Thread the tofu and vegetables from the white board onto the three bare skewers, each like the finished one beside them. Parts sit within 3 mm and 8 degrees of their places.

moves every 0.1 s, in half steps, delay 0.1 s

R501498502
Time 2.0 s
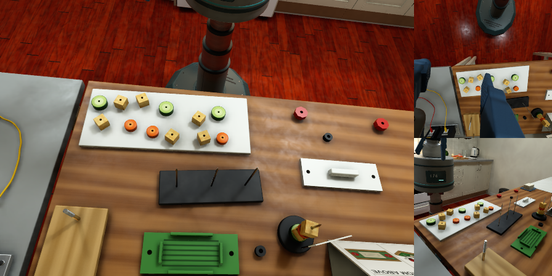C562 R479591376500600499592500461090e512468446

R501502502
R501514502e498518496
R502530504e499536498
R502546504e498548496
R501554502e496550491
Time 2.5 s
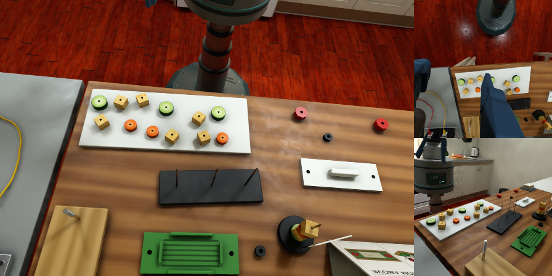C562 R479595376500600499592500461090e512472445

R501548502e497548493
R503544501e498546496
R503540501e499546498
R501540502e498546496
R501540502e498546496
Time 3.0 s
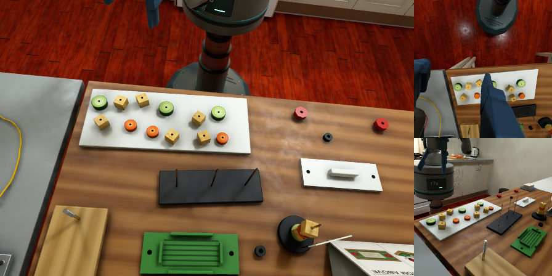C562 R479609376500600499592500461090e512484445

R501538502e499544498
R501528502e502542504
R501512502
hold
hold
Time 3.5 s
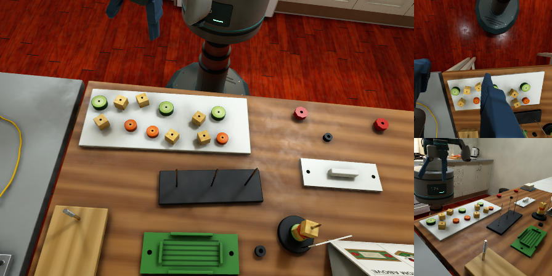C562 R479616376500600499592500461090e512494446

hold
hold
R492502492498504501460
R482506484494506502500
R470510472491512504500
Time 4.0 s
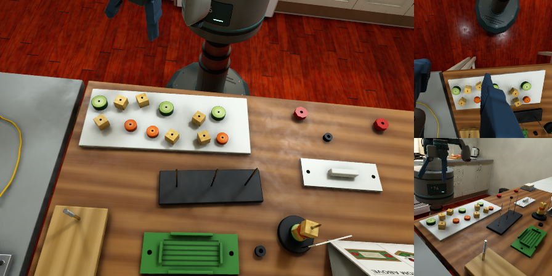C562 R478617375500600498591500459090e512494445

R464512464486516504500
R460516457481522507500
R456518455479526511500
R456516456478528513500
R457516456478530514500
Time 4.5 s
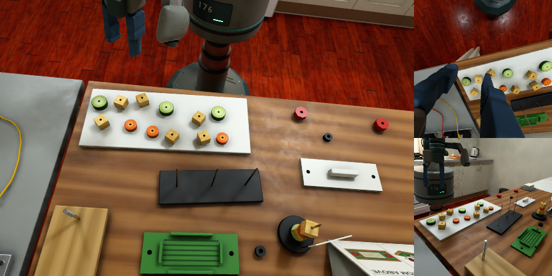C562 R469621366494599487584498446050e508497441

R458518459479530515500
R457518460480530517500
R458520460481530518500
R457522461481530517500
R456526460482528518500
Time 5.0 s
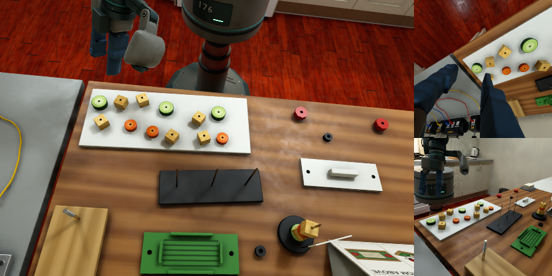C562 R457626354474593474565496424050e505501435

R454530458483528520500
R457534459485524519500
R465538465488518516500
R478534477493510510500
R490528489
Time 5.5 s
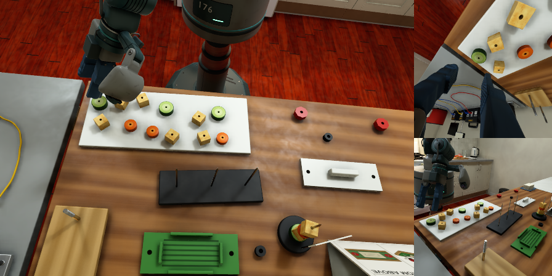C562 R446636344457585470548494413050e502511425

R496518498
R499510502
R501504503
R502502501
hold
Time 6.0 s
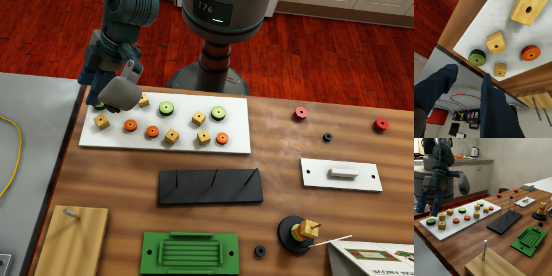C562 R445640343456585470548494412050e501514421

hold
R501498503
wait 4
R503496503
hold
R503496503
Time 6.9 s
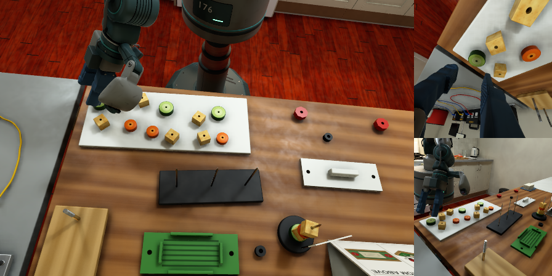C562 R445641343456585470548494412050e501515421

hold
hold
R503506503500500500497
R505516504
R506526505
R505530502
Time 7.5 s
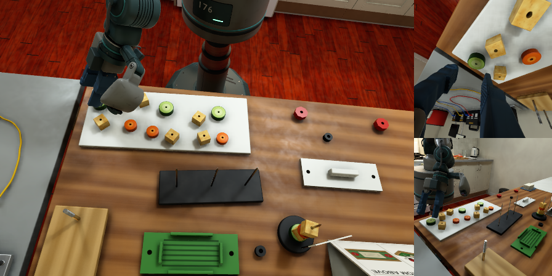C562 R446643344456585470548494412047e501515421

R504530502
R501524503
R501514503
R501508503
hold
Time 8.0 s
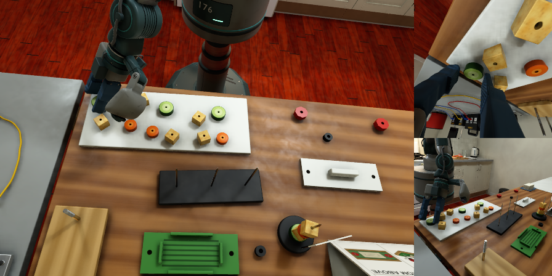C562 R446649344456585470548494412047e500519418

hold
hold
R501498503499500502487
hold
R501498503
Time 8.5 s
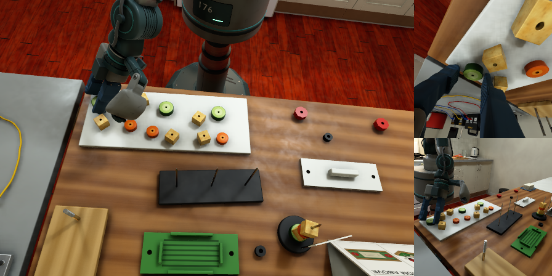C562 R446650344456584470548494412047e500520417

hold
hold
hold
R501492503
R501480503
R509464500500498500500
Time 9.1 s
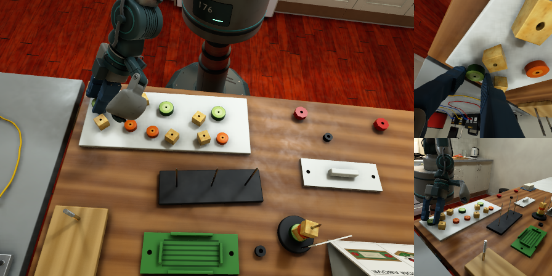C562 R446649344456584470548494412036e500519417

R520448494501492498500
R542438482501484498500
R565434467500476500500
R588440458500470500500
R598448451500466500500
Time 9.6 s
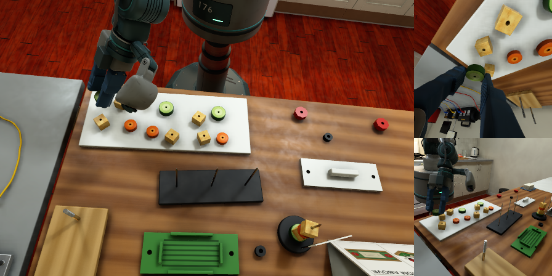C562 R454637340459585466557494418036e505512422

R600458452501462498500
R598466452500462497500
R594472452499462499500
R594476455499460499500
R594476456500460497500
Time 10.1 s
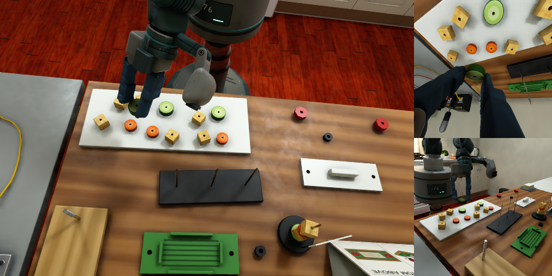C562 R479626327472584454580494440036e515507425

R594476455500460497500
R597480454499460498500
R599480452499460498500
R601480453499460498500
R605482451499460498500
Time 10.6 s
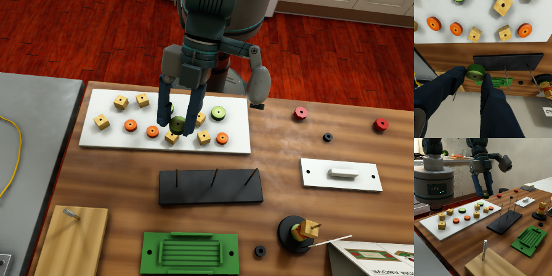C562 R503621314490584447596494471036e522507423

R608484450499464498500
R607484448500468498500
R597486453500474498500
R584488460500482500500
R564492471
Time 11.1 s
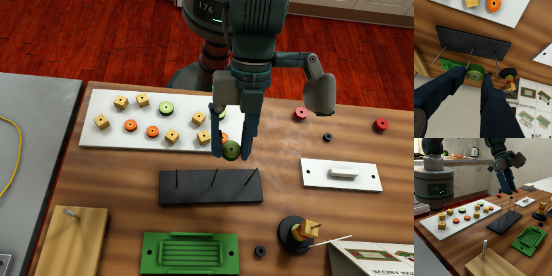C562 R530617301506585447600494500036e530512417

R545494480
R528500489
R514502493
R504504500
hold
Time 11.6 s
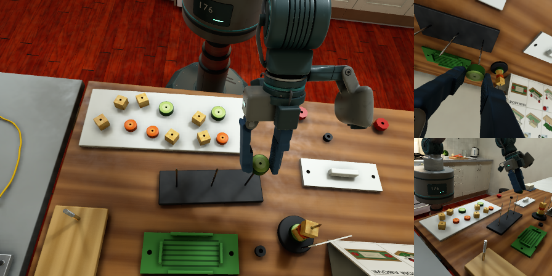C562 R542617295507585447600494504036e535516413

R498500502
hold
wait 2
R500496504
hold
R500498506
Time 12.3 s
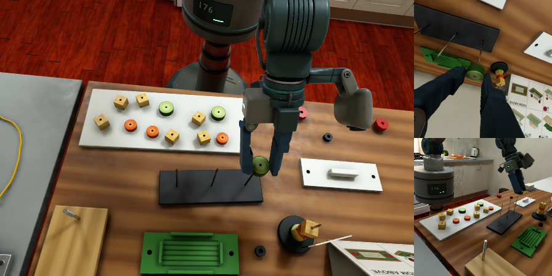C562 R542618295508585447600494504036e535516413

R502500508
hold
R502500506
R500500504
hold
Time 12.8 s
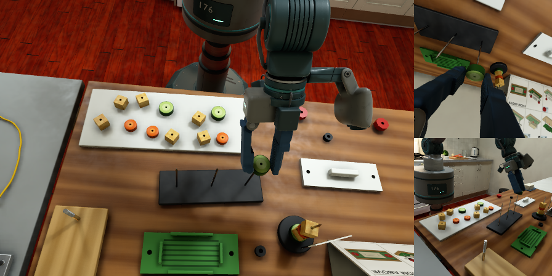C562 R542619296508585447600494504036e535516413

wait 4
R496496502
hold
hold
hold
R498494504
hold
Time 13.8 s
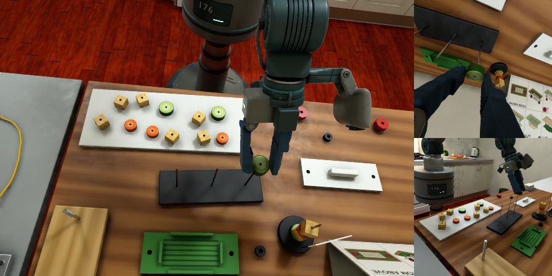C562 R542619295508585447600494504036e535516413

hold
R498498502
hold
R500498502
R500498504
hold
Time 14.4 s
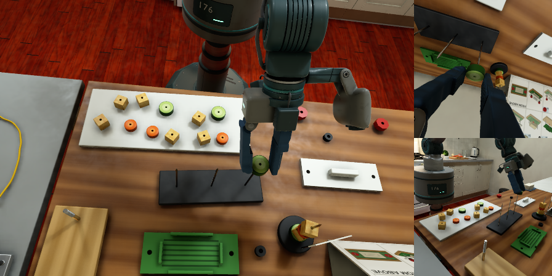C562 R542619295508585447600494504036e535516413

hold
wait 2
R500498504
R502502504
R500506504
R500508502
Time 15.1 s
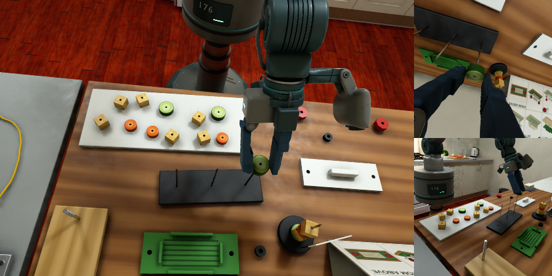C562 R542619296508585447600494504036e535516413

R498508502
R500506502
hold
hold
hold
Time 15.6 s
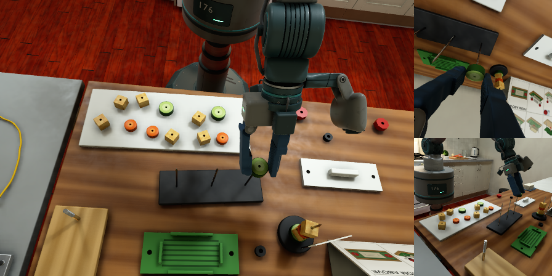C562 R542622296508585447600494504036e535517412

R498506504
R498518502
R498536502
R500550502
R500572504
R500584502
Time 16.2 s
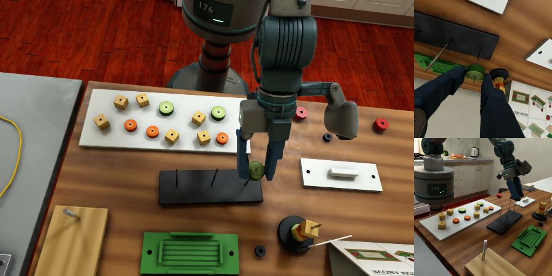C562 R542629296507585447600494504036e535521409

R500576504
R500556502
R498534504
R498522504
R498510504
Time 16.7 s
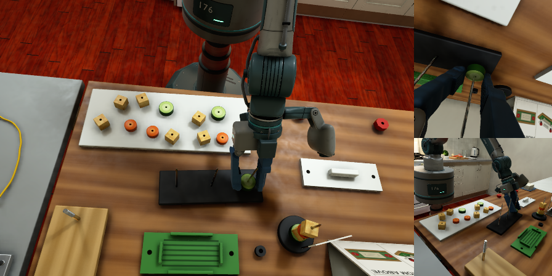C562 R542646296507585447600494504036e536530403

R500504502500498498500
R500500502
hold
hold
R500496502500500500509
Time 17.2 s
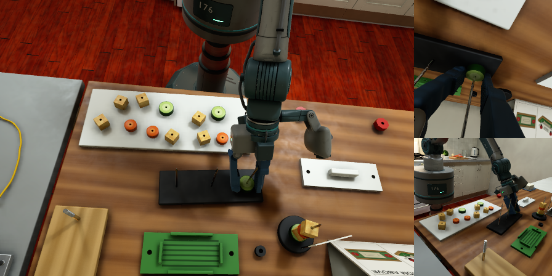C562 R542649296508585447600493505036e535531402

hold
hold
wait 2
R498494504
R500490504
R502480502
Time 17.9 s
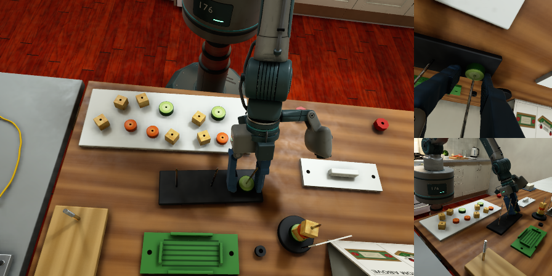C562 R542648296508585448600493505045e535531402

R502470504
R499456514
R495448530500498500500
R484452555500490502500
R473466575500482502500
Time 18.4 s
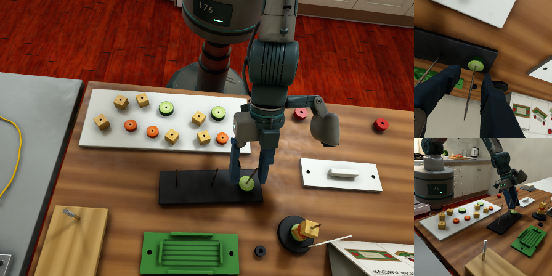C562 R542639299509585447600493506045e535524407

R450478572500472502500
R436486560500468504500
R424494555497466506500
R425498560497468506500
R433502560497474503500
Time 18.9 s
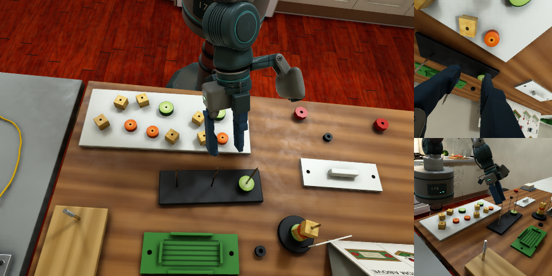C562 R527635316518585450595498531045e525514415

R448506550499482504500
R465512536
R479514524
R490514513
R498510505500500500500
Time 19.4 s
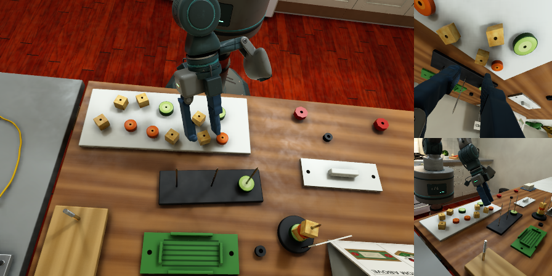C562 R517638325522585451591500541045e517511419

hold
R501500503
R499498502
hold
R499498502
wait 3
R500506504500502500491
R501516507500504500500
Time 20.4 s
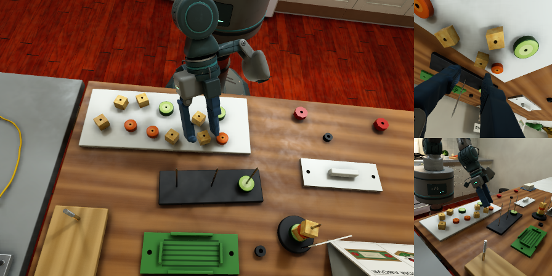C562 R517640325522585452591500541045e517512418

R502526505
R503530503500502500500
R501528503
R500522504
R498514504
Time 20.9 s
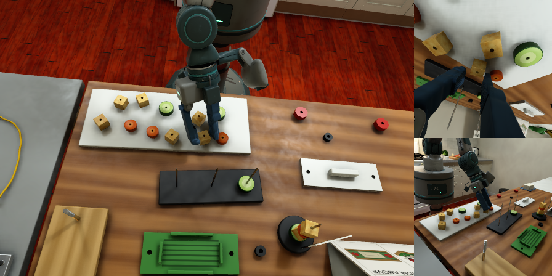C562 R517646326520585452592500539036e517516415

R500508504
hold
hold
hold
R499498502498500499486
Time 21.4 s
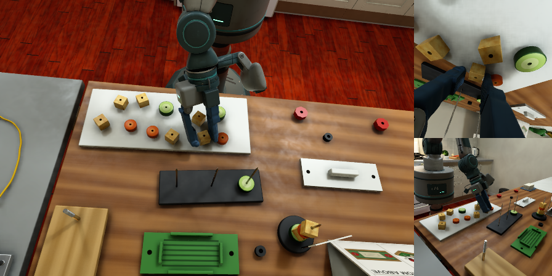C562 R517649326520585451592500539036e516517414

hold
hold
hold
R501492503
R498482504
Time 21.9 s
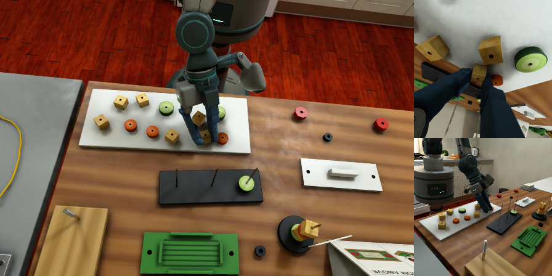C562 R517649326521585451592500539024e516517414

R503466497500502500500
R512454488500506500500
R525442471502512501500
R537432456503518499500
R546428444501522498500
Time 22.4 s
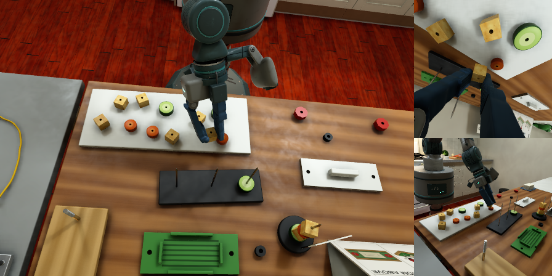C562 R520638321518585450594500533023e519513417

R547428438501526498500
R548432436501528498500
R549434435500528498500
R546442439500524500500
R540452446500518500500
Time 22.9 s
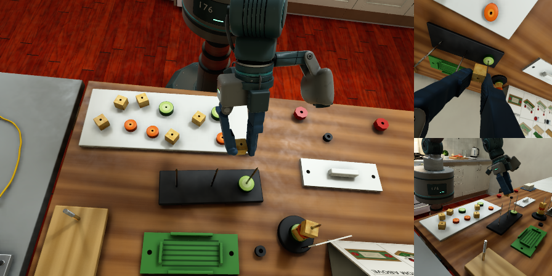C562 R532623306509585448599498513023e530511418

R531468458498512500500
R523482469
R514494482
R506504492
R502506500
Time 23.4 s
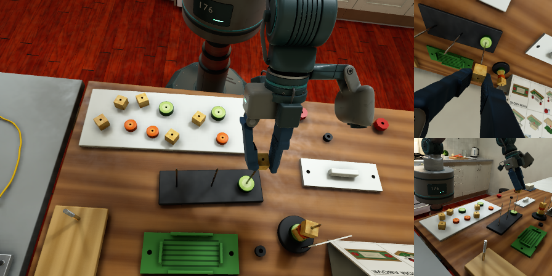C562 R541616295504585447600498504023e535515414

hold
R500500504
hold
hold
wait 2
R498498502
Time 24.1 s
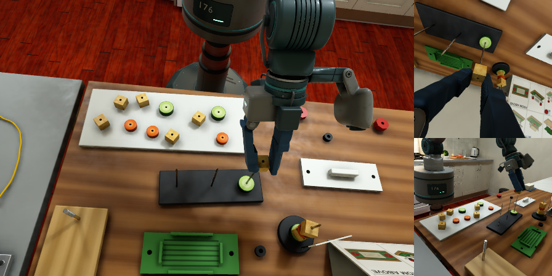C562 R541617295504585447600498505023e536516413

R496500502
R496504504
R498506504
R500506504
R500506502
R498506502
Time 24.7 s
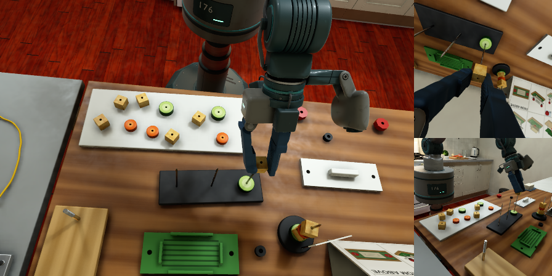C562 R541619295505585447600498505023e535516413

R498506502
hold
hold
hold
R500504504
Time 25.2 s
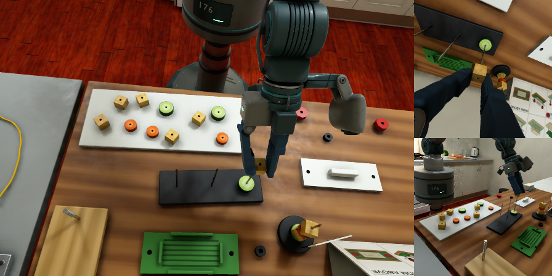C562 R541621295504585447600498505023e535517412

R500516504
R500532502
R498542502
R498560502
R500572504
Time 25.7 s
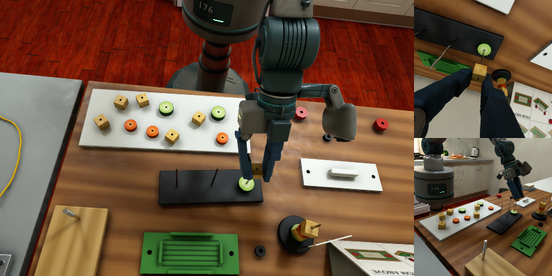C562 R541629295504585447600498505023e535520410

R500566504
R500546502
R498528502
R500518504
R500510504
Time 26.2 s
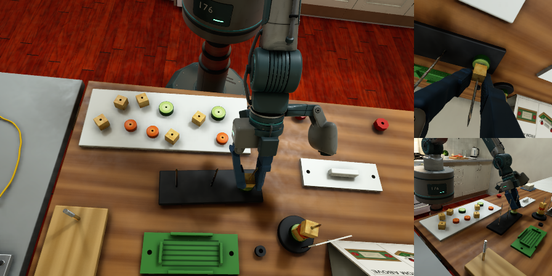C562 R541643295504585447600498504023e536527405

R500502502
hold
hold
hold
R498496502500500498519
hold
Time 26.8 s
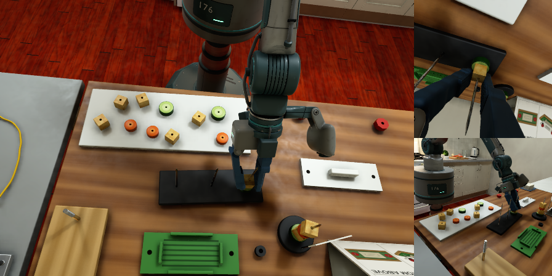C562 R541644295504585447600498504023e536528404

R500496504500500500500
hold
hold
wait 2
R500494502
R502488502
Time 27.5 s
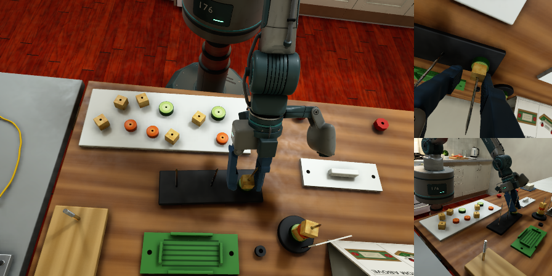C562 R541644295505585447600497505042e536528404

R502478502
R502462504500498500500
R500444504500496498500
R500444520502490498500
R497462548504482496500
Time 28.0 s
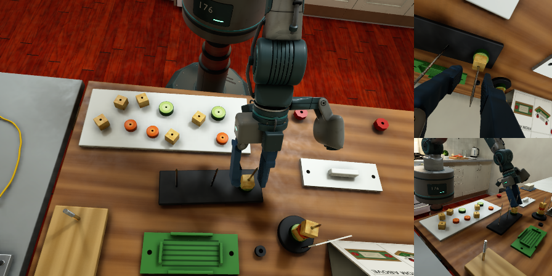C562 R541635295506585447600497506042e536525406

R491482576504476496500
R482490593502474494500
R474498596501476494500
R465506592499480494500
R461518579499486494500
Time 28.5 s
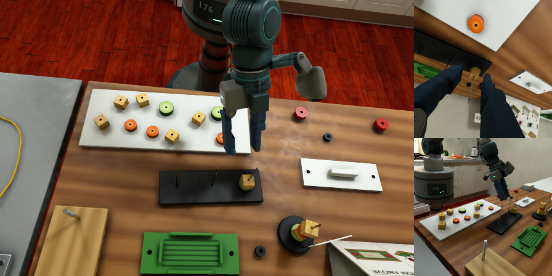C562 R538632313518585451597494524042e530513416

R462528560499490496500
R471530537
R479528522
R489520512
R494512507
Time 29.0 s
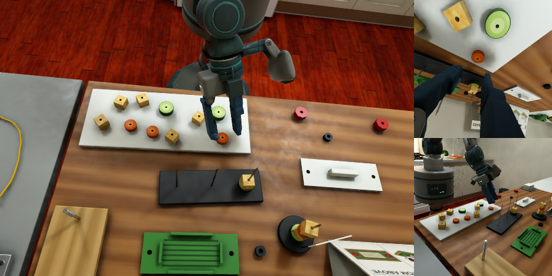C562 R529639326524584452594491532042e523511419

R499506504
R499502504
R499500504
hold
hold
R500506502500500500497
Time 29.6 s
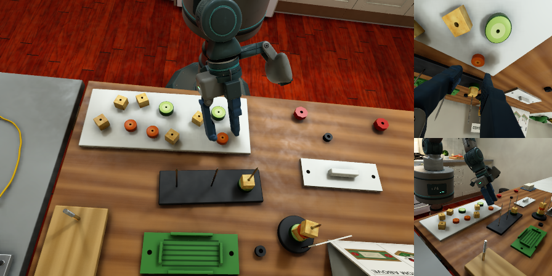C562 R529641327524585452595491531042e522512418

R500516502
R499526504
R499528504
R499528504
R500522502498500500500
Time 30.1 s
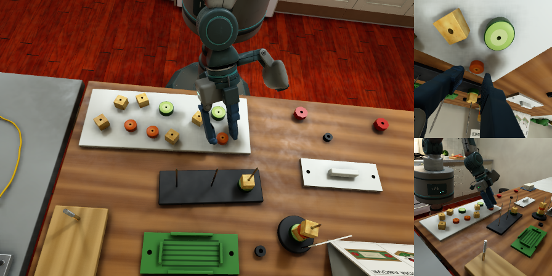C562 R529646327524585452595491532039e522515415

R500514502
R500508502
hold
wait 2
R499496504500500500488
hold
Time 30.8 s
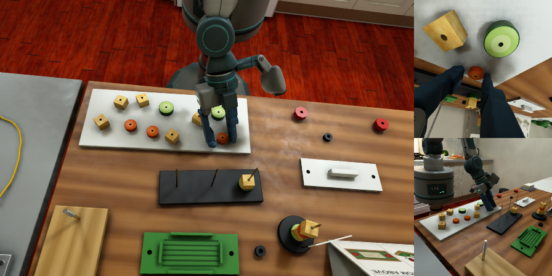C562 R529650327524584452594491532039e522517413

hold
hold
hold
hold
R500492502
R500482502
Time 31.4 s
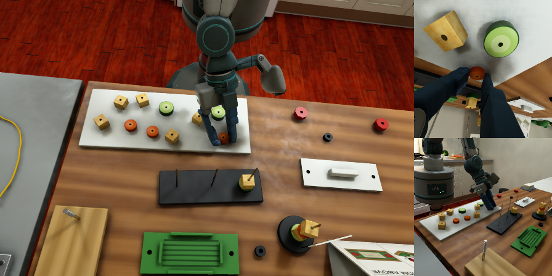C562 R529650327524585452594491532029e522517413

R500468500
R503452496500504500500
R508438481500508498500
R515426464500514498500
R519422448502518500500
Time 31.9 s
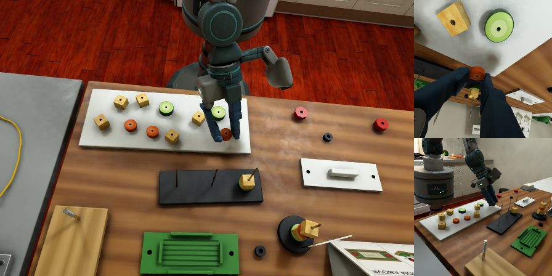C562 R530641325523584451595491529029e523512417

R524424439502522500500
R525430432500522500500
R527438428500522500500
R526446431500518500500
R521458438500514500500
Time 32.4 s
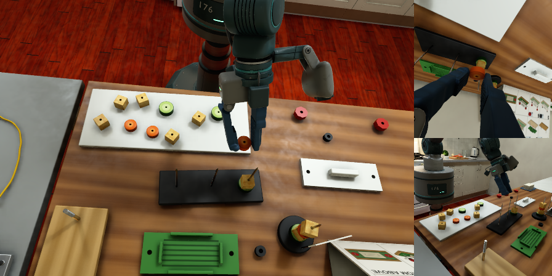C562 R536623308514585449599490512029e530511418

R518474451498510500500
R512488465
R509500481
R504506494
R500506500
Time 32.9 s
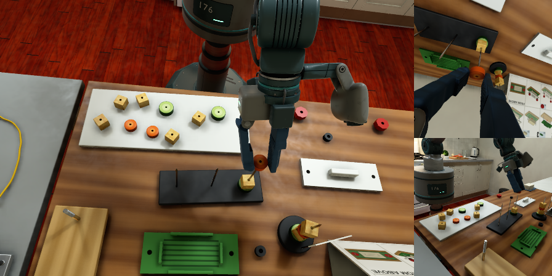C562 R541617296511585448599490505029e534516413

hold
R498500504500500498500
hold
hold
R500498502
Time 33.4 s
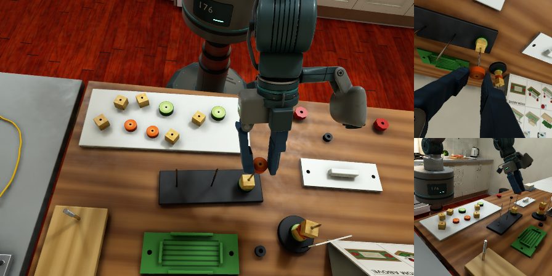C562 R541619295511584447599490505029e533516413

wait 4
R498498502
R498502502
R498506502
R498508504
R498508504
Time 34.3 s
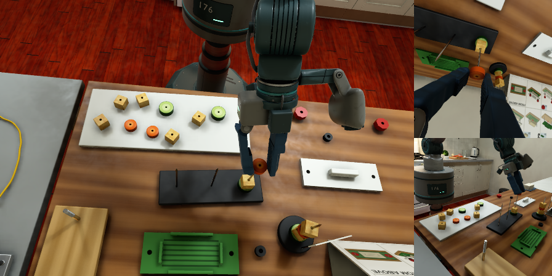C562 R541620295511584447599490505029e533517412

R498506504
hold
hold
R500496502
hold
hold
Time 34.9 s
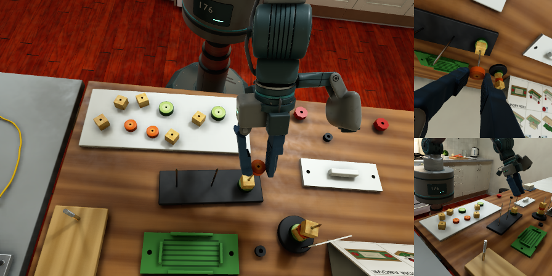C562 R541622295511584447599489505029e533518412

R498506502
R498518502
R498538502
R500550502
R500554502
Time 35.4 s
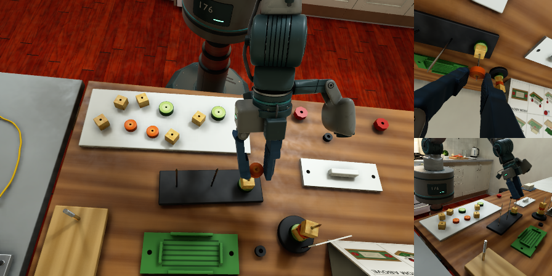C562 R541626295511584447599490505029e533520410

R500548502
R498536504
R498524504
R498510504
R500504502
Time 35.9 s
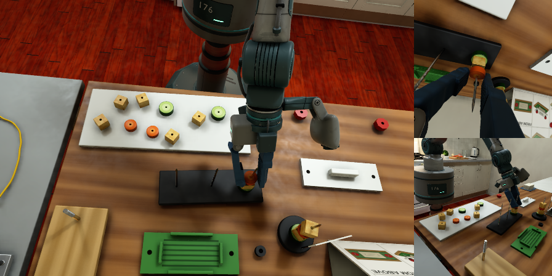C562 R541639295511584447599490505029e534525406

R500500502
hold
hold
R498496504500500500510
hold
hold
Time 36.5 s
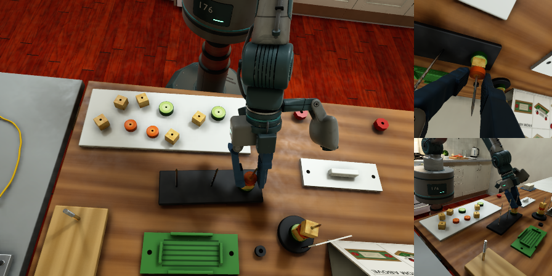C562 R541639295511584447599490505029e534526406

hold
R500496502
R500494502
R502492502
R502482504
R500468504
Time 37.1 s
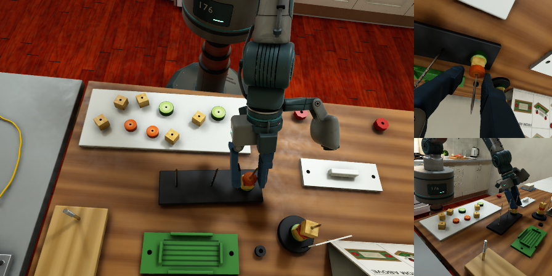C562 R541639295511584448599490504039e534526406

R498448504500504500500
R495432507500510502500
R486414518500518504500
R473406531500526504500
R457424555501532506500
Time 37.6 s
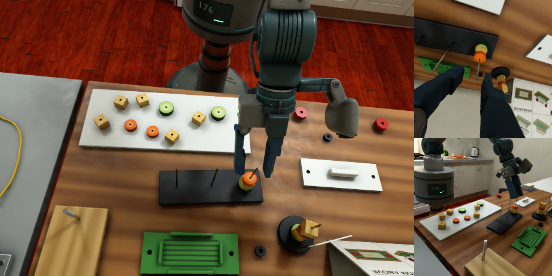C562 R540623297505585447600491496039e535518412

R444458571501534506500
R438494580499536506500
R437520580500538506500
R438540580503538508500
R441552578503536507500
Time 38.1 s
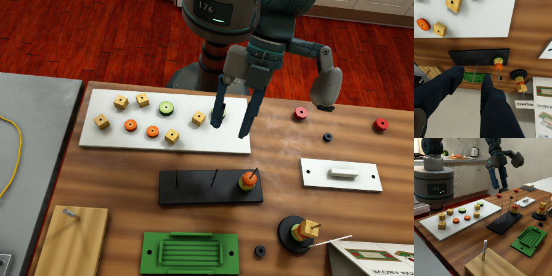C562 R526618315485584448594495466039e535505424

R443560577502534505500
R445562573502530504500
R453558563502522503500
R465550550501514502500
R479536533
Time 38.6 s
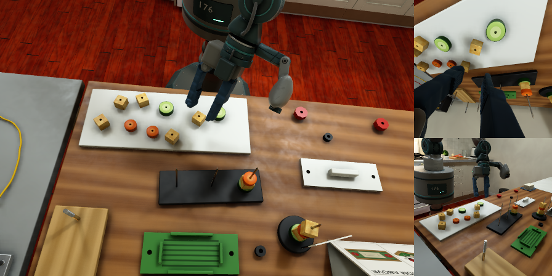C562 R513634333471585456583500444039e533505424

R486526522
R492516513
R496512508
hold
R500502503
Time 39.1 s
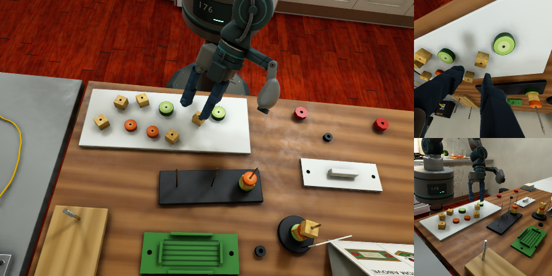C562 R511640337470585457582500442039e532507422

R498498501498500501500
hold
hold
hold
R502506503500500500497
R504514502
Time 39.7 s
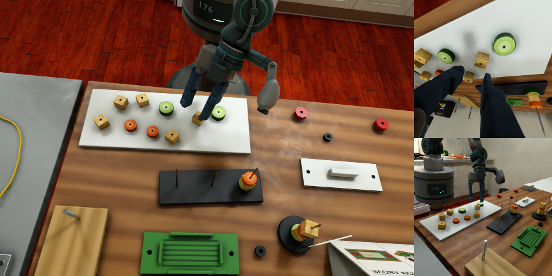C562 R511640336470585457582500442039e532508421

R504524502
R501530502
R499530503
R499522503
R499512503
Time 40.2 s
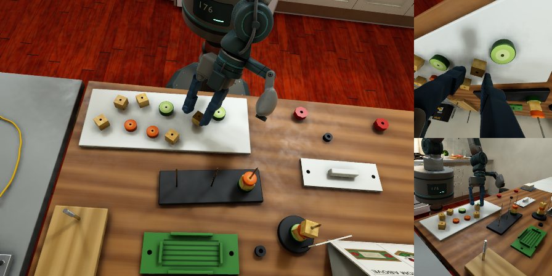C562 R511646336469585457582500442036e532512417

R499506503
hold
hold
hold
R499498503500500500486
hold
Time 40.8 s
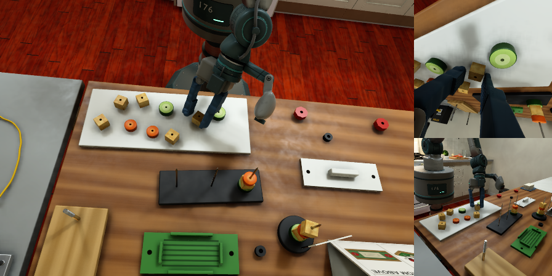C562 R512649336469585457582500442036e532513416

hold
hold
R498492504
R498482504
R499466503
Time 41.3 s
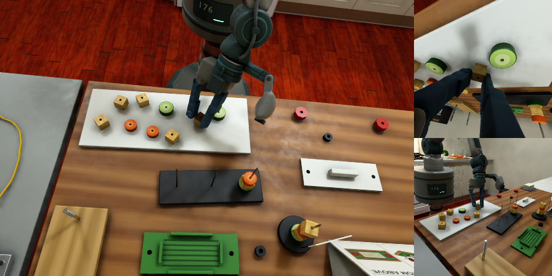C562 R512648336469585457582500442023e532513416

R499448503500498500500
R507430495500492500500
R516416482500482500500
R528416463501474497500
R536428451501468497500
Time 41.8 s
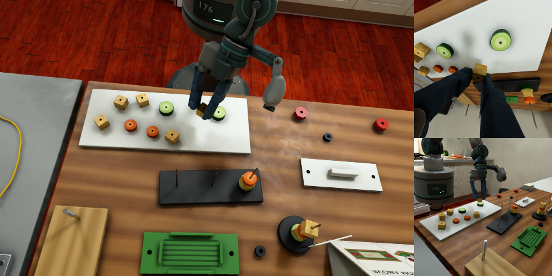C562 R513637335471585455584500446023e532505424

R542442443499464498500
R545454441499464498500
R547460438501464497500
R549466437501464497500
R554472432499464496500
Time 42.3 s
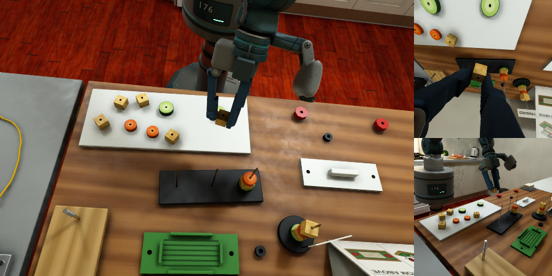C562 R522620321486585449596499472023e533503426

R556474425499464496500
R554480427500470498500
R548488435498476498500
R538496452498486498500
R524504468
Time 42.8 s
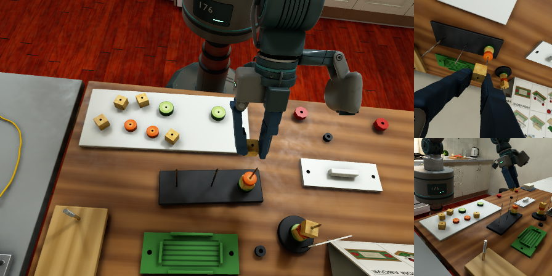C562 R537615300503585448600498502023e534511417

R512508482
R506510494
R502506500
hold
R498500502
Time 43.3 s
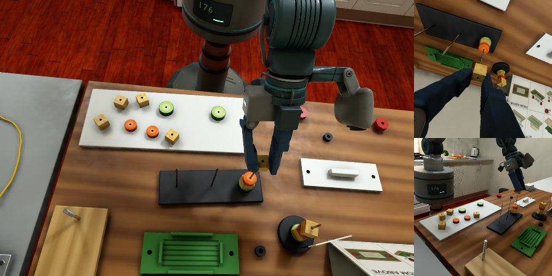C562 R541617295505585447600497504023e535516413

hold
hold
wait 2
R498498504
R498500504
R498504504
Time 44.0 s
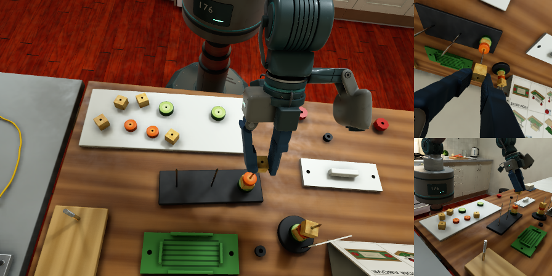C562 R541618295505585447600497504023e535516413

R498508504
R498510504
R498510504
hold
R500500502
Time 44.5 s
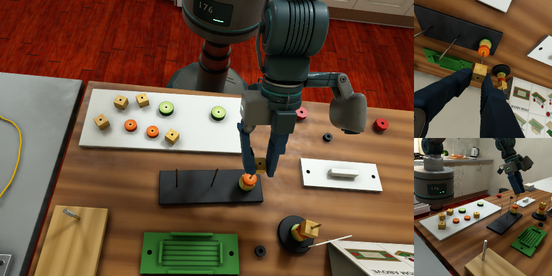C562 R540621295505585447600497504023e535517412

hold
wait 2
R498504504
R498514504
R498530502
R500540502
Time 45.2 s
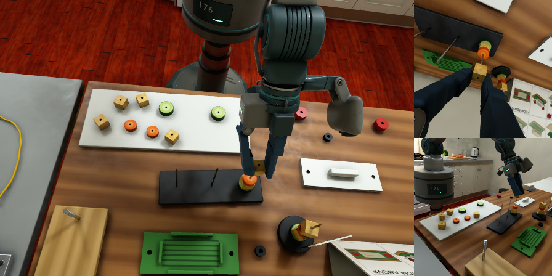C562 R540623295505585447600497504023e535518412

R498544502
R498538502
R498526504
R498518504
R500508502
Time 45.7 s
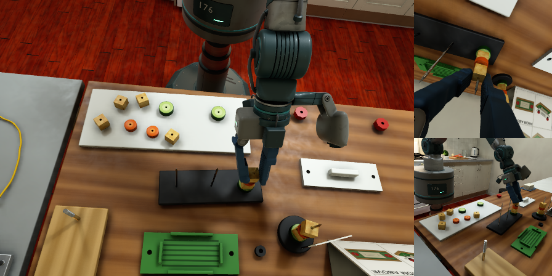C562 R540633295505585447600497504022e535523408

R500504502
hold
hold
hold
R498496502500498500527
hold
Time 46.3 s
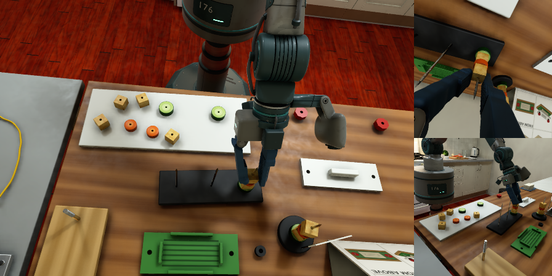C562 R540635295505585447600497504023e535524407

R498496504500500500500
hold
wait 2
R500496502
R500494502
R502488502
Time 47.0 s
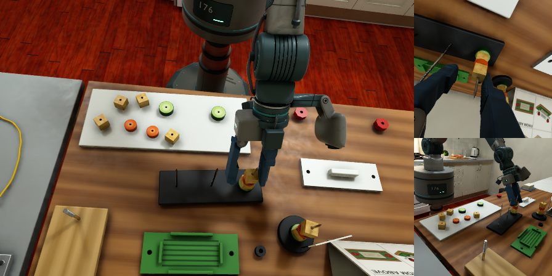C562 R540634295505585447600497504050e535523407

R502476504
R502460506
R500444510500496500500
R494434528500492500500
R487434556500486498500
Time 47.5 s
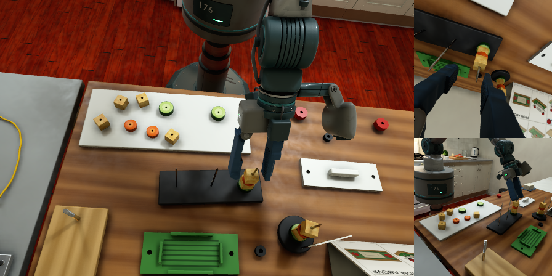C562 R541627296505585447600497505050e535520410

R481446581500482498500
R478468597500478498500
R479492602500476498500
R476508604501476496500
R476522601503476496500
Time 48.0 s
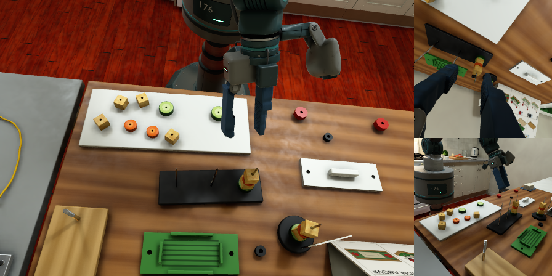C562 R536617318516584449597496523050e530504425

R477532599503476496500
R479546594500478498500
R480558588501480498500
R482562570501484498500
R487560549501488498500
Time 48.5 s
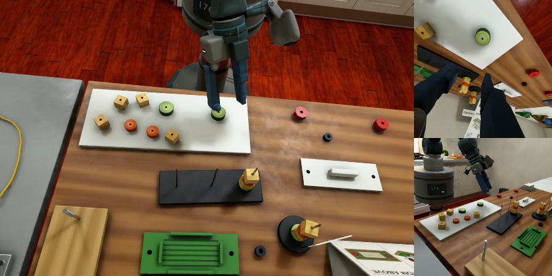C562 R530629341527584453591494541050e524500432

R493552530
R498540516
R500526506
R500516504
R501508503
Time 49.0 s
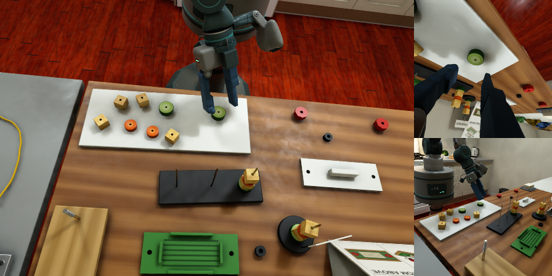C562 R529640346529584455589493545050e520504426

hold
R499500502
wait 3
R497506503499500502497
R494514504
R494524504500500500500
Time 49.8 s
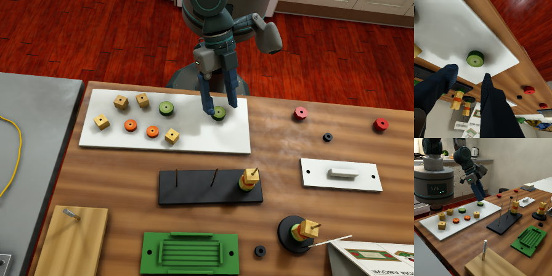C562 R529641346528585455589494545050e520505425

R497528503
R499528502
R499524502
R499514502
R499506502
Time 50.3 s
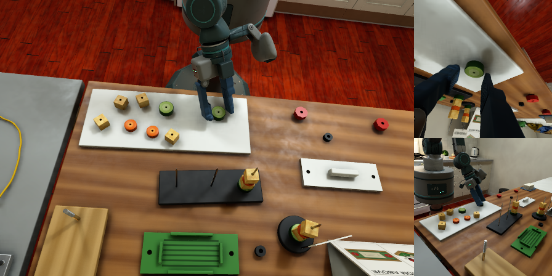C562 R528649347528585455589494545047e519510421

R499500502
hold
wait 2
R501498503500500500487
hold
hold
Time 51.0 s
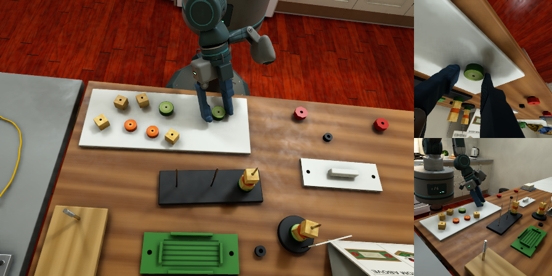C562 R528650347528585455589494545047e519510420

hold
R499492502
R499482502
R498468495500502500500
R497456481500504500500
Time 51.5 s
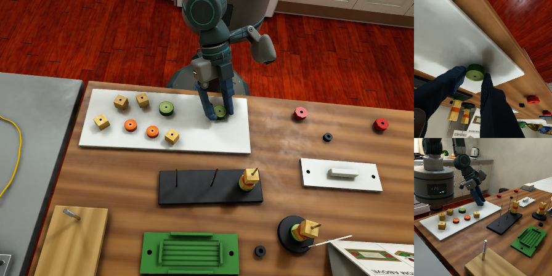C562 R528649346528585455589494545036e519510421

R494448459500510500500
R493440435500516500500
R492438421500522500500
R490438413500526500500
R489442412500528500500
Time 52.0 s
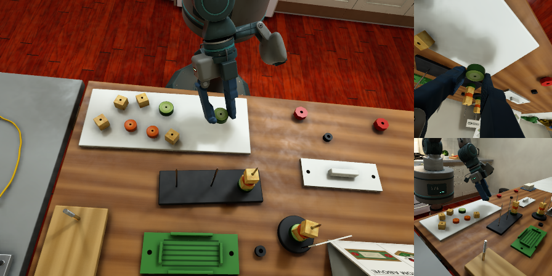C562 R526635334523585452594494535036e522506424

R487444411500528500500
R487448410500526500500
R487450410500526500500
R489456415500522500500
R490464428498516500500
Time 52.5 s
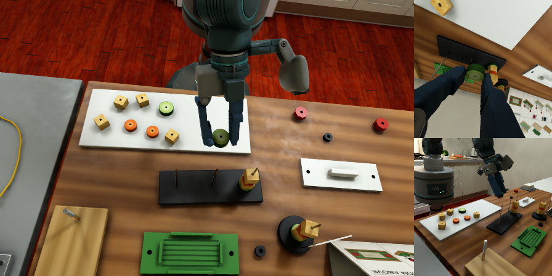C562 R524622309512585449599493512036e525510419

R492476444
R493486460498504500500
R495498476
R498504490
R500506498
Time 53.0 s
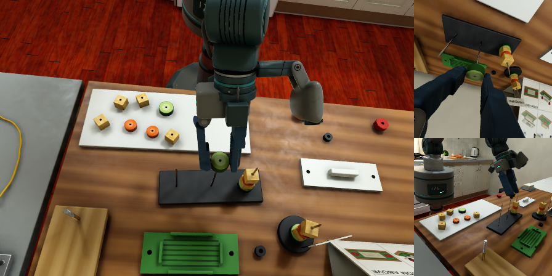C562 R522617295508585448600493505036e525516413

R500502502
R500500504
hold
hold
hold
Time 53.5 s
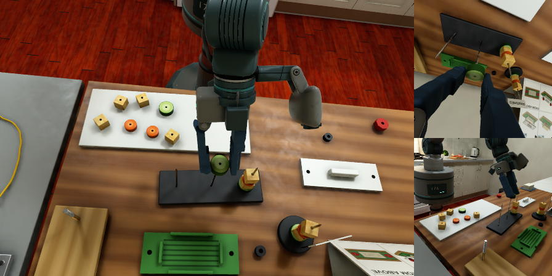C562 R522619295508585447600493505036e525517412

R498498502
hold
R498502502
R498504502
R498506502
R498506502
R498506504
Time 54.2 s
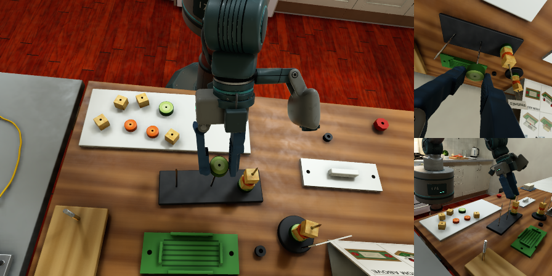C562 R522620294508585447600493505036e525518412

R498506504
R498504504
hold
hold
R500496502
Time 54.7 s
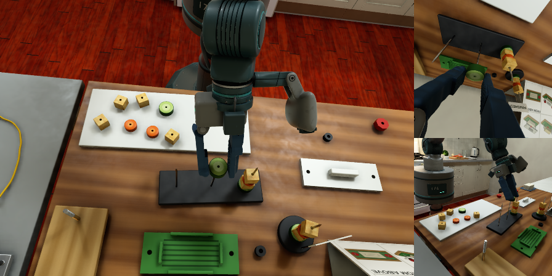C562 R522622295508585447600493505036e525519411

hold
R500502502
R498512504
R498526504
R500542502
R500560502
R500580502
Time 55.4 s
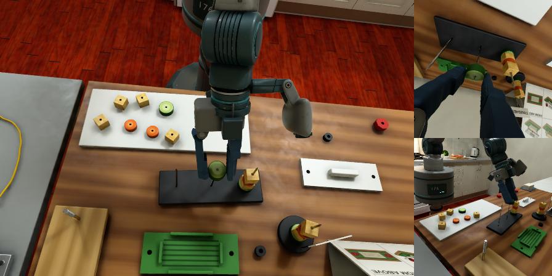C562 R522626295508585447600493505036e525521409

R500582502
R500568502
R500544502
R500526504
R500514504
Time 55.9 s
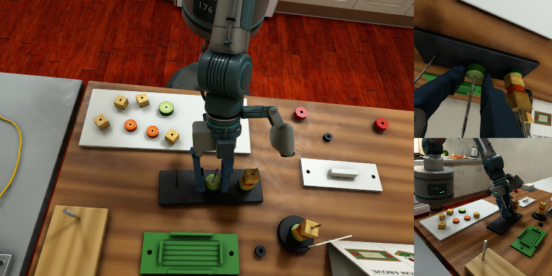C562 R522646294508585448600493504036e524531403

R500508504
R500504502
R500500502
hold
hold
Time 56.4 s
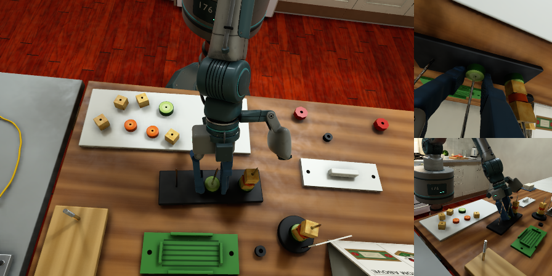C562 R522649294508585447600494504036e524532402

R500496504500500498510
hold
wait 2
R498496502
R500494502
R500486502
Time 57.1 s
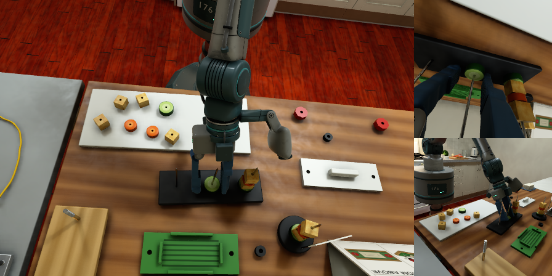C562 R522649294508585447600493504046e524532402

R502476504
R500458504
R500440504
R498416504500502502500
R496400506500506502500
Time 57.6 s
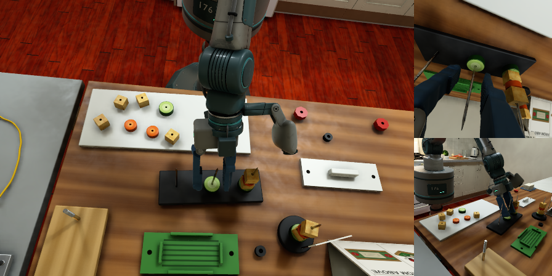C562 R523643294509585447600493505046e525528405

R485392513500512502500
R465398526500518502500
R439418537500524502500
R416446545500528502500
R400474548500532502500
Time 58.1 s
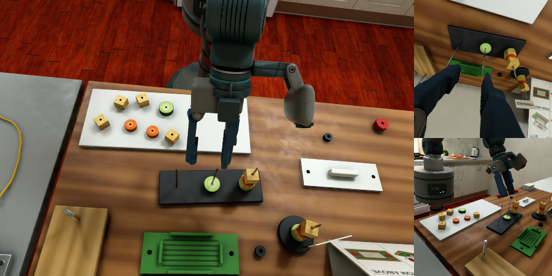C562 R516617299501584446600494492046e525513416

R393492546499534504500
R392504545499536504500
R394512542501538504500
R395518540501538504500
R396526541500538504500
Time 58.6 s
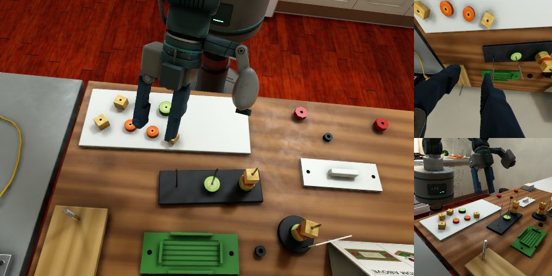C562 R490615310483584449593496463046e518508422

R396532544500538504500
R399536546500536504500
R405544549502534503500
R411552552501532504500
R426554549501526504500
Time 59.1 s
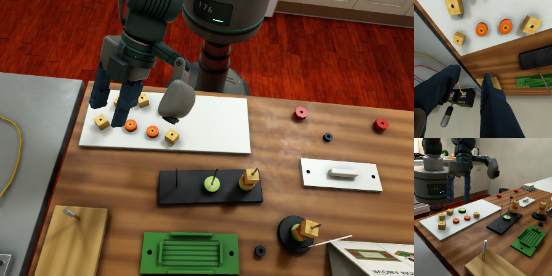C562 R464624321466584458576498435046e510512421

R445550541500516503500
R465542530501508501500
R482536519
R495526509499502501500
R500516506
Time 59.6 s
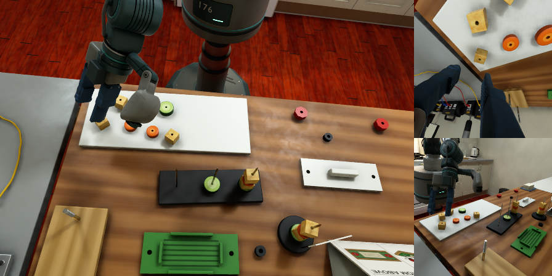C562 R451637330460584464567500426046e503517418

R500506503
hold
R501500501
hold
hold
hold
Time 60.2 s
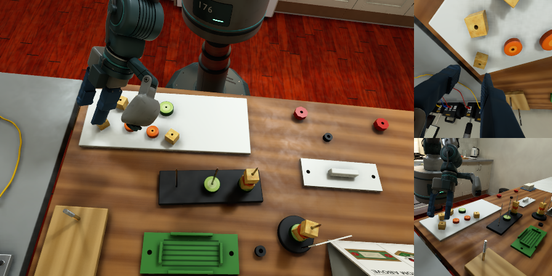C562 R450640330459584463567500426046e503518417

hold
hold
R503498503
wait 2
R501498501
hold
R501500501500500500491
R500506503
R500514503500502500500
R500524503
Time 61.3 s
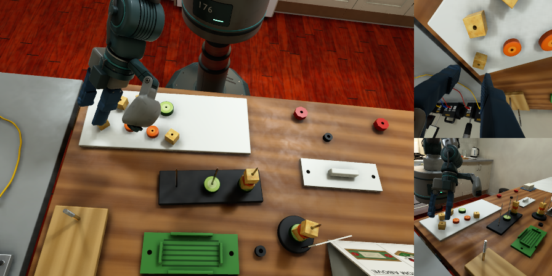C562 R451640330460584463567500426041e503519417

R501530501
R501528501
R500522503
R500514503
R500506503
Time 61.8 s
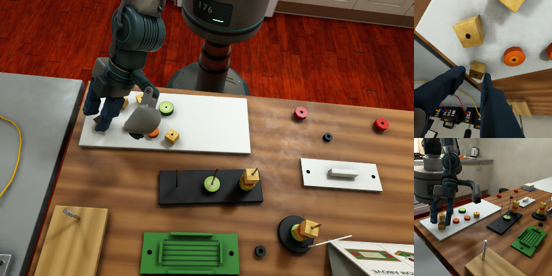C562 R451647330459584464566500425037e502523414

hold
hold
R500500503500500500485
hold
R501498501
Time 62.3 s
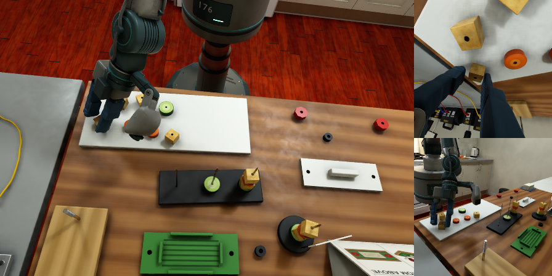C562 R451649330459584464566500425035e502524413

hold
hold
R502486504
R504474501
R519462493500494500500
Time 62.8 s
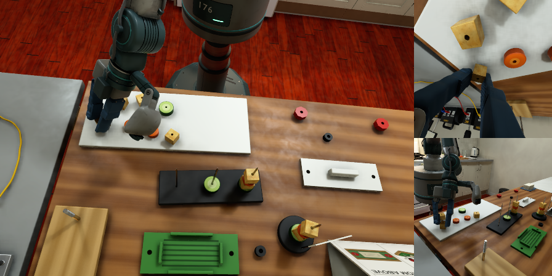C562 R451647330459584464566500425023e502523414

R541458481500488500500
R568454468500478500500
R587452459500468500500
R592456458500464497500
R588460456500462497500
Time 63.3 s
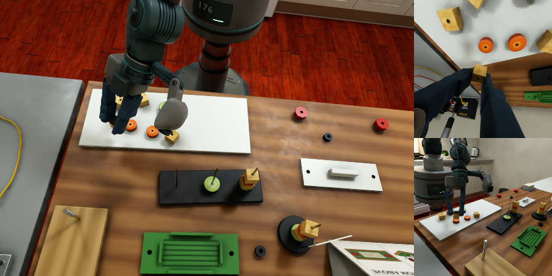C562 R465636322466584457579500438023e508517416

R584464459499462498500
R582466461499462498500
R582468462498462496500
R584468461500460496500
R586466462499460496500
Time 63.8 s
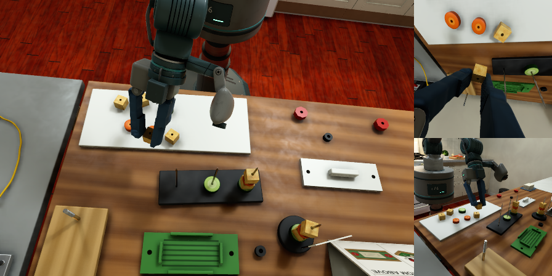C562 R486628311483584448594499467023e515513418

R590466459499460498500
R594464458500462498500
R595464454500466498500
R586468460500474498500
R570476468500482498500
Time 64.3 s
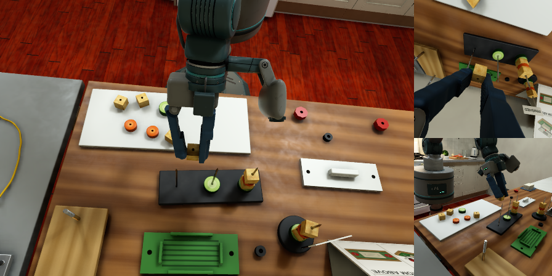C562 R510619300501584446600498499023e521514416

R552482477
R536488484
R520494492
R508502498
hold
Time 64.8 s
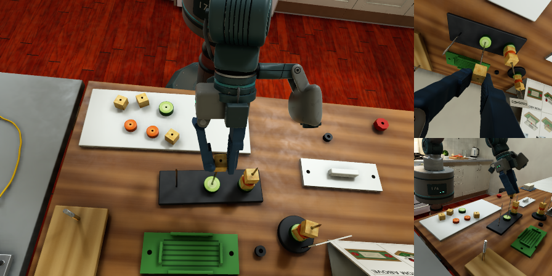C562 R521617294504584446600497504023e526516413

R500502502
hold
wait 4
R498496504
R496496504
hold
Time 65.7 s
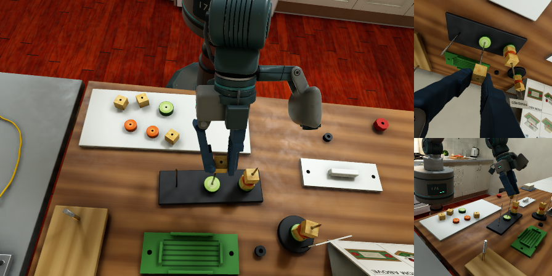C562 R521618294505584446600497504023e526517413

hold
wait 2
R496498502
R496502502
R496504502
R498506504
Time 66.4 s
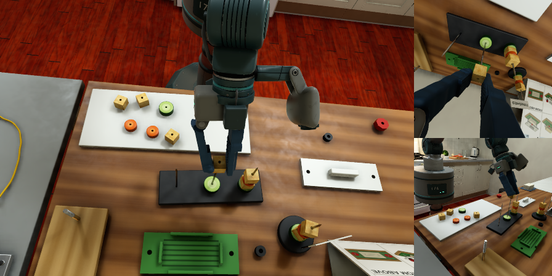C562 R520618294505584446600497504023e525517413

R500506504
R500506504
R500504502
R498502502
hold
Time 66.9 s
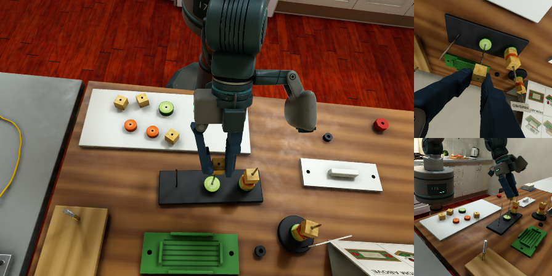C562 R520620294505584446600497504023e525518412

R498498504
hold
hold
R500504502
R500516502
R500530502
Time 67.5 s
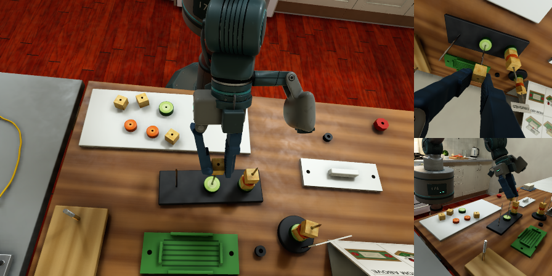C562 R520621294505584446600497504023e525518412

R500544504
R500562504
R498572502
R498566502
R500546504
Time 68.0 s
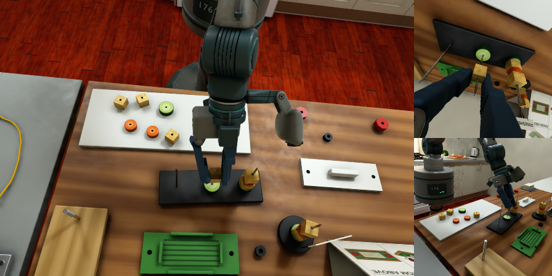C562 R520635294505584446600497504023e525525407

R500528504
R500518504
R498510502
hold
R498500502
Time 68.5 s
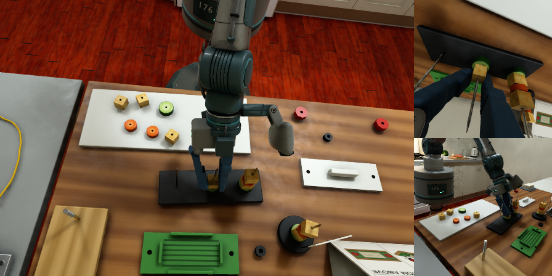C562 R520643294504584446600497504023e525529404

R500498504
R500498504500498500500
hold
hold
R498496502500500500519
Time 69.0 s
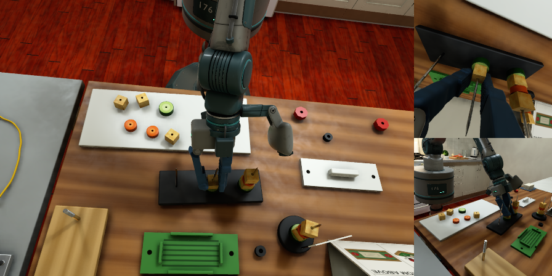C562 R520644294505584446600497505023e525529404

hold
hold
hold
R500496504
R500494504
R502492504
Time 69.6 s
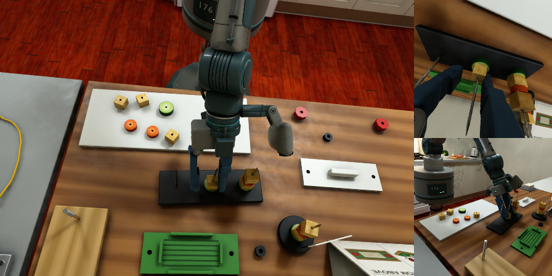C562 R520644294505584446600497505042e525529404

R502480502
R502468508
R501462530
R497466556
R476474582500500498500
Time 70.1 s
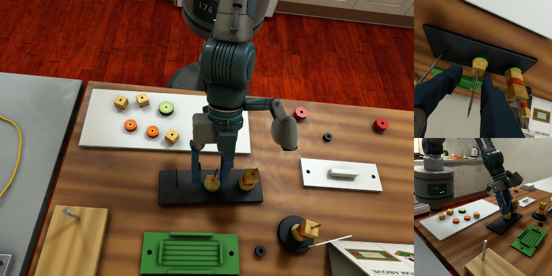C562 R521639296505584446600498505042e525525407

R452484593500500496500
R425492589502504496500
R410500576502506496500
R401504564502508494500
R394506556502510494500
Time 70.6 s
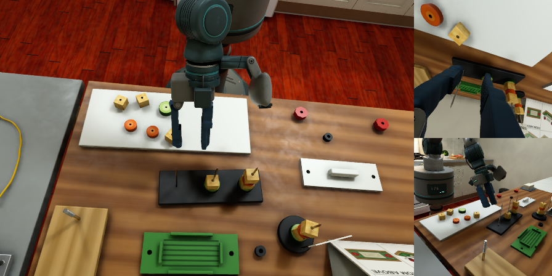C562 R510635315505584446600496503042e518513417

R389504550502512496500
R392504544502514498500
R404504536500512498500
R422504528
R445508519500504500500
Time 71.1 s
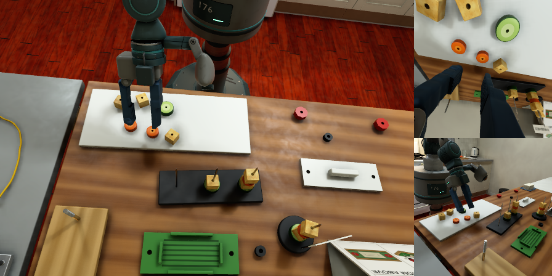C562 R480637328503584446599491492042e504512423

R466512511
R485512505
R497510503
R503506503
hold
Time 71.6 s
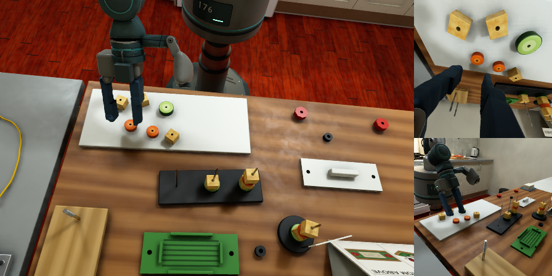C562 R471640331503584446599491491042e499514423

R502500502
hold
hold
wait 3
R502498502
R504498501
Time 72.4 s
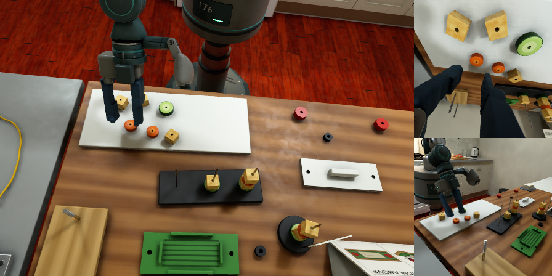C562 R471641331502584447599491491042e499515423

hold
hold
hold
R499506504500500500497
R497516505
R497526505
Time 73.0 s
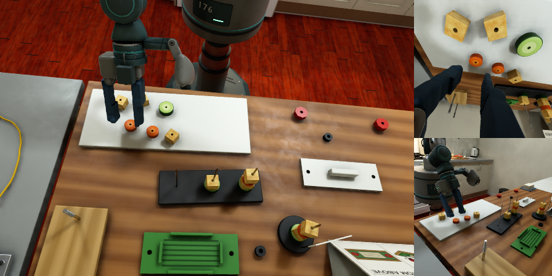C562 R472642331502585447599491491041e499515422

R499528504
R499528504
R500522502
R500514502
R503508503
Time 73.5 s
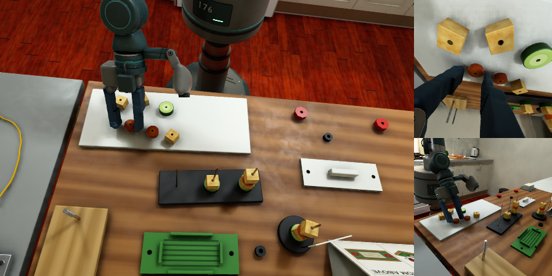C562 R471649331502585447599491490039e497519419

hold
hold
hold
R500498502500500500488
hold
hold
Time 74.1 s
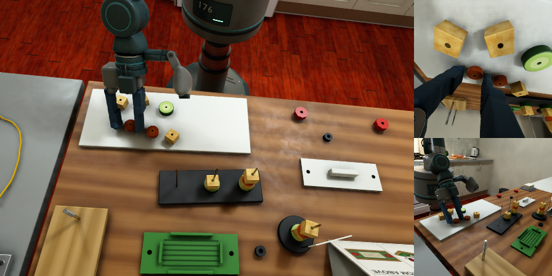C562 R471650332502585447599491490039e496520419

R502498502
R502492502
R502480502498500500497
R511464495
R528454486500498500500
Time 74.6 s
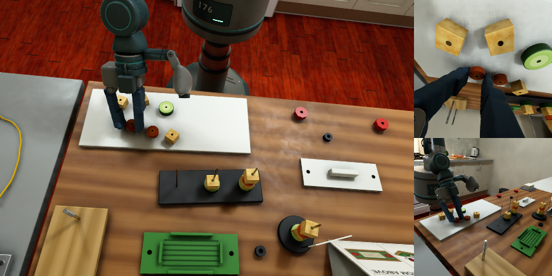C562 R471649331502585447599491490029e497519419

R550446468502496500500
R568442454502494500500
R580440444500492500500
R584442441500492500500
R587444440500492498500
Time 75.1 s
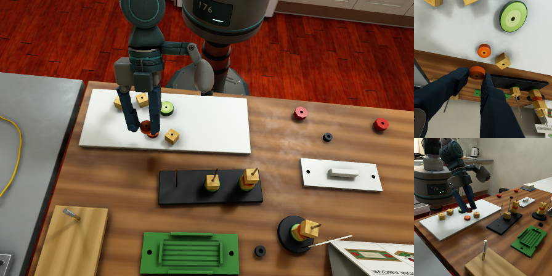C562 R484635322505585447599491494029e506513420

R585446439500490498500
R586448440500490500500
R586450438500492500500
R582456442500494498500
R571466449
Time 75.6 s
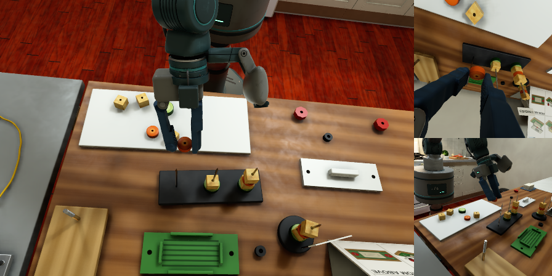C562 R507622305509585448600491502029e517513417

R557476460498498498500
R541486470498498500500
R527496483
R511504493
R504506500
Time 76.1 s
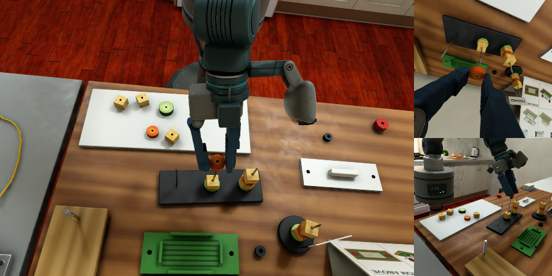C562 R521617295511585448599490504029e524517413

R500504502
hold
hold
R498498502
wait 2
R498496504
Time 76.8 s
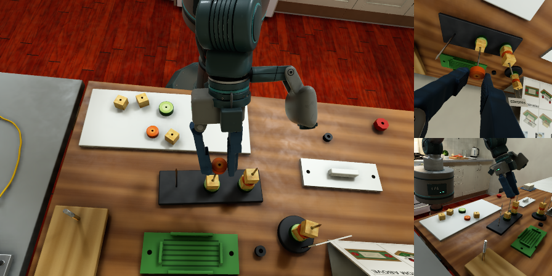C562 R521619294511584448599490505029e524518412

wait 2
R498500504
R498502504
R498506502
R498508502
R498510502
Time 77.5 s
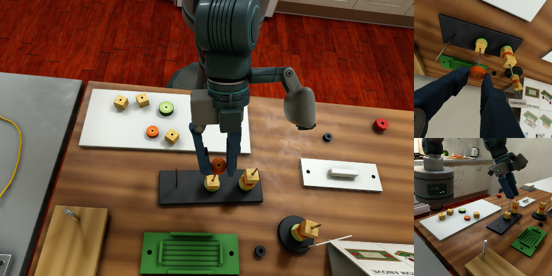C562 R521620294511584448599490505029e524518412

R498508504
hold
hold
R500496502
hold
R500502502
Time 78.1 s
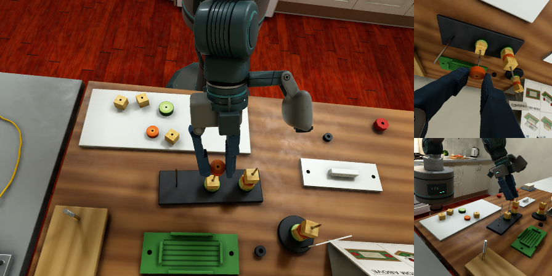C562 R521622294511584448599490505029e524519411

R498510504
R498524504
R498540502
R500550502
R500552502
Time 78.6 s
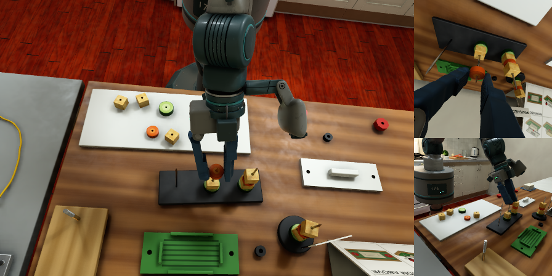C562 R521629294511585448599490505029e524522409

R500544502
R498532502
R498520502
R498510504
R500504504
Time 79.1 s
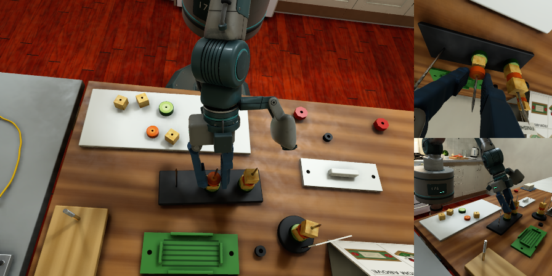C562 R521639294511585448599490504029e523527405

hold
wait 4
R496496502
hold
hold
hold
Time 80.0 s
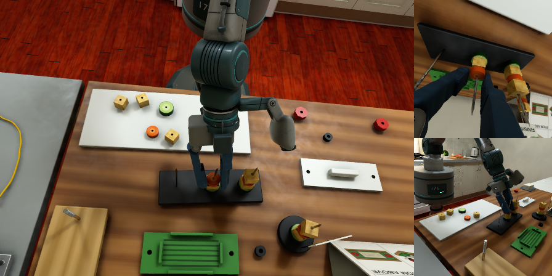C562 R521639294511585448599490505029e523527405

R498496504500500500510
hold
hold
hold
R500496502
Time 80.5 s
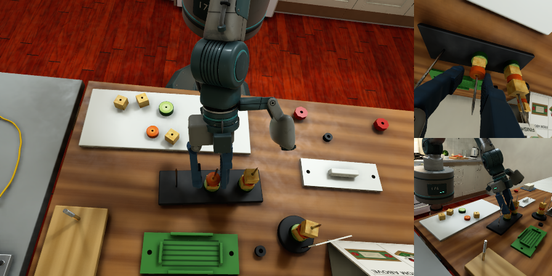C562 R521639294511585448599490504039e523527405

R500494502
R500488502
R502478504
R502462504498502500500
R499444506500506500500
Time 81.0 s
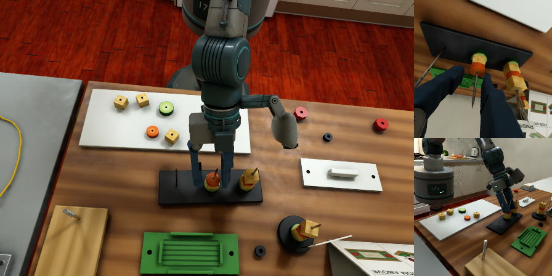C562 R521636294511585448599490504039e523526406

R491426513500514500500
R483416528500526502500
R472420544501534504500
R462440558501536504500
R454466564501536504500
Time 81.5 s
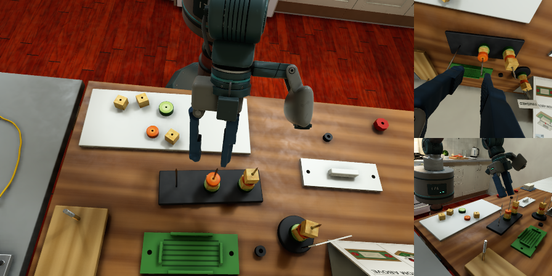C562 R517618301499584446599492485039e526514415

R449488565501538504500
R448500563501538504500
R448508561502538504500
R447514560502538504500
R446518559502538503500
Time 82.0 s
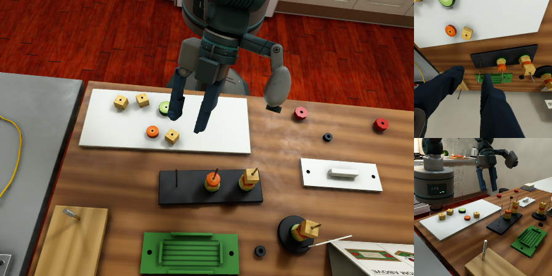C562 R505617316480585450589494454039e526505424

R446522557502538503500
R447524557501538504500
R445528556501538504500
R443530559503538503500
R438534560503538503500
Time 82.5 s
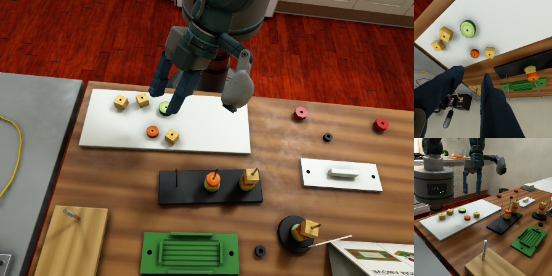C562 R491624331464585461569497428039e525504426

R433542564503536503500
R434544563502532504500
R442540555501524503500
R456532543502516501500
R470526529
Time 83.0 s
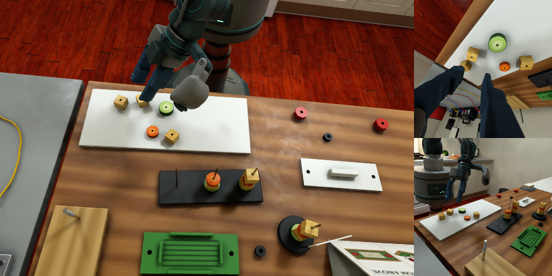C562 R476635345454585474547499412039e519507423

R484520519
R493512510
R498508504
hold
hold
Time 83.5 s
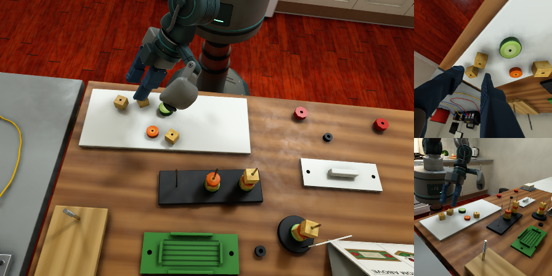C562 R472640348453585476545500411039e517509422

R501498503
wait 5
R502498501
hold
hold
hold
R499506502499498502497
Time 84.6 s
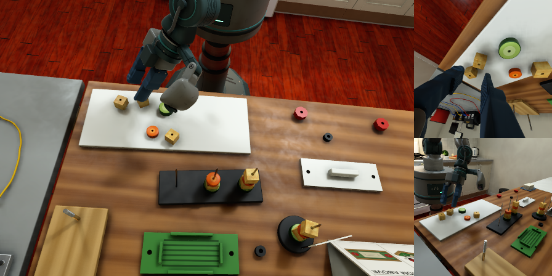C562 R473640348453585476545500411039e517509421

R499516502
R499526502
R499530502
R499528502
R501522503
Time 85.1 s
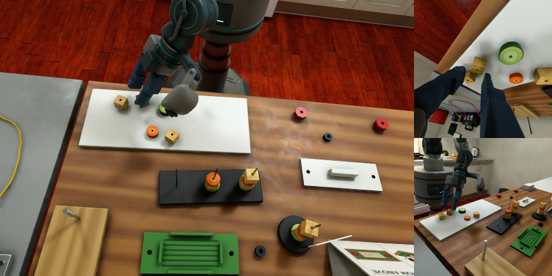C562 R472644348453585476546500411036e516512418

R501512503
R501508503
hold
hold
hold
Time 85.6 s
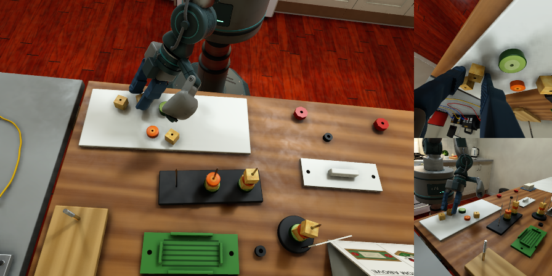C562 R472649348453585476546500411036e516515416

R499496502500498500486
hold
hold
hold
R501492503
R501480503
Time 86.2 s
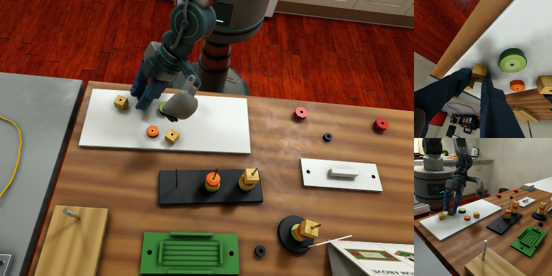C562 R472649348453585475547500412024e515515416

R502460501498496499500
R506440497498488499500
R516426484500478500500
R530422469501468498500
R540428457501462498500
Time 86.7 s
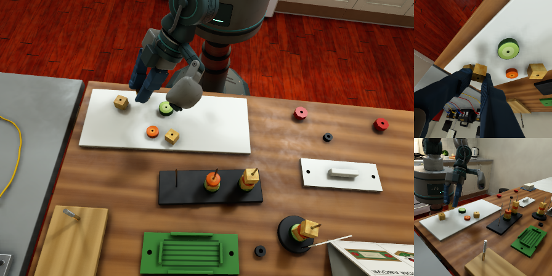C562 R474638346455585471554500416023e517508423

R546440452498462499500
R549454450498462499500
R549462447499460499500
R550468447501460499500
R549472449500460497500
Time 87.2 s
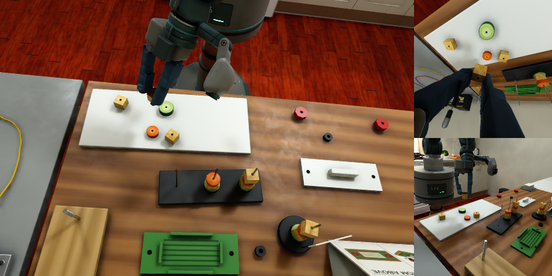C562 R485623333468585457579499439023e520502429

R550478449499460498500
R551482448499460498500
R555484444499460498500
R558486442499460498500
R564486439499460498500
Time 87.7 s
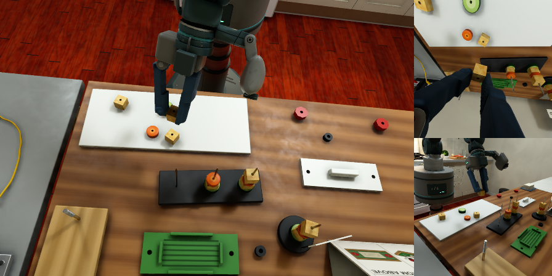C562 R498618319485585449595498470023e521504426

R567488433499460498500
R566490430500464498500
R562494434500470498500
R551496447498482498500
R537498461498492498500
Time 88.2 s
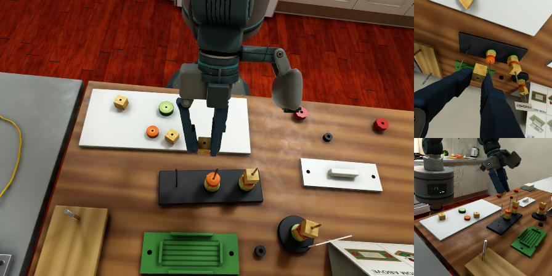C562 R514616301502585447600498501023e524512417

R522500478
R510504490
R502504496
R500504500
hold
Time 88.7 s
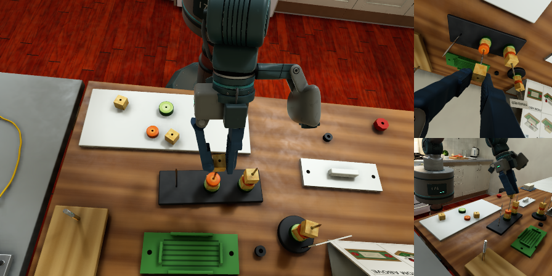C562 R520617294505585447600497504023e525517413

R500500504
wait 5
R498496504
hold
hold
hold
R498496502
R498498502
R498500502
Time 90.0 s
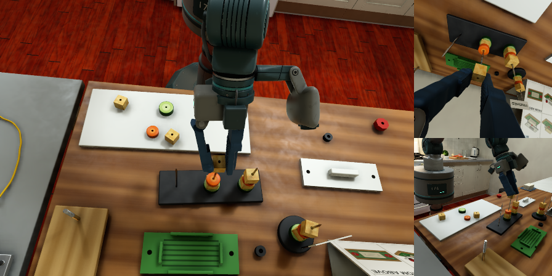C562 R520618294505585447600497504023e525517413

R498504502
R498506502
R498508504
R498504504
hold
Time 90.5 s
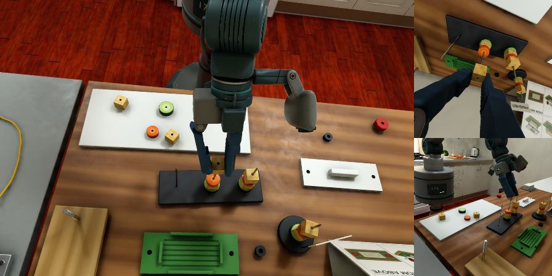C562 R520620294505585447600497504023e525518412

hold
R500506502
R500516502
R500530502
R498540502
R498544504
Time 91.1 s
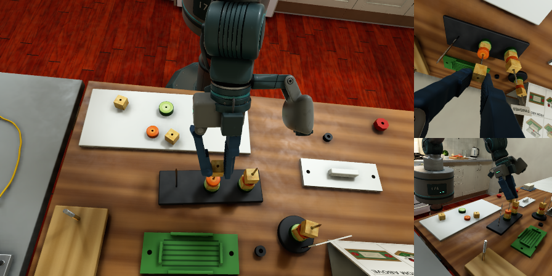C562 R520623294505585447600497504023e525519411

R498538502
R498530504
R500518502
R500510504
hold
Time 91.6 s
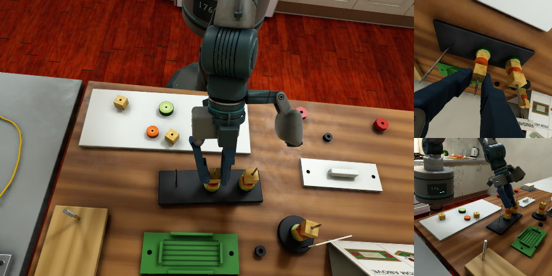C562 R520633294505585447600497504023e525524407

R498500504
hold
hold
R498496502500500500527
hold
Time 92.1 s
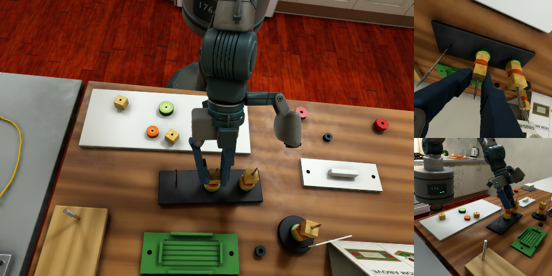C562 R520634294505585447600497504023e525524407

hold
hold
R500496502
R500494502
R502486504
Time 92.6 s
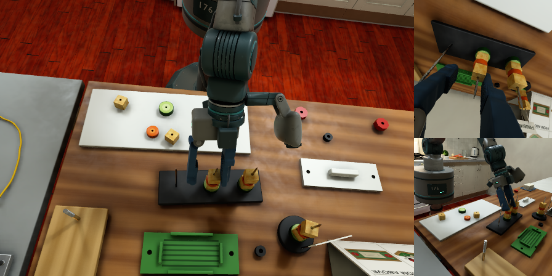C562 R520634294505585447600497504050e525524407

R502474504
R502458504
R500442504
R492432520500498500500
R478436550500496500500
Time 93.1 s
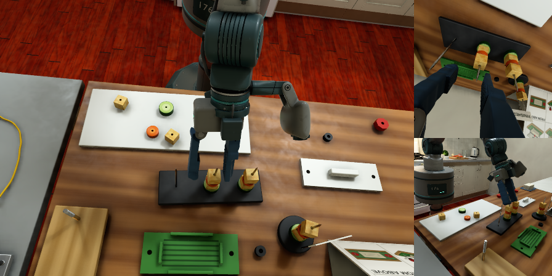C562 R521627294505585447600497504050e525520410

R463454575500494498500
R454482591500492498500
R453508595500492496500
R454524596500492496500
R454532594500490498500
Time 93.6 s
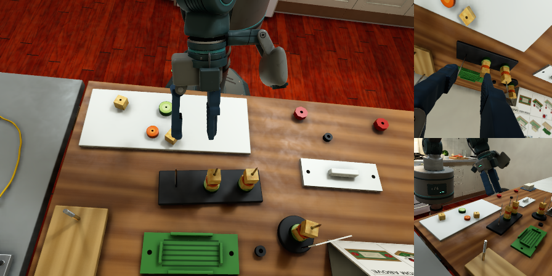C562 R510619315509584447599496510050e520507423

R454538592502490498500
R456544589502492498500
R458548587500492498500
R462548579
R468544564500496500500
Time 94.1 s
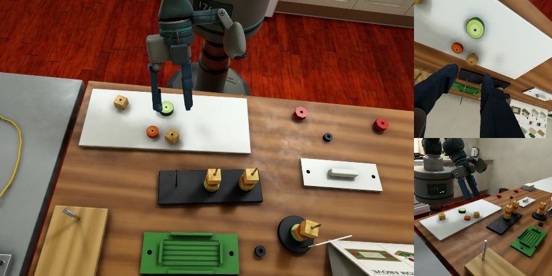C562 R499631338514584448598494517050e512503430

R480536544
R489530527
R494522516
R499516508
R500508504
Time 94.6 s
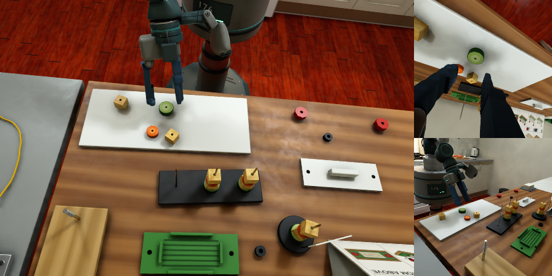C562 R494639346515585449598494519050e506505429

R502502502
hold
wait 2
R500498500
R502500500
hold
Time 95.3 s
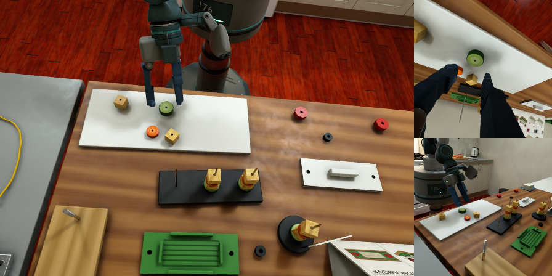C562 R494640346515585449598494519050e506506429

hold
hold
R500506504500500500497
R496516504
R496526504
R498530504
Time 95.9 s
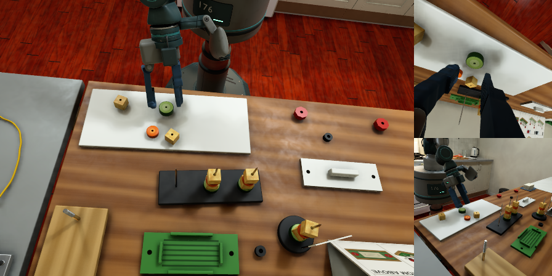C562 R494643346515585449598494519047e505507427

R500530504
R500524502
R500514502
R500506502
R502502502
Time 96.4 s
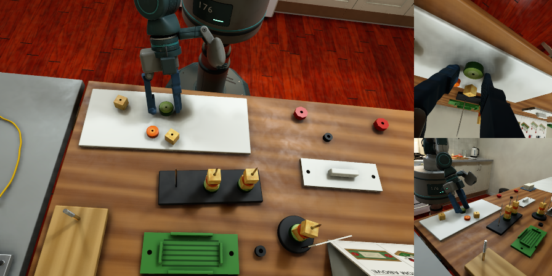C562 R494649347515585449598494519047e503511423

hold
hold
hold
R500498502498500500487
hold
R502498504500500500500
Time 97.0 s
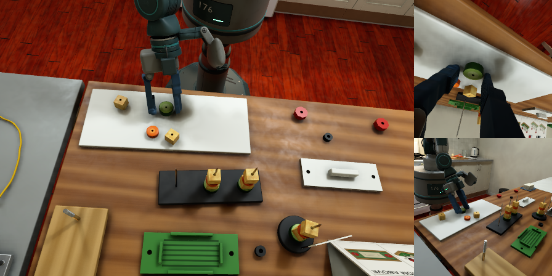C562 R494650346515585449598494519047e503512423

hold
hold
hold
R500492502
R500482502
R503468494
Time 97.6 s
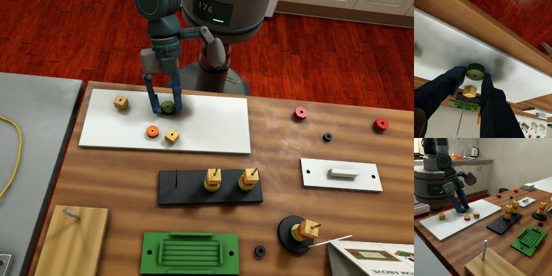C562 R494649347515585449598494519036e503512423

R506456479500502500500
R509448455500504500500
R512442435502506500500
R513438419500506500500
R515438413500508500500
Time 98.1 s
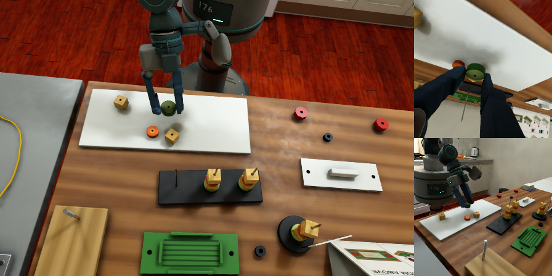C562 R495640340514585449598494517036e508508426

R514442411500510500500
R514444411500510500500
R513446408500510500500
R514450408500508500500
R512456412498508500500
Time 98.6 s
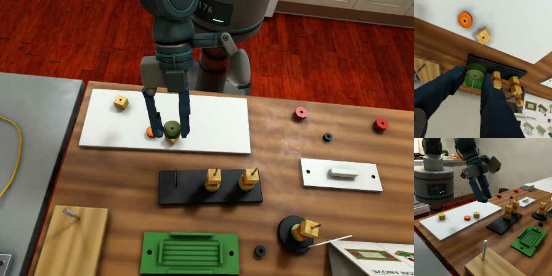C562 R499624314510585448599493509036e513511421

R511464426
R509476442498504500500
R507486458
R503498476
R502504490
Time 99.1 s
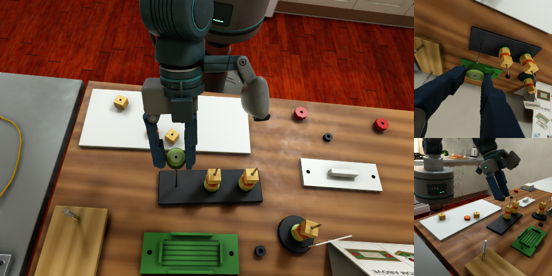C562 R502617295508585448600493504036e516519413

R500506500
R500502502
R500500502
hold
hold
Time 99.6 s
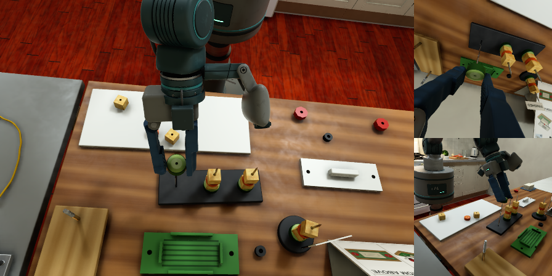C562 R502618294508585447600493504036e516520412

hold
hold
hold
R498498504
hold
R498496504
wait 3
R500498502
R500500498
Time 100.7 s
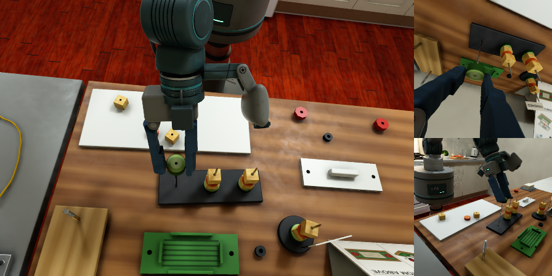C562 R502618294508584447600493504036e515520412

R500502498
R500504500
R500504502
R500506502
R498508502
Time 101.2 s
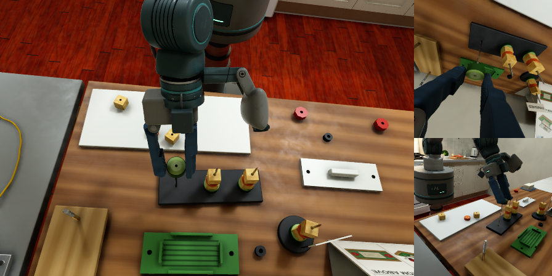C562 R502620293508584447600493504036e515521411

R498508502
R500504504
R500500504
hold
hold
R500506502
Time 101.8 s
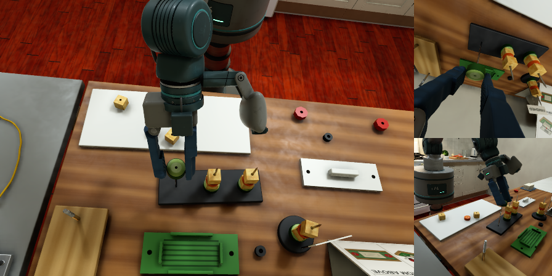C562 R502622293508584447600493504036e515522410

R500518502
R500536502
R500550502
R500574502
R500586502
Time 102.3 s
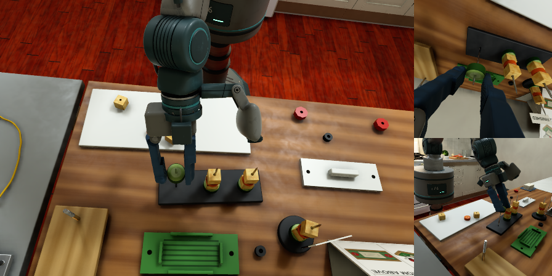C562 R502631293508585447600493504036e515525408

R500578504
R500554504
R500532504
R500522504
R500512502
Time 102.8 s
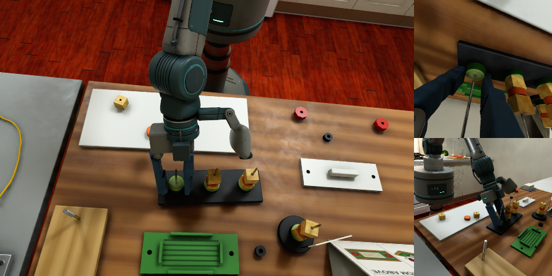C562 R502646293508585447600494504036e514534403

R500506502
R500500502
hold
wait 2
R500496502500500498510
hold
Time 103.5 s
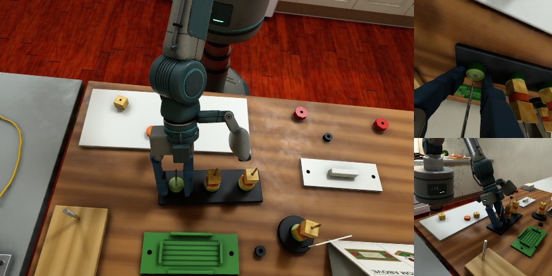C562 R502649293508585447600494504036e513536402

hold
hold
hold
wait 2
R500494504
R502486504
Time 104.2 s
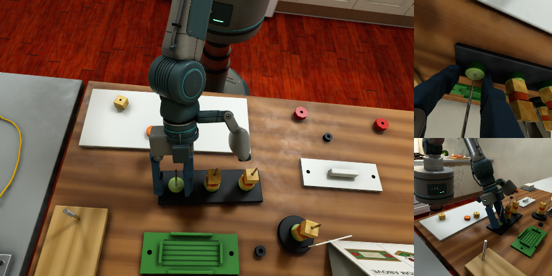C562 R502649293508585447600493504046e513536402

R502476504
R502464506500496502500
R501454510500488502500
R499450520500478500500
R496456534500470500500
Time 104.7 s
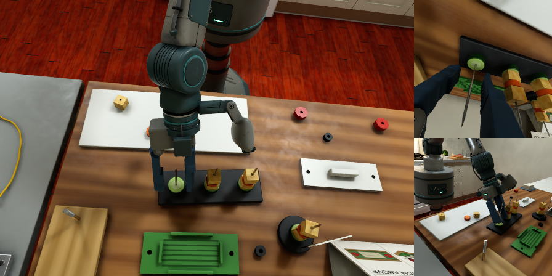C562 R502641294510585448599494510046e514532404

R494468542498466502500
R493478546498464502500
R494486546500464502500
R493492544500464502500
R494494542499464502500
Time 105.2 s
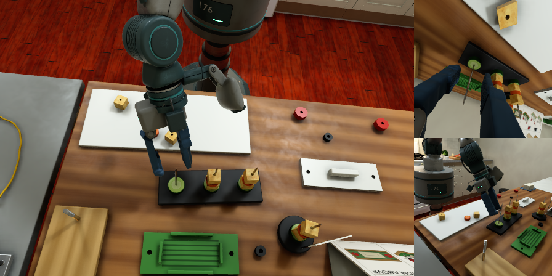C562 R501635304524585452592496540046e509525410

R494496545499464502500
R495498547499462502500
R494500545499462502500
R494502547499464502500
R494504552499464502500
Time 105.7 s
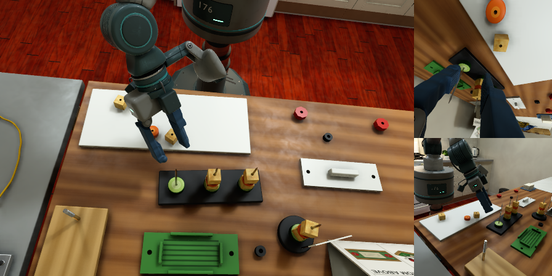C562 R499635315537585462574499568046e504524412

R493504551499468501500
R493506549500472500500
R494508543500482500500
R494510536500490500500
R497510524
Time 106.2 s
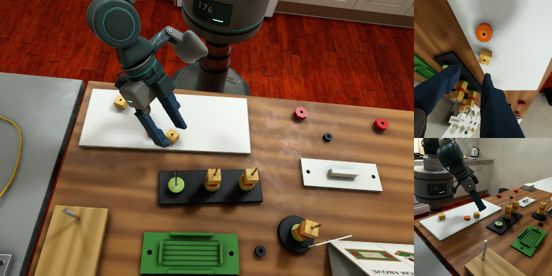C562 R498637327544584470556500583046e500523415

R498510511
R499508503
R501504502
hold
hold
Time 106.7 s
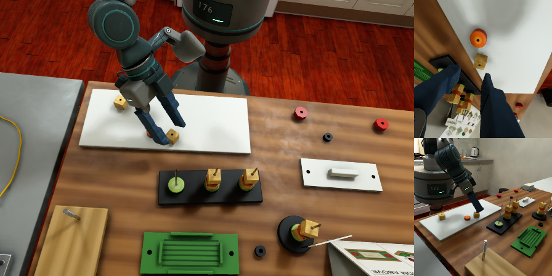C562 R497640329545585471555500584046e499523415

hold
hold
hold
R503498501
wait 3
R501506502500500500491
R503516501
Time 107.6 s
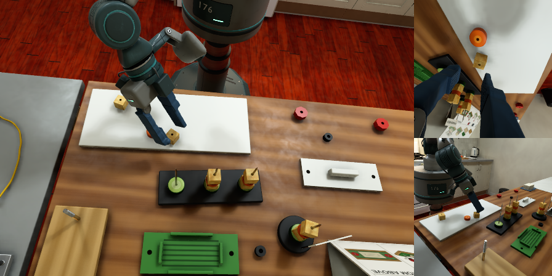C562 R497640329545585471555500583046e499523415

R504526499
R504528499
R503526501
R501522502
R499514503
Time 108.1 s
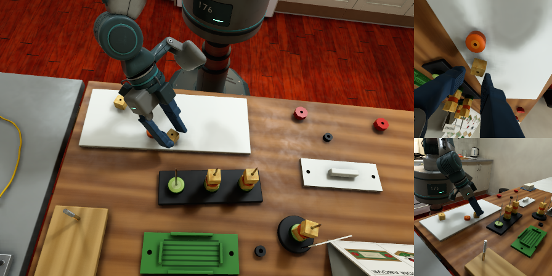C562 R498646328545585471555500583037e498527412

R501506502
R501500502
hold
hold
R499498503500500500486
hold
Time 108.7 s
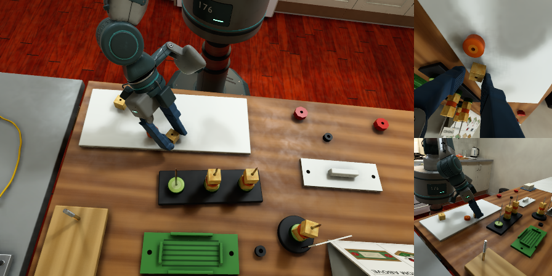C562 R498649328545585471555500583037e498529411

hold
hold
R501492502
R501482502
R502466499500506500500
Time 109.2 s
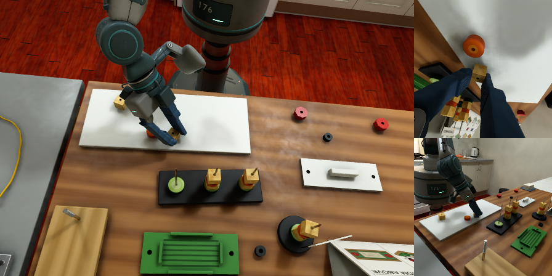C562 R498648328545585471555500583024e498528411

R501452497500514500500
R502444492500522500500
R503440483500528500500
R503444475500534500500
R503450470500536500500
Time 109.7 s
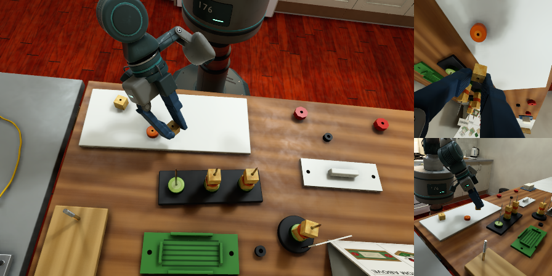C562 R498636325539585464569499573024e501520416

R504456467500534500500
R503460466500534500500
R502464464501536498500
R502466463501536498500
R503468461500536500500
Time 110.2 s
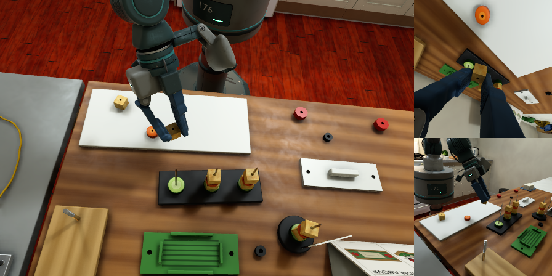C562 R498626317528585455587498550024e507514419

R504470458500536500500
R503472454500536500500
R503474451500534500500
R502474449500532500500
R503476448498528500500
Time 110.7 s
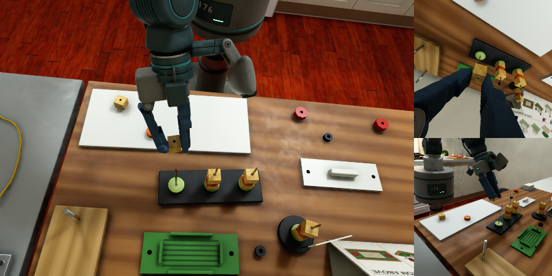C562 R499619304511585448598498517024e513514417

R503482454498522500500
R505488462
R503494474500504500500
R502500488
R500504498
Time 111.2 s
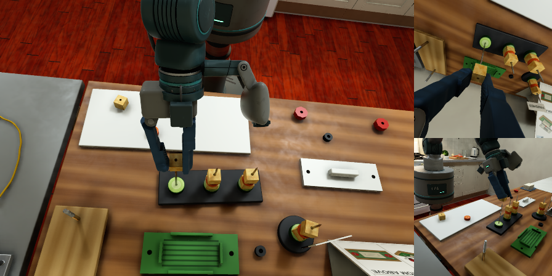C562 R500616293505585448600497504024e516519412

R500502502
hold
R500500504
hold
hold
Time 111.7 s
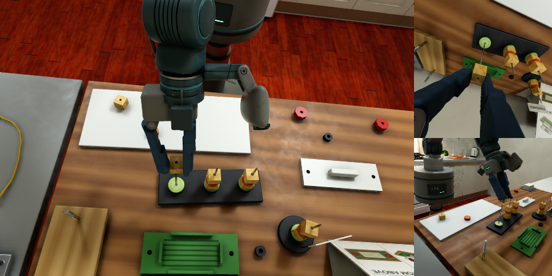C562 R500617293505585447600497505024e516520412

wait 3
R498496502
hold
hold
R500496504
hold
hold
R500498504
R498500504
R498504502
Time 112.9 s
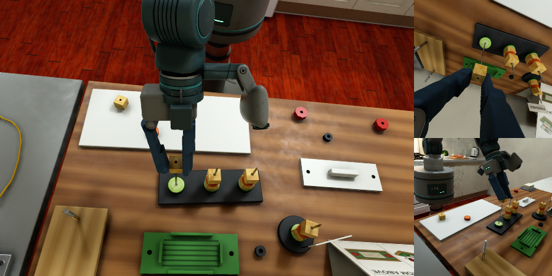C562 R500617293505585447600497505024e516520412

R500506502
R500506502
R500506504
R500506504
R500506504
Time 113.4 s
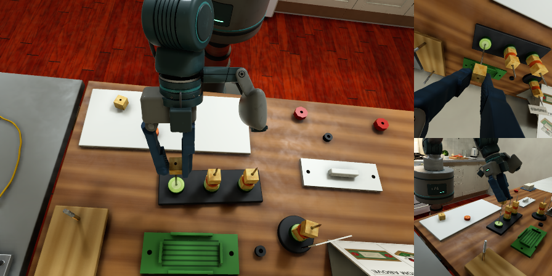C562 R500619293505585447600497505024e516521411

hold
hold
hold
R500506502
R500516502
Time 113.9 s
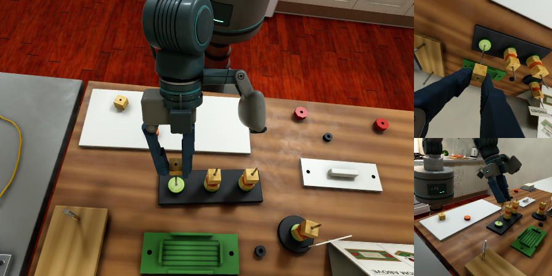C562 R500621293505585447600497505024e515521411

R500532502
R500542502
R500560504
R500572502
R500566502
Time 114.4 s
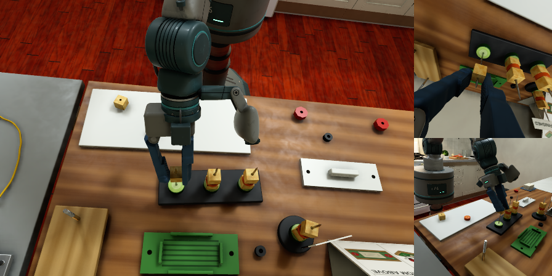C562 R500632293505585447600497505024e515526408

R500548502
R500528504
R500518504
R500510502
R500506502
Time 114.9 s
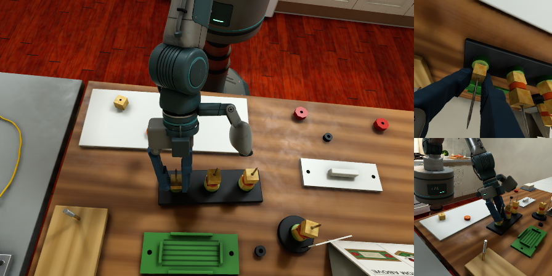C562 R500643293505585447600497505024e514532404

hold
hold
hold
R498496504500500500519
hold
R500496502
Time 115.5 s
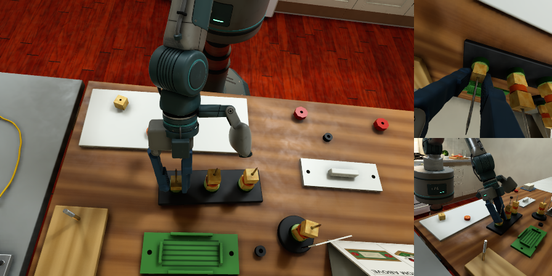C562 R500644293505585447600497504033e514533404

R500496502
R500496502
R500494504
R502486504
R504474504
R504464512
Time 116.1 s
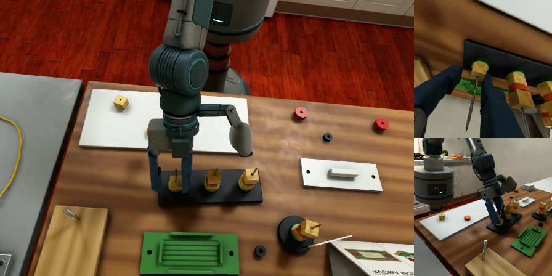C562 R500643293505585447600497504043e514532404

R506458528
R497464556500502498500
R481478586500508496500
R458494600500514494500
R441502600500516492500
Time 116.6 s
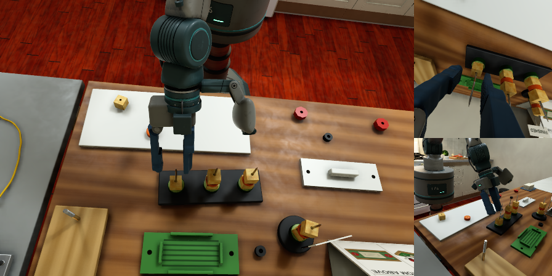C562 R501635301504585447600497503043e514521411

R440510588499516492500
R449512575499512494500
R465514557
R478514541
R489514525
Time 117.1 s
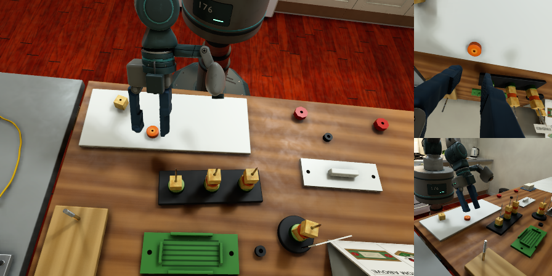C562 R486638324503584446599491491043e507513420

R497510513
R501508506
R503504503
hold
hold
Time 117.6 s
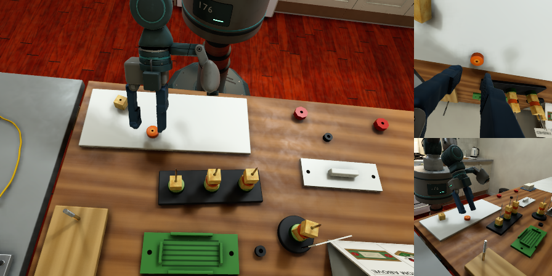C562 R485640327502585447599491491043e506513421

R500498502
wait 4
R502500502
hold
hold
hold
R499506504500500500497
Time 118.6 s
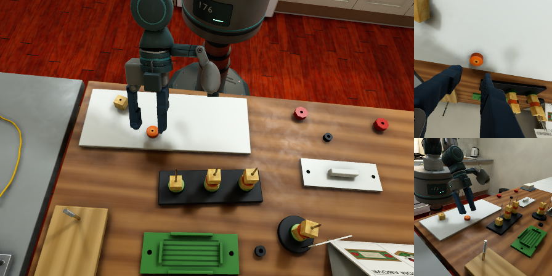C562 R485641327502585447599491491043e506513420

R497516507
R497526505
R497530505
R498528502498500500500
R501522504
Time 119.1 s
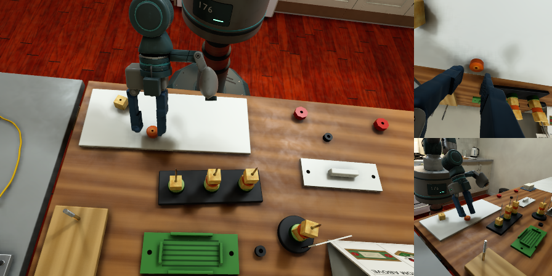C562 R485646328503585447599491491040e505516418

R502514502
R502506502
hold
hold
R501498504500500500487
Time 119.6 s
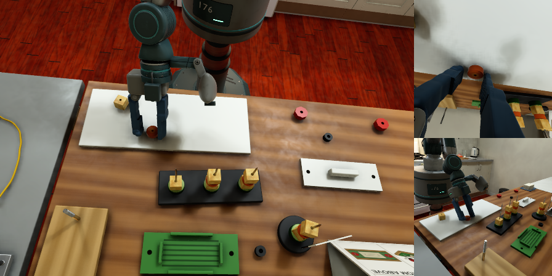C562 R485650328502584447599491491040e504519416

hold
hold
hold
hold
R501488504
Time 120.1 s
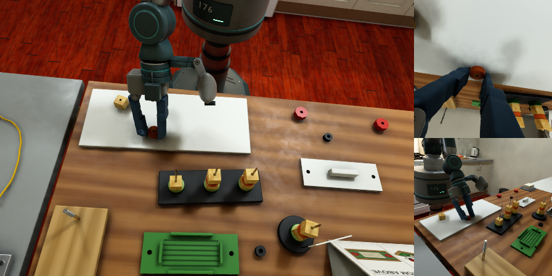C562 R485650328502585447599491491029e504519416

R502476502500500500497
R508464488
R516454472500498500500
R523442456500496500500
R527430445500494500500
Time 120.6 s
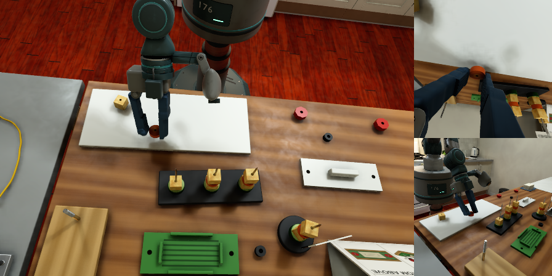C562 R487642323503584446599491492029e506516418

R532424438502492498500
R533424437502490498500
R531428436500490500500
R532432434498488500500
R530444439500490500500
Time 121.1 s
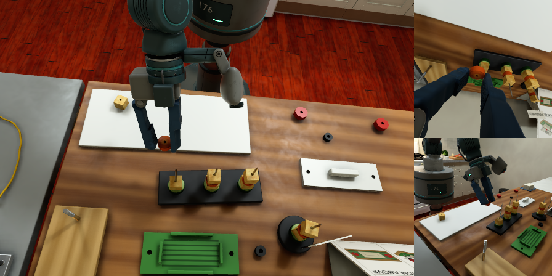C562 R495623306508585447600491500029e512515417

R526460447500494498500
R520478458
R515492470498498500500
R509502485
R502506496
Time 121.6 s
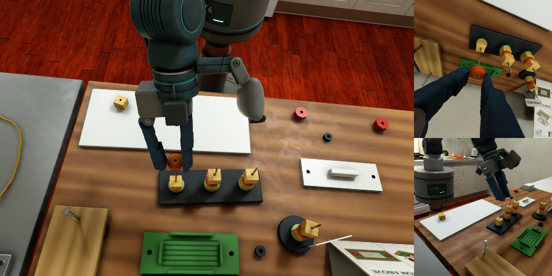C562 R501617294511585448599490504029e514519412

R498504500
hold
hold
hold
R500498502
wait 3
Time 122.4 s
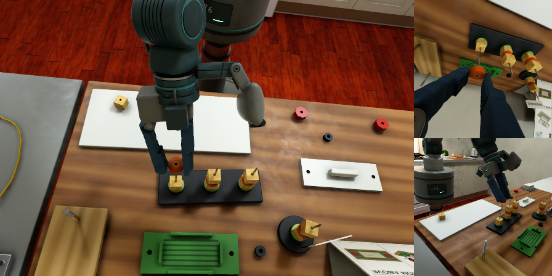C562 R501618294511584447599490504029e514521411

hold
R500500502
R500502502
R500504502
R500504504
R498506504
R498506504
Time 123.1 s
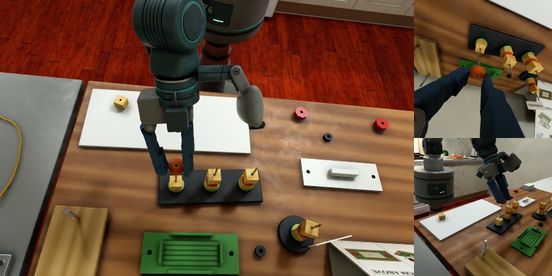C562 R501620294511584447599490504029e514521411

R500506502
R500504502
hold
hold
hold
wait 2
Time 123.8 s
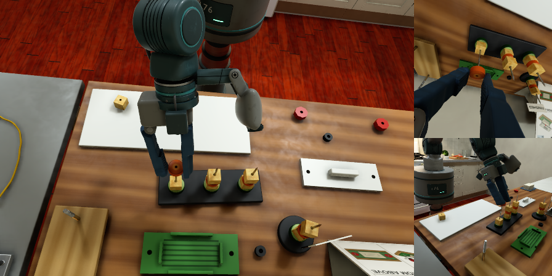C562 R501622294511584447599490504029e514522410

hold
R498496502
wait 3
R500506504
R500520504
R500538502
R500550502
R500554502
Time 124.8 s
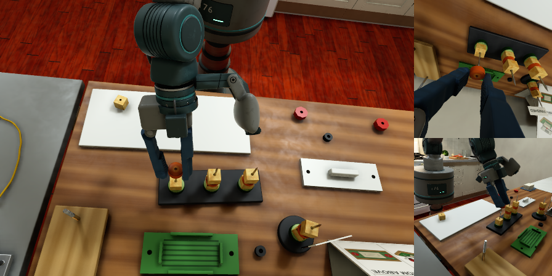C562 R501626294511584447599490504029e513524409

R500548502
R500536504
R500524504
R500512504
R500506502
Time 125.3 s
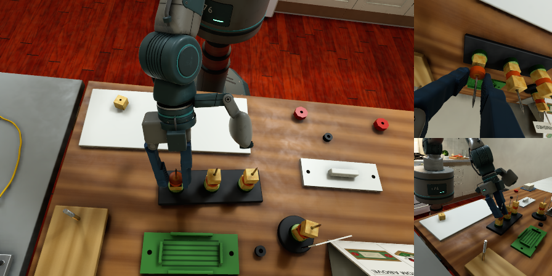C562 R501637294510584447599490504029e513530406

R500500502
hold
hold
hold
R498496502500500498510
hold
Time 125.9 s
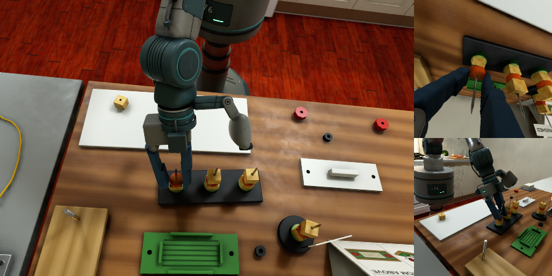C562 R501639294510584447599490504029e513530405

hold
hold
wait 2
R500496504
R502494504
R502486504
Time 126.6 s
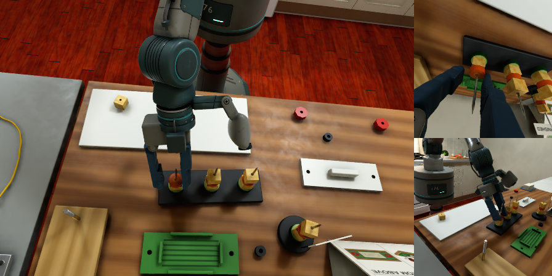C562 R501639294511584448599489504039e512530405

R502476504
R502458504
R502440504500502502500
R497438526500506502500
R488458563502514504500
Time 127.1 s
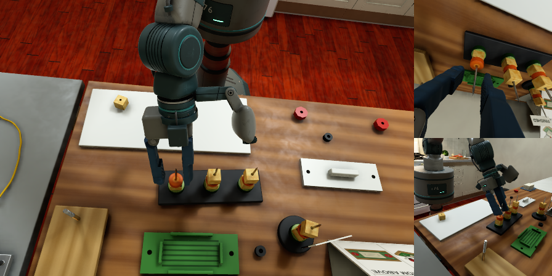C562 R501631294511584447599490504039e514526408

R471484591502520504500
R454502599502526504500
R436516595503528506500
R426520592505528505500
R420520589508526506500
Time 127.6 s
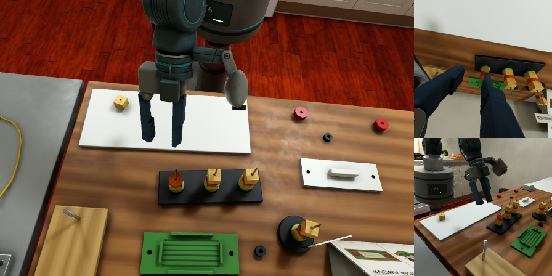C562 R493627314498585448599493485039e514512420

R418518587510522506500
R419518585509518503500
R418520585508514504500
R427520576507508502500
R442522563505504502500
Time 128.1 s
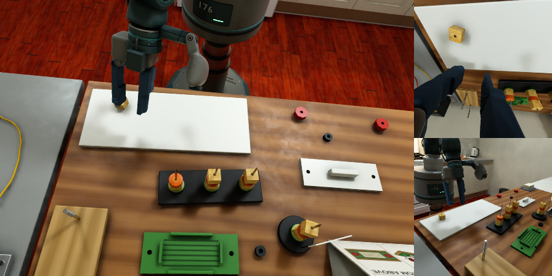C562 R472632336486588455595498468039e507507427

R459522545503502501500
R477524530
R487520517
R497516510
R499508504
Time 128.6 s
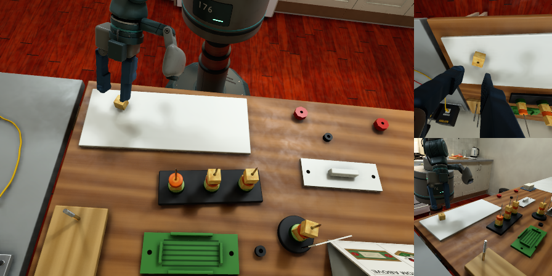C562 R462638346485589457594500466039e501508429

R501502502
R501500502
hold
hold
hold
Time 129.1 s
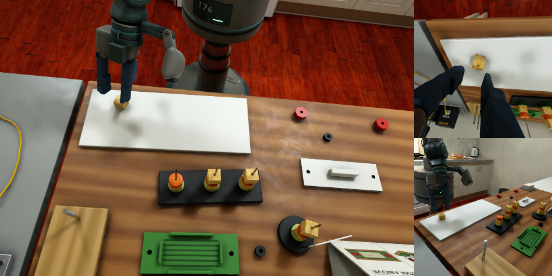C562 R462640346484589457594500466039e501508428

hold
hold
R503498501
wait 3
R500506500500500500497
R498516501
R498526501
R498530501
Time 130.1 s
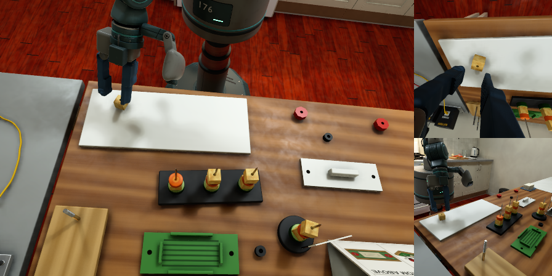C562 R462642346484589457594500466036e500510427

R500528500
R501522502
R501514502
R501506502
hold
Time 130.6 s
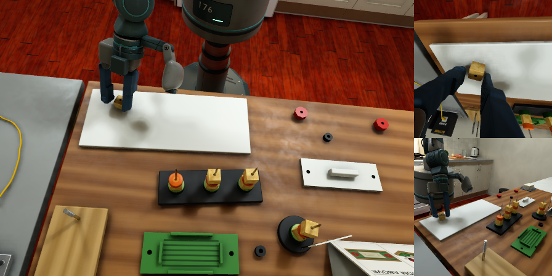C562 R462648346484589458594500466036e498514424

R501500504
hold
hold
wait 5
R501500504500500500486
hold
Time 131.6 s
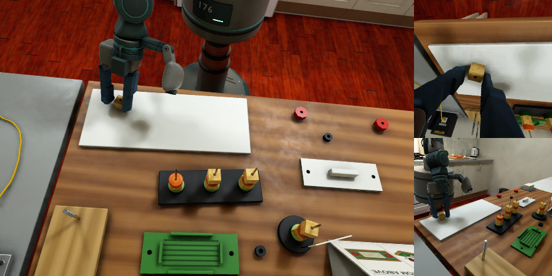C562 R462649346484589458594500466036e498514423

hold
hold
hold
hold
R501492504
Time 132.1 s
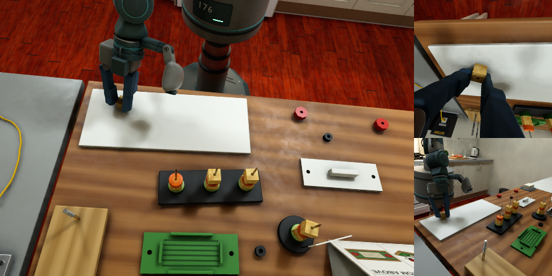C562 R462649346484589458594500466024e498514423

R501482504
R507470495500498500500
R515460484500496500500
R530452464500492500500
R544446444499488498500
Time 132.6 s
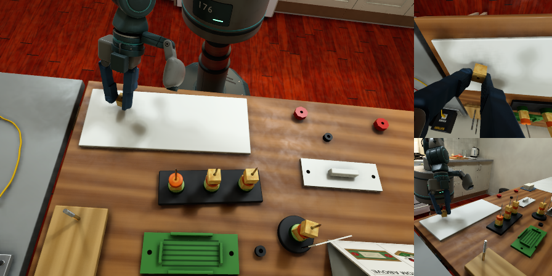C562 R463644344485589457594500467023e500511425

R553444430499484498500
R557444426499480498500
R558448426499478498500
R558450422498478499500
R560452423498478498500
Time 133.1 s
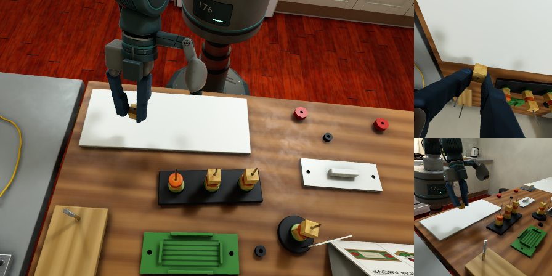C562 R476631327493589456598499481023e507510423

R560454421500478498500
R559456422500480498500
R559458420498482498500
R554464429498486498500
R548470439498490500500
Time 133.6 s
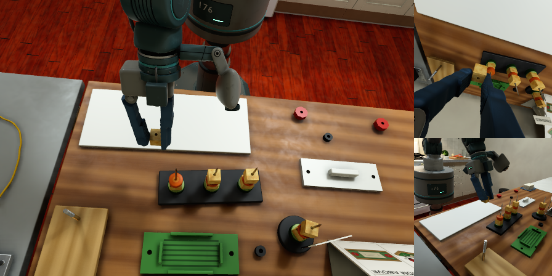C562 R491620306502589455600497499023e512516416

R536482452498494500500
R526492464
R514500480
R508504492
R502504500
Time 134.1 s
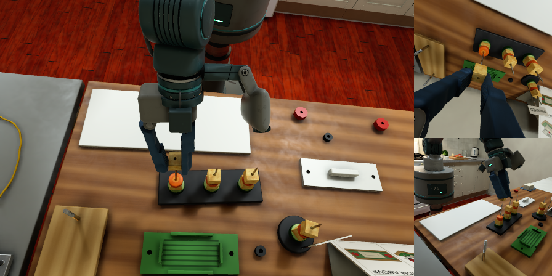C562 R500617293504589455600497505023e516523410

hold
R498502504
hold
hold
hold
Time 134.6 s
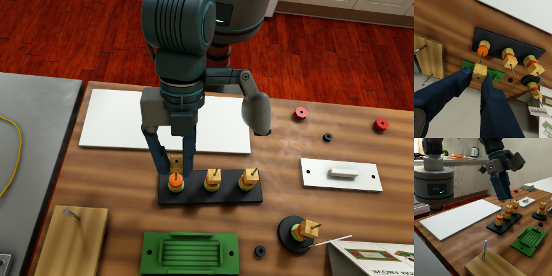C562 R501618293505589455600497505023e516523409

hold
hold
R498496502
R498494502
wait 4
R498500504
R498502504
R498506504
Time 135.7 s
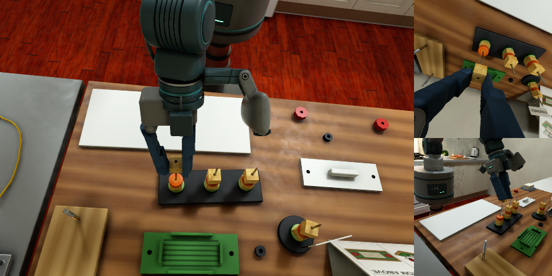C562 R500618293505589454600497505023e516523409

R500506502
R500506502
R500506502
R500508504
R500506504
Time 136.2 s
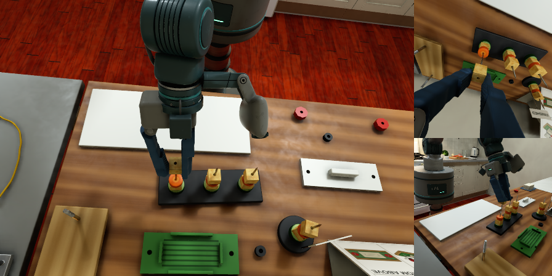C562 R500620293504589454600497505023e516524409

hold
hold
hold
R500504502
R500514502
R500530502
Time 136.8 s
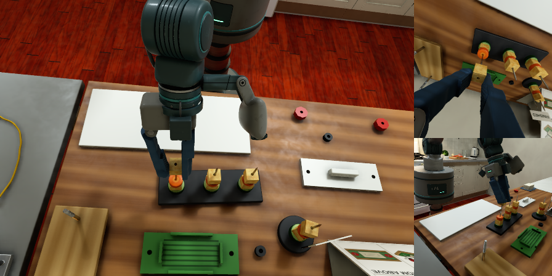C562 R500621293504589454600497505023e516525408

R500540502
R500542504
R500538504
R498528502
R500520502
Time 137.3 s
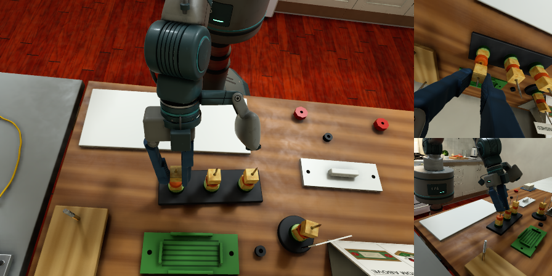C562 R500631293504589454600497505023e515529406

R500510502
R500504504
hold
hold
hold
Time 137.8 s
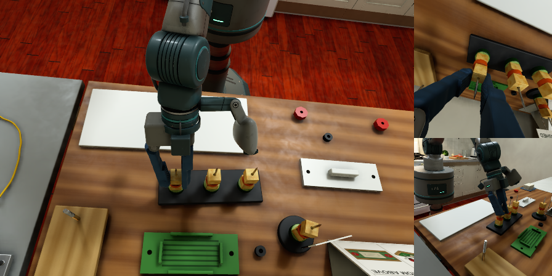C562 R500635293504589454600497504023e515531405

R500496502500500500537
hold
hold
hold
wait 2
R500494504
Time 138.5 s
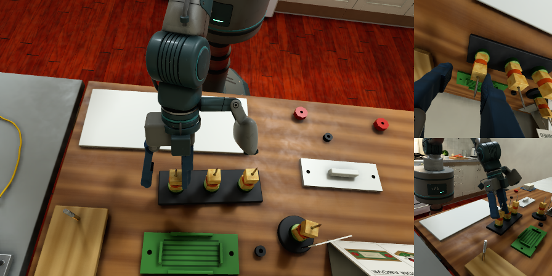C562 R500635293504589455600497504060e515531404

hold
R500486504
R502474502
R506452508
R510434518
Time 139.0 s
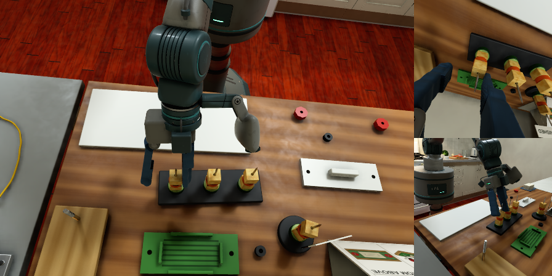C562 R501632293504589455600497504060e515529405

R513426532500500502500
R517428544500500504500
R519440546
R517454541502500502500
R513472529
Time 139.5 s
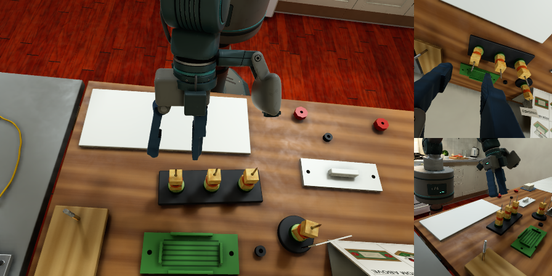C562 R504616301503589454600499504060e519515415

R509484518
R505490514
R502494510
R502496506
R500498504
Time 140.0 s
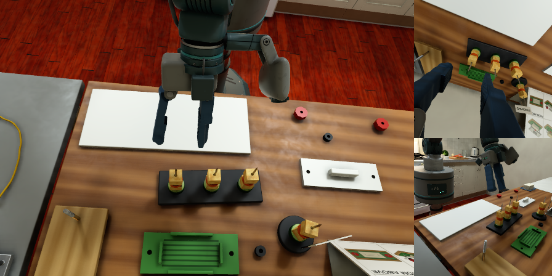C562 R507612305502589455600500504060e520511419

hold
hold
hold
hold
hold
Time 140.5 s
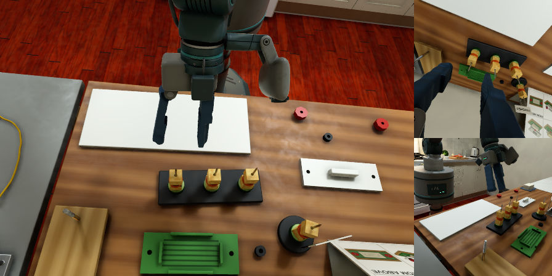C562 R507612305502589455600500504060e520511419

hold
hold
hold
hold
hold
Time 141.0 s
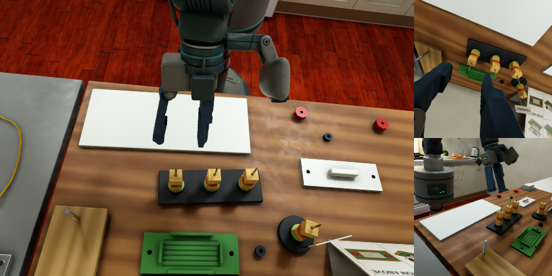C562 R507612305502589455600500504060e520511419

done
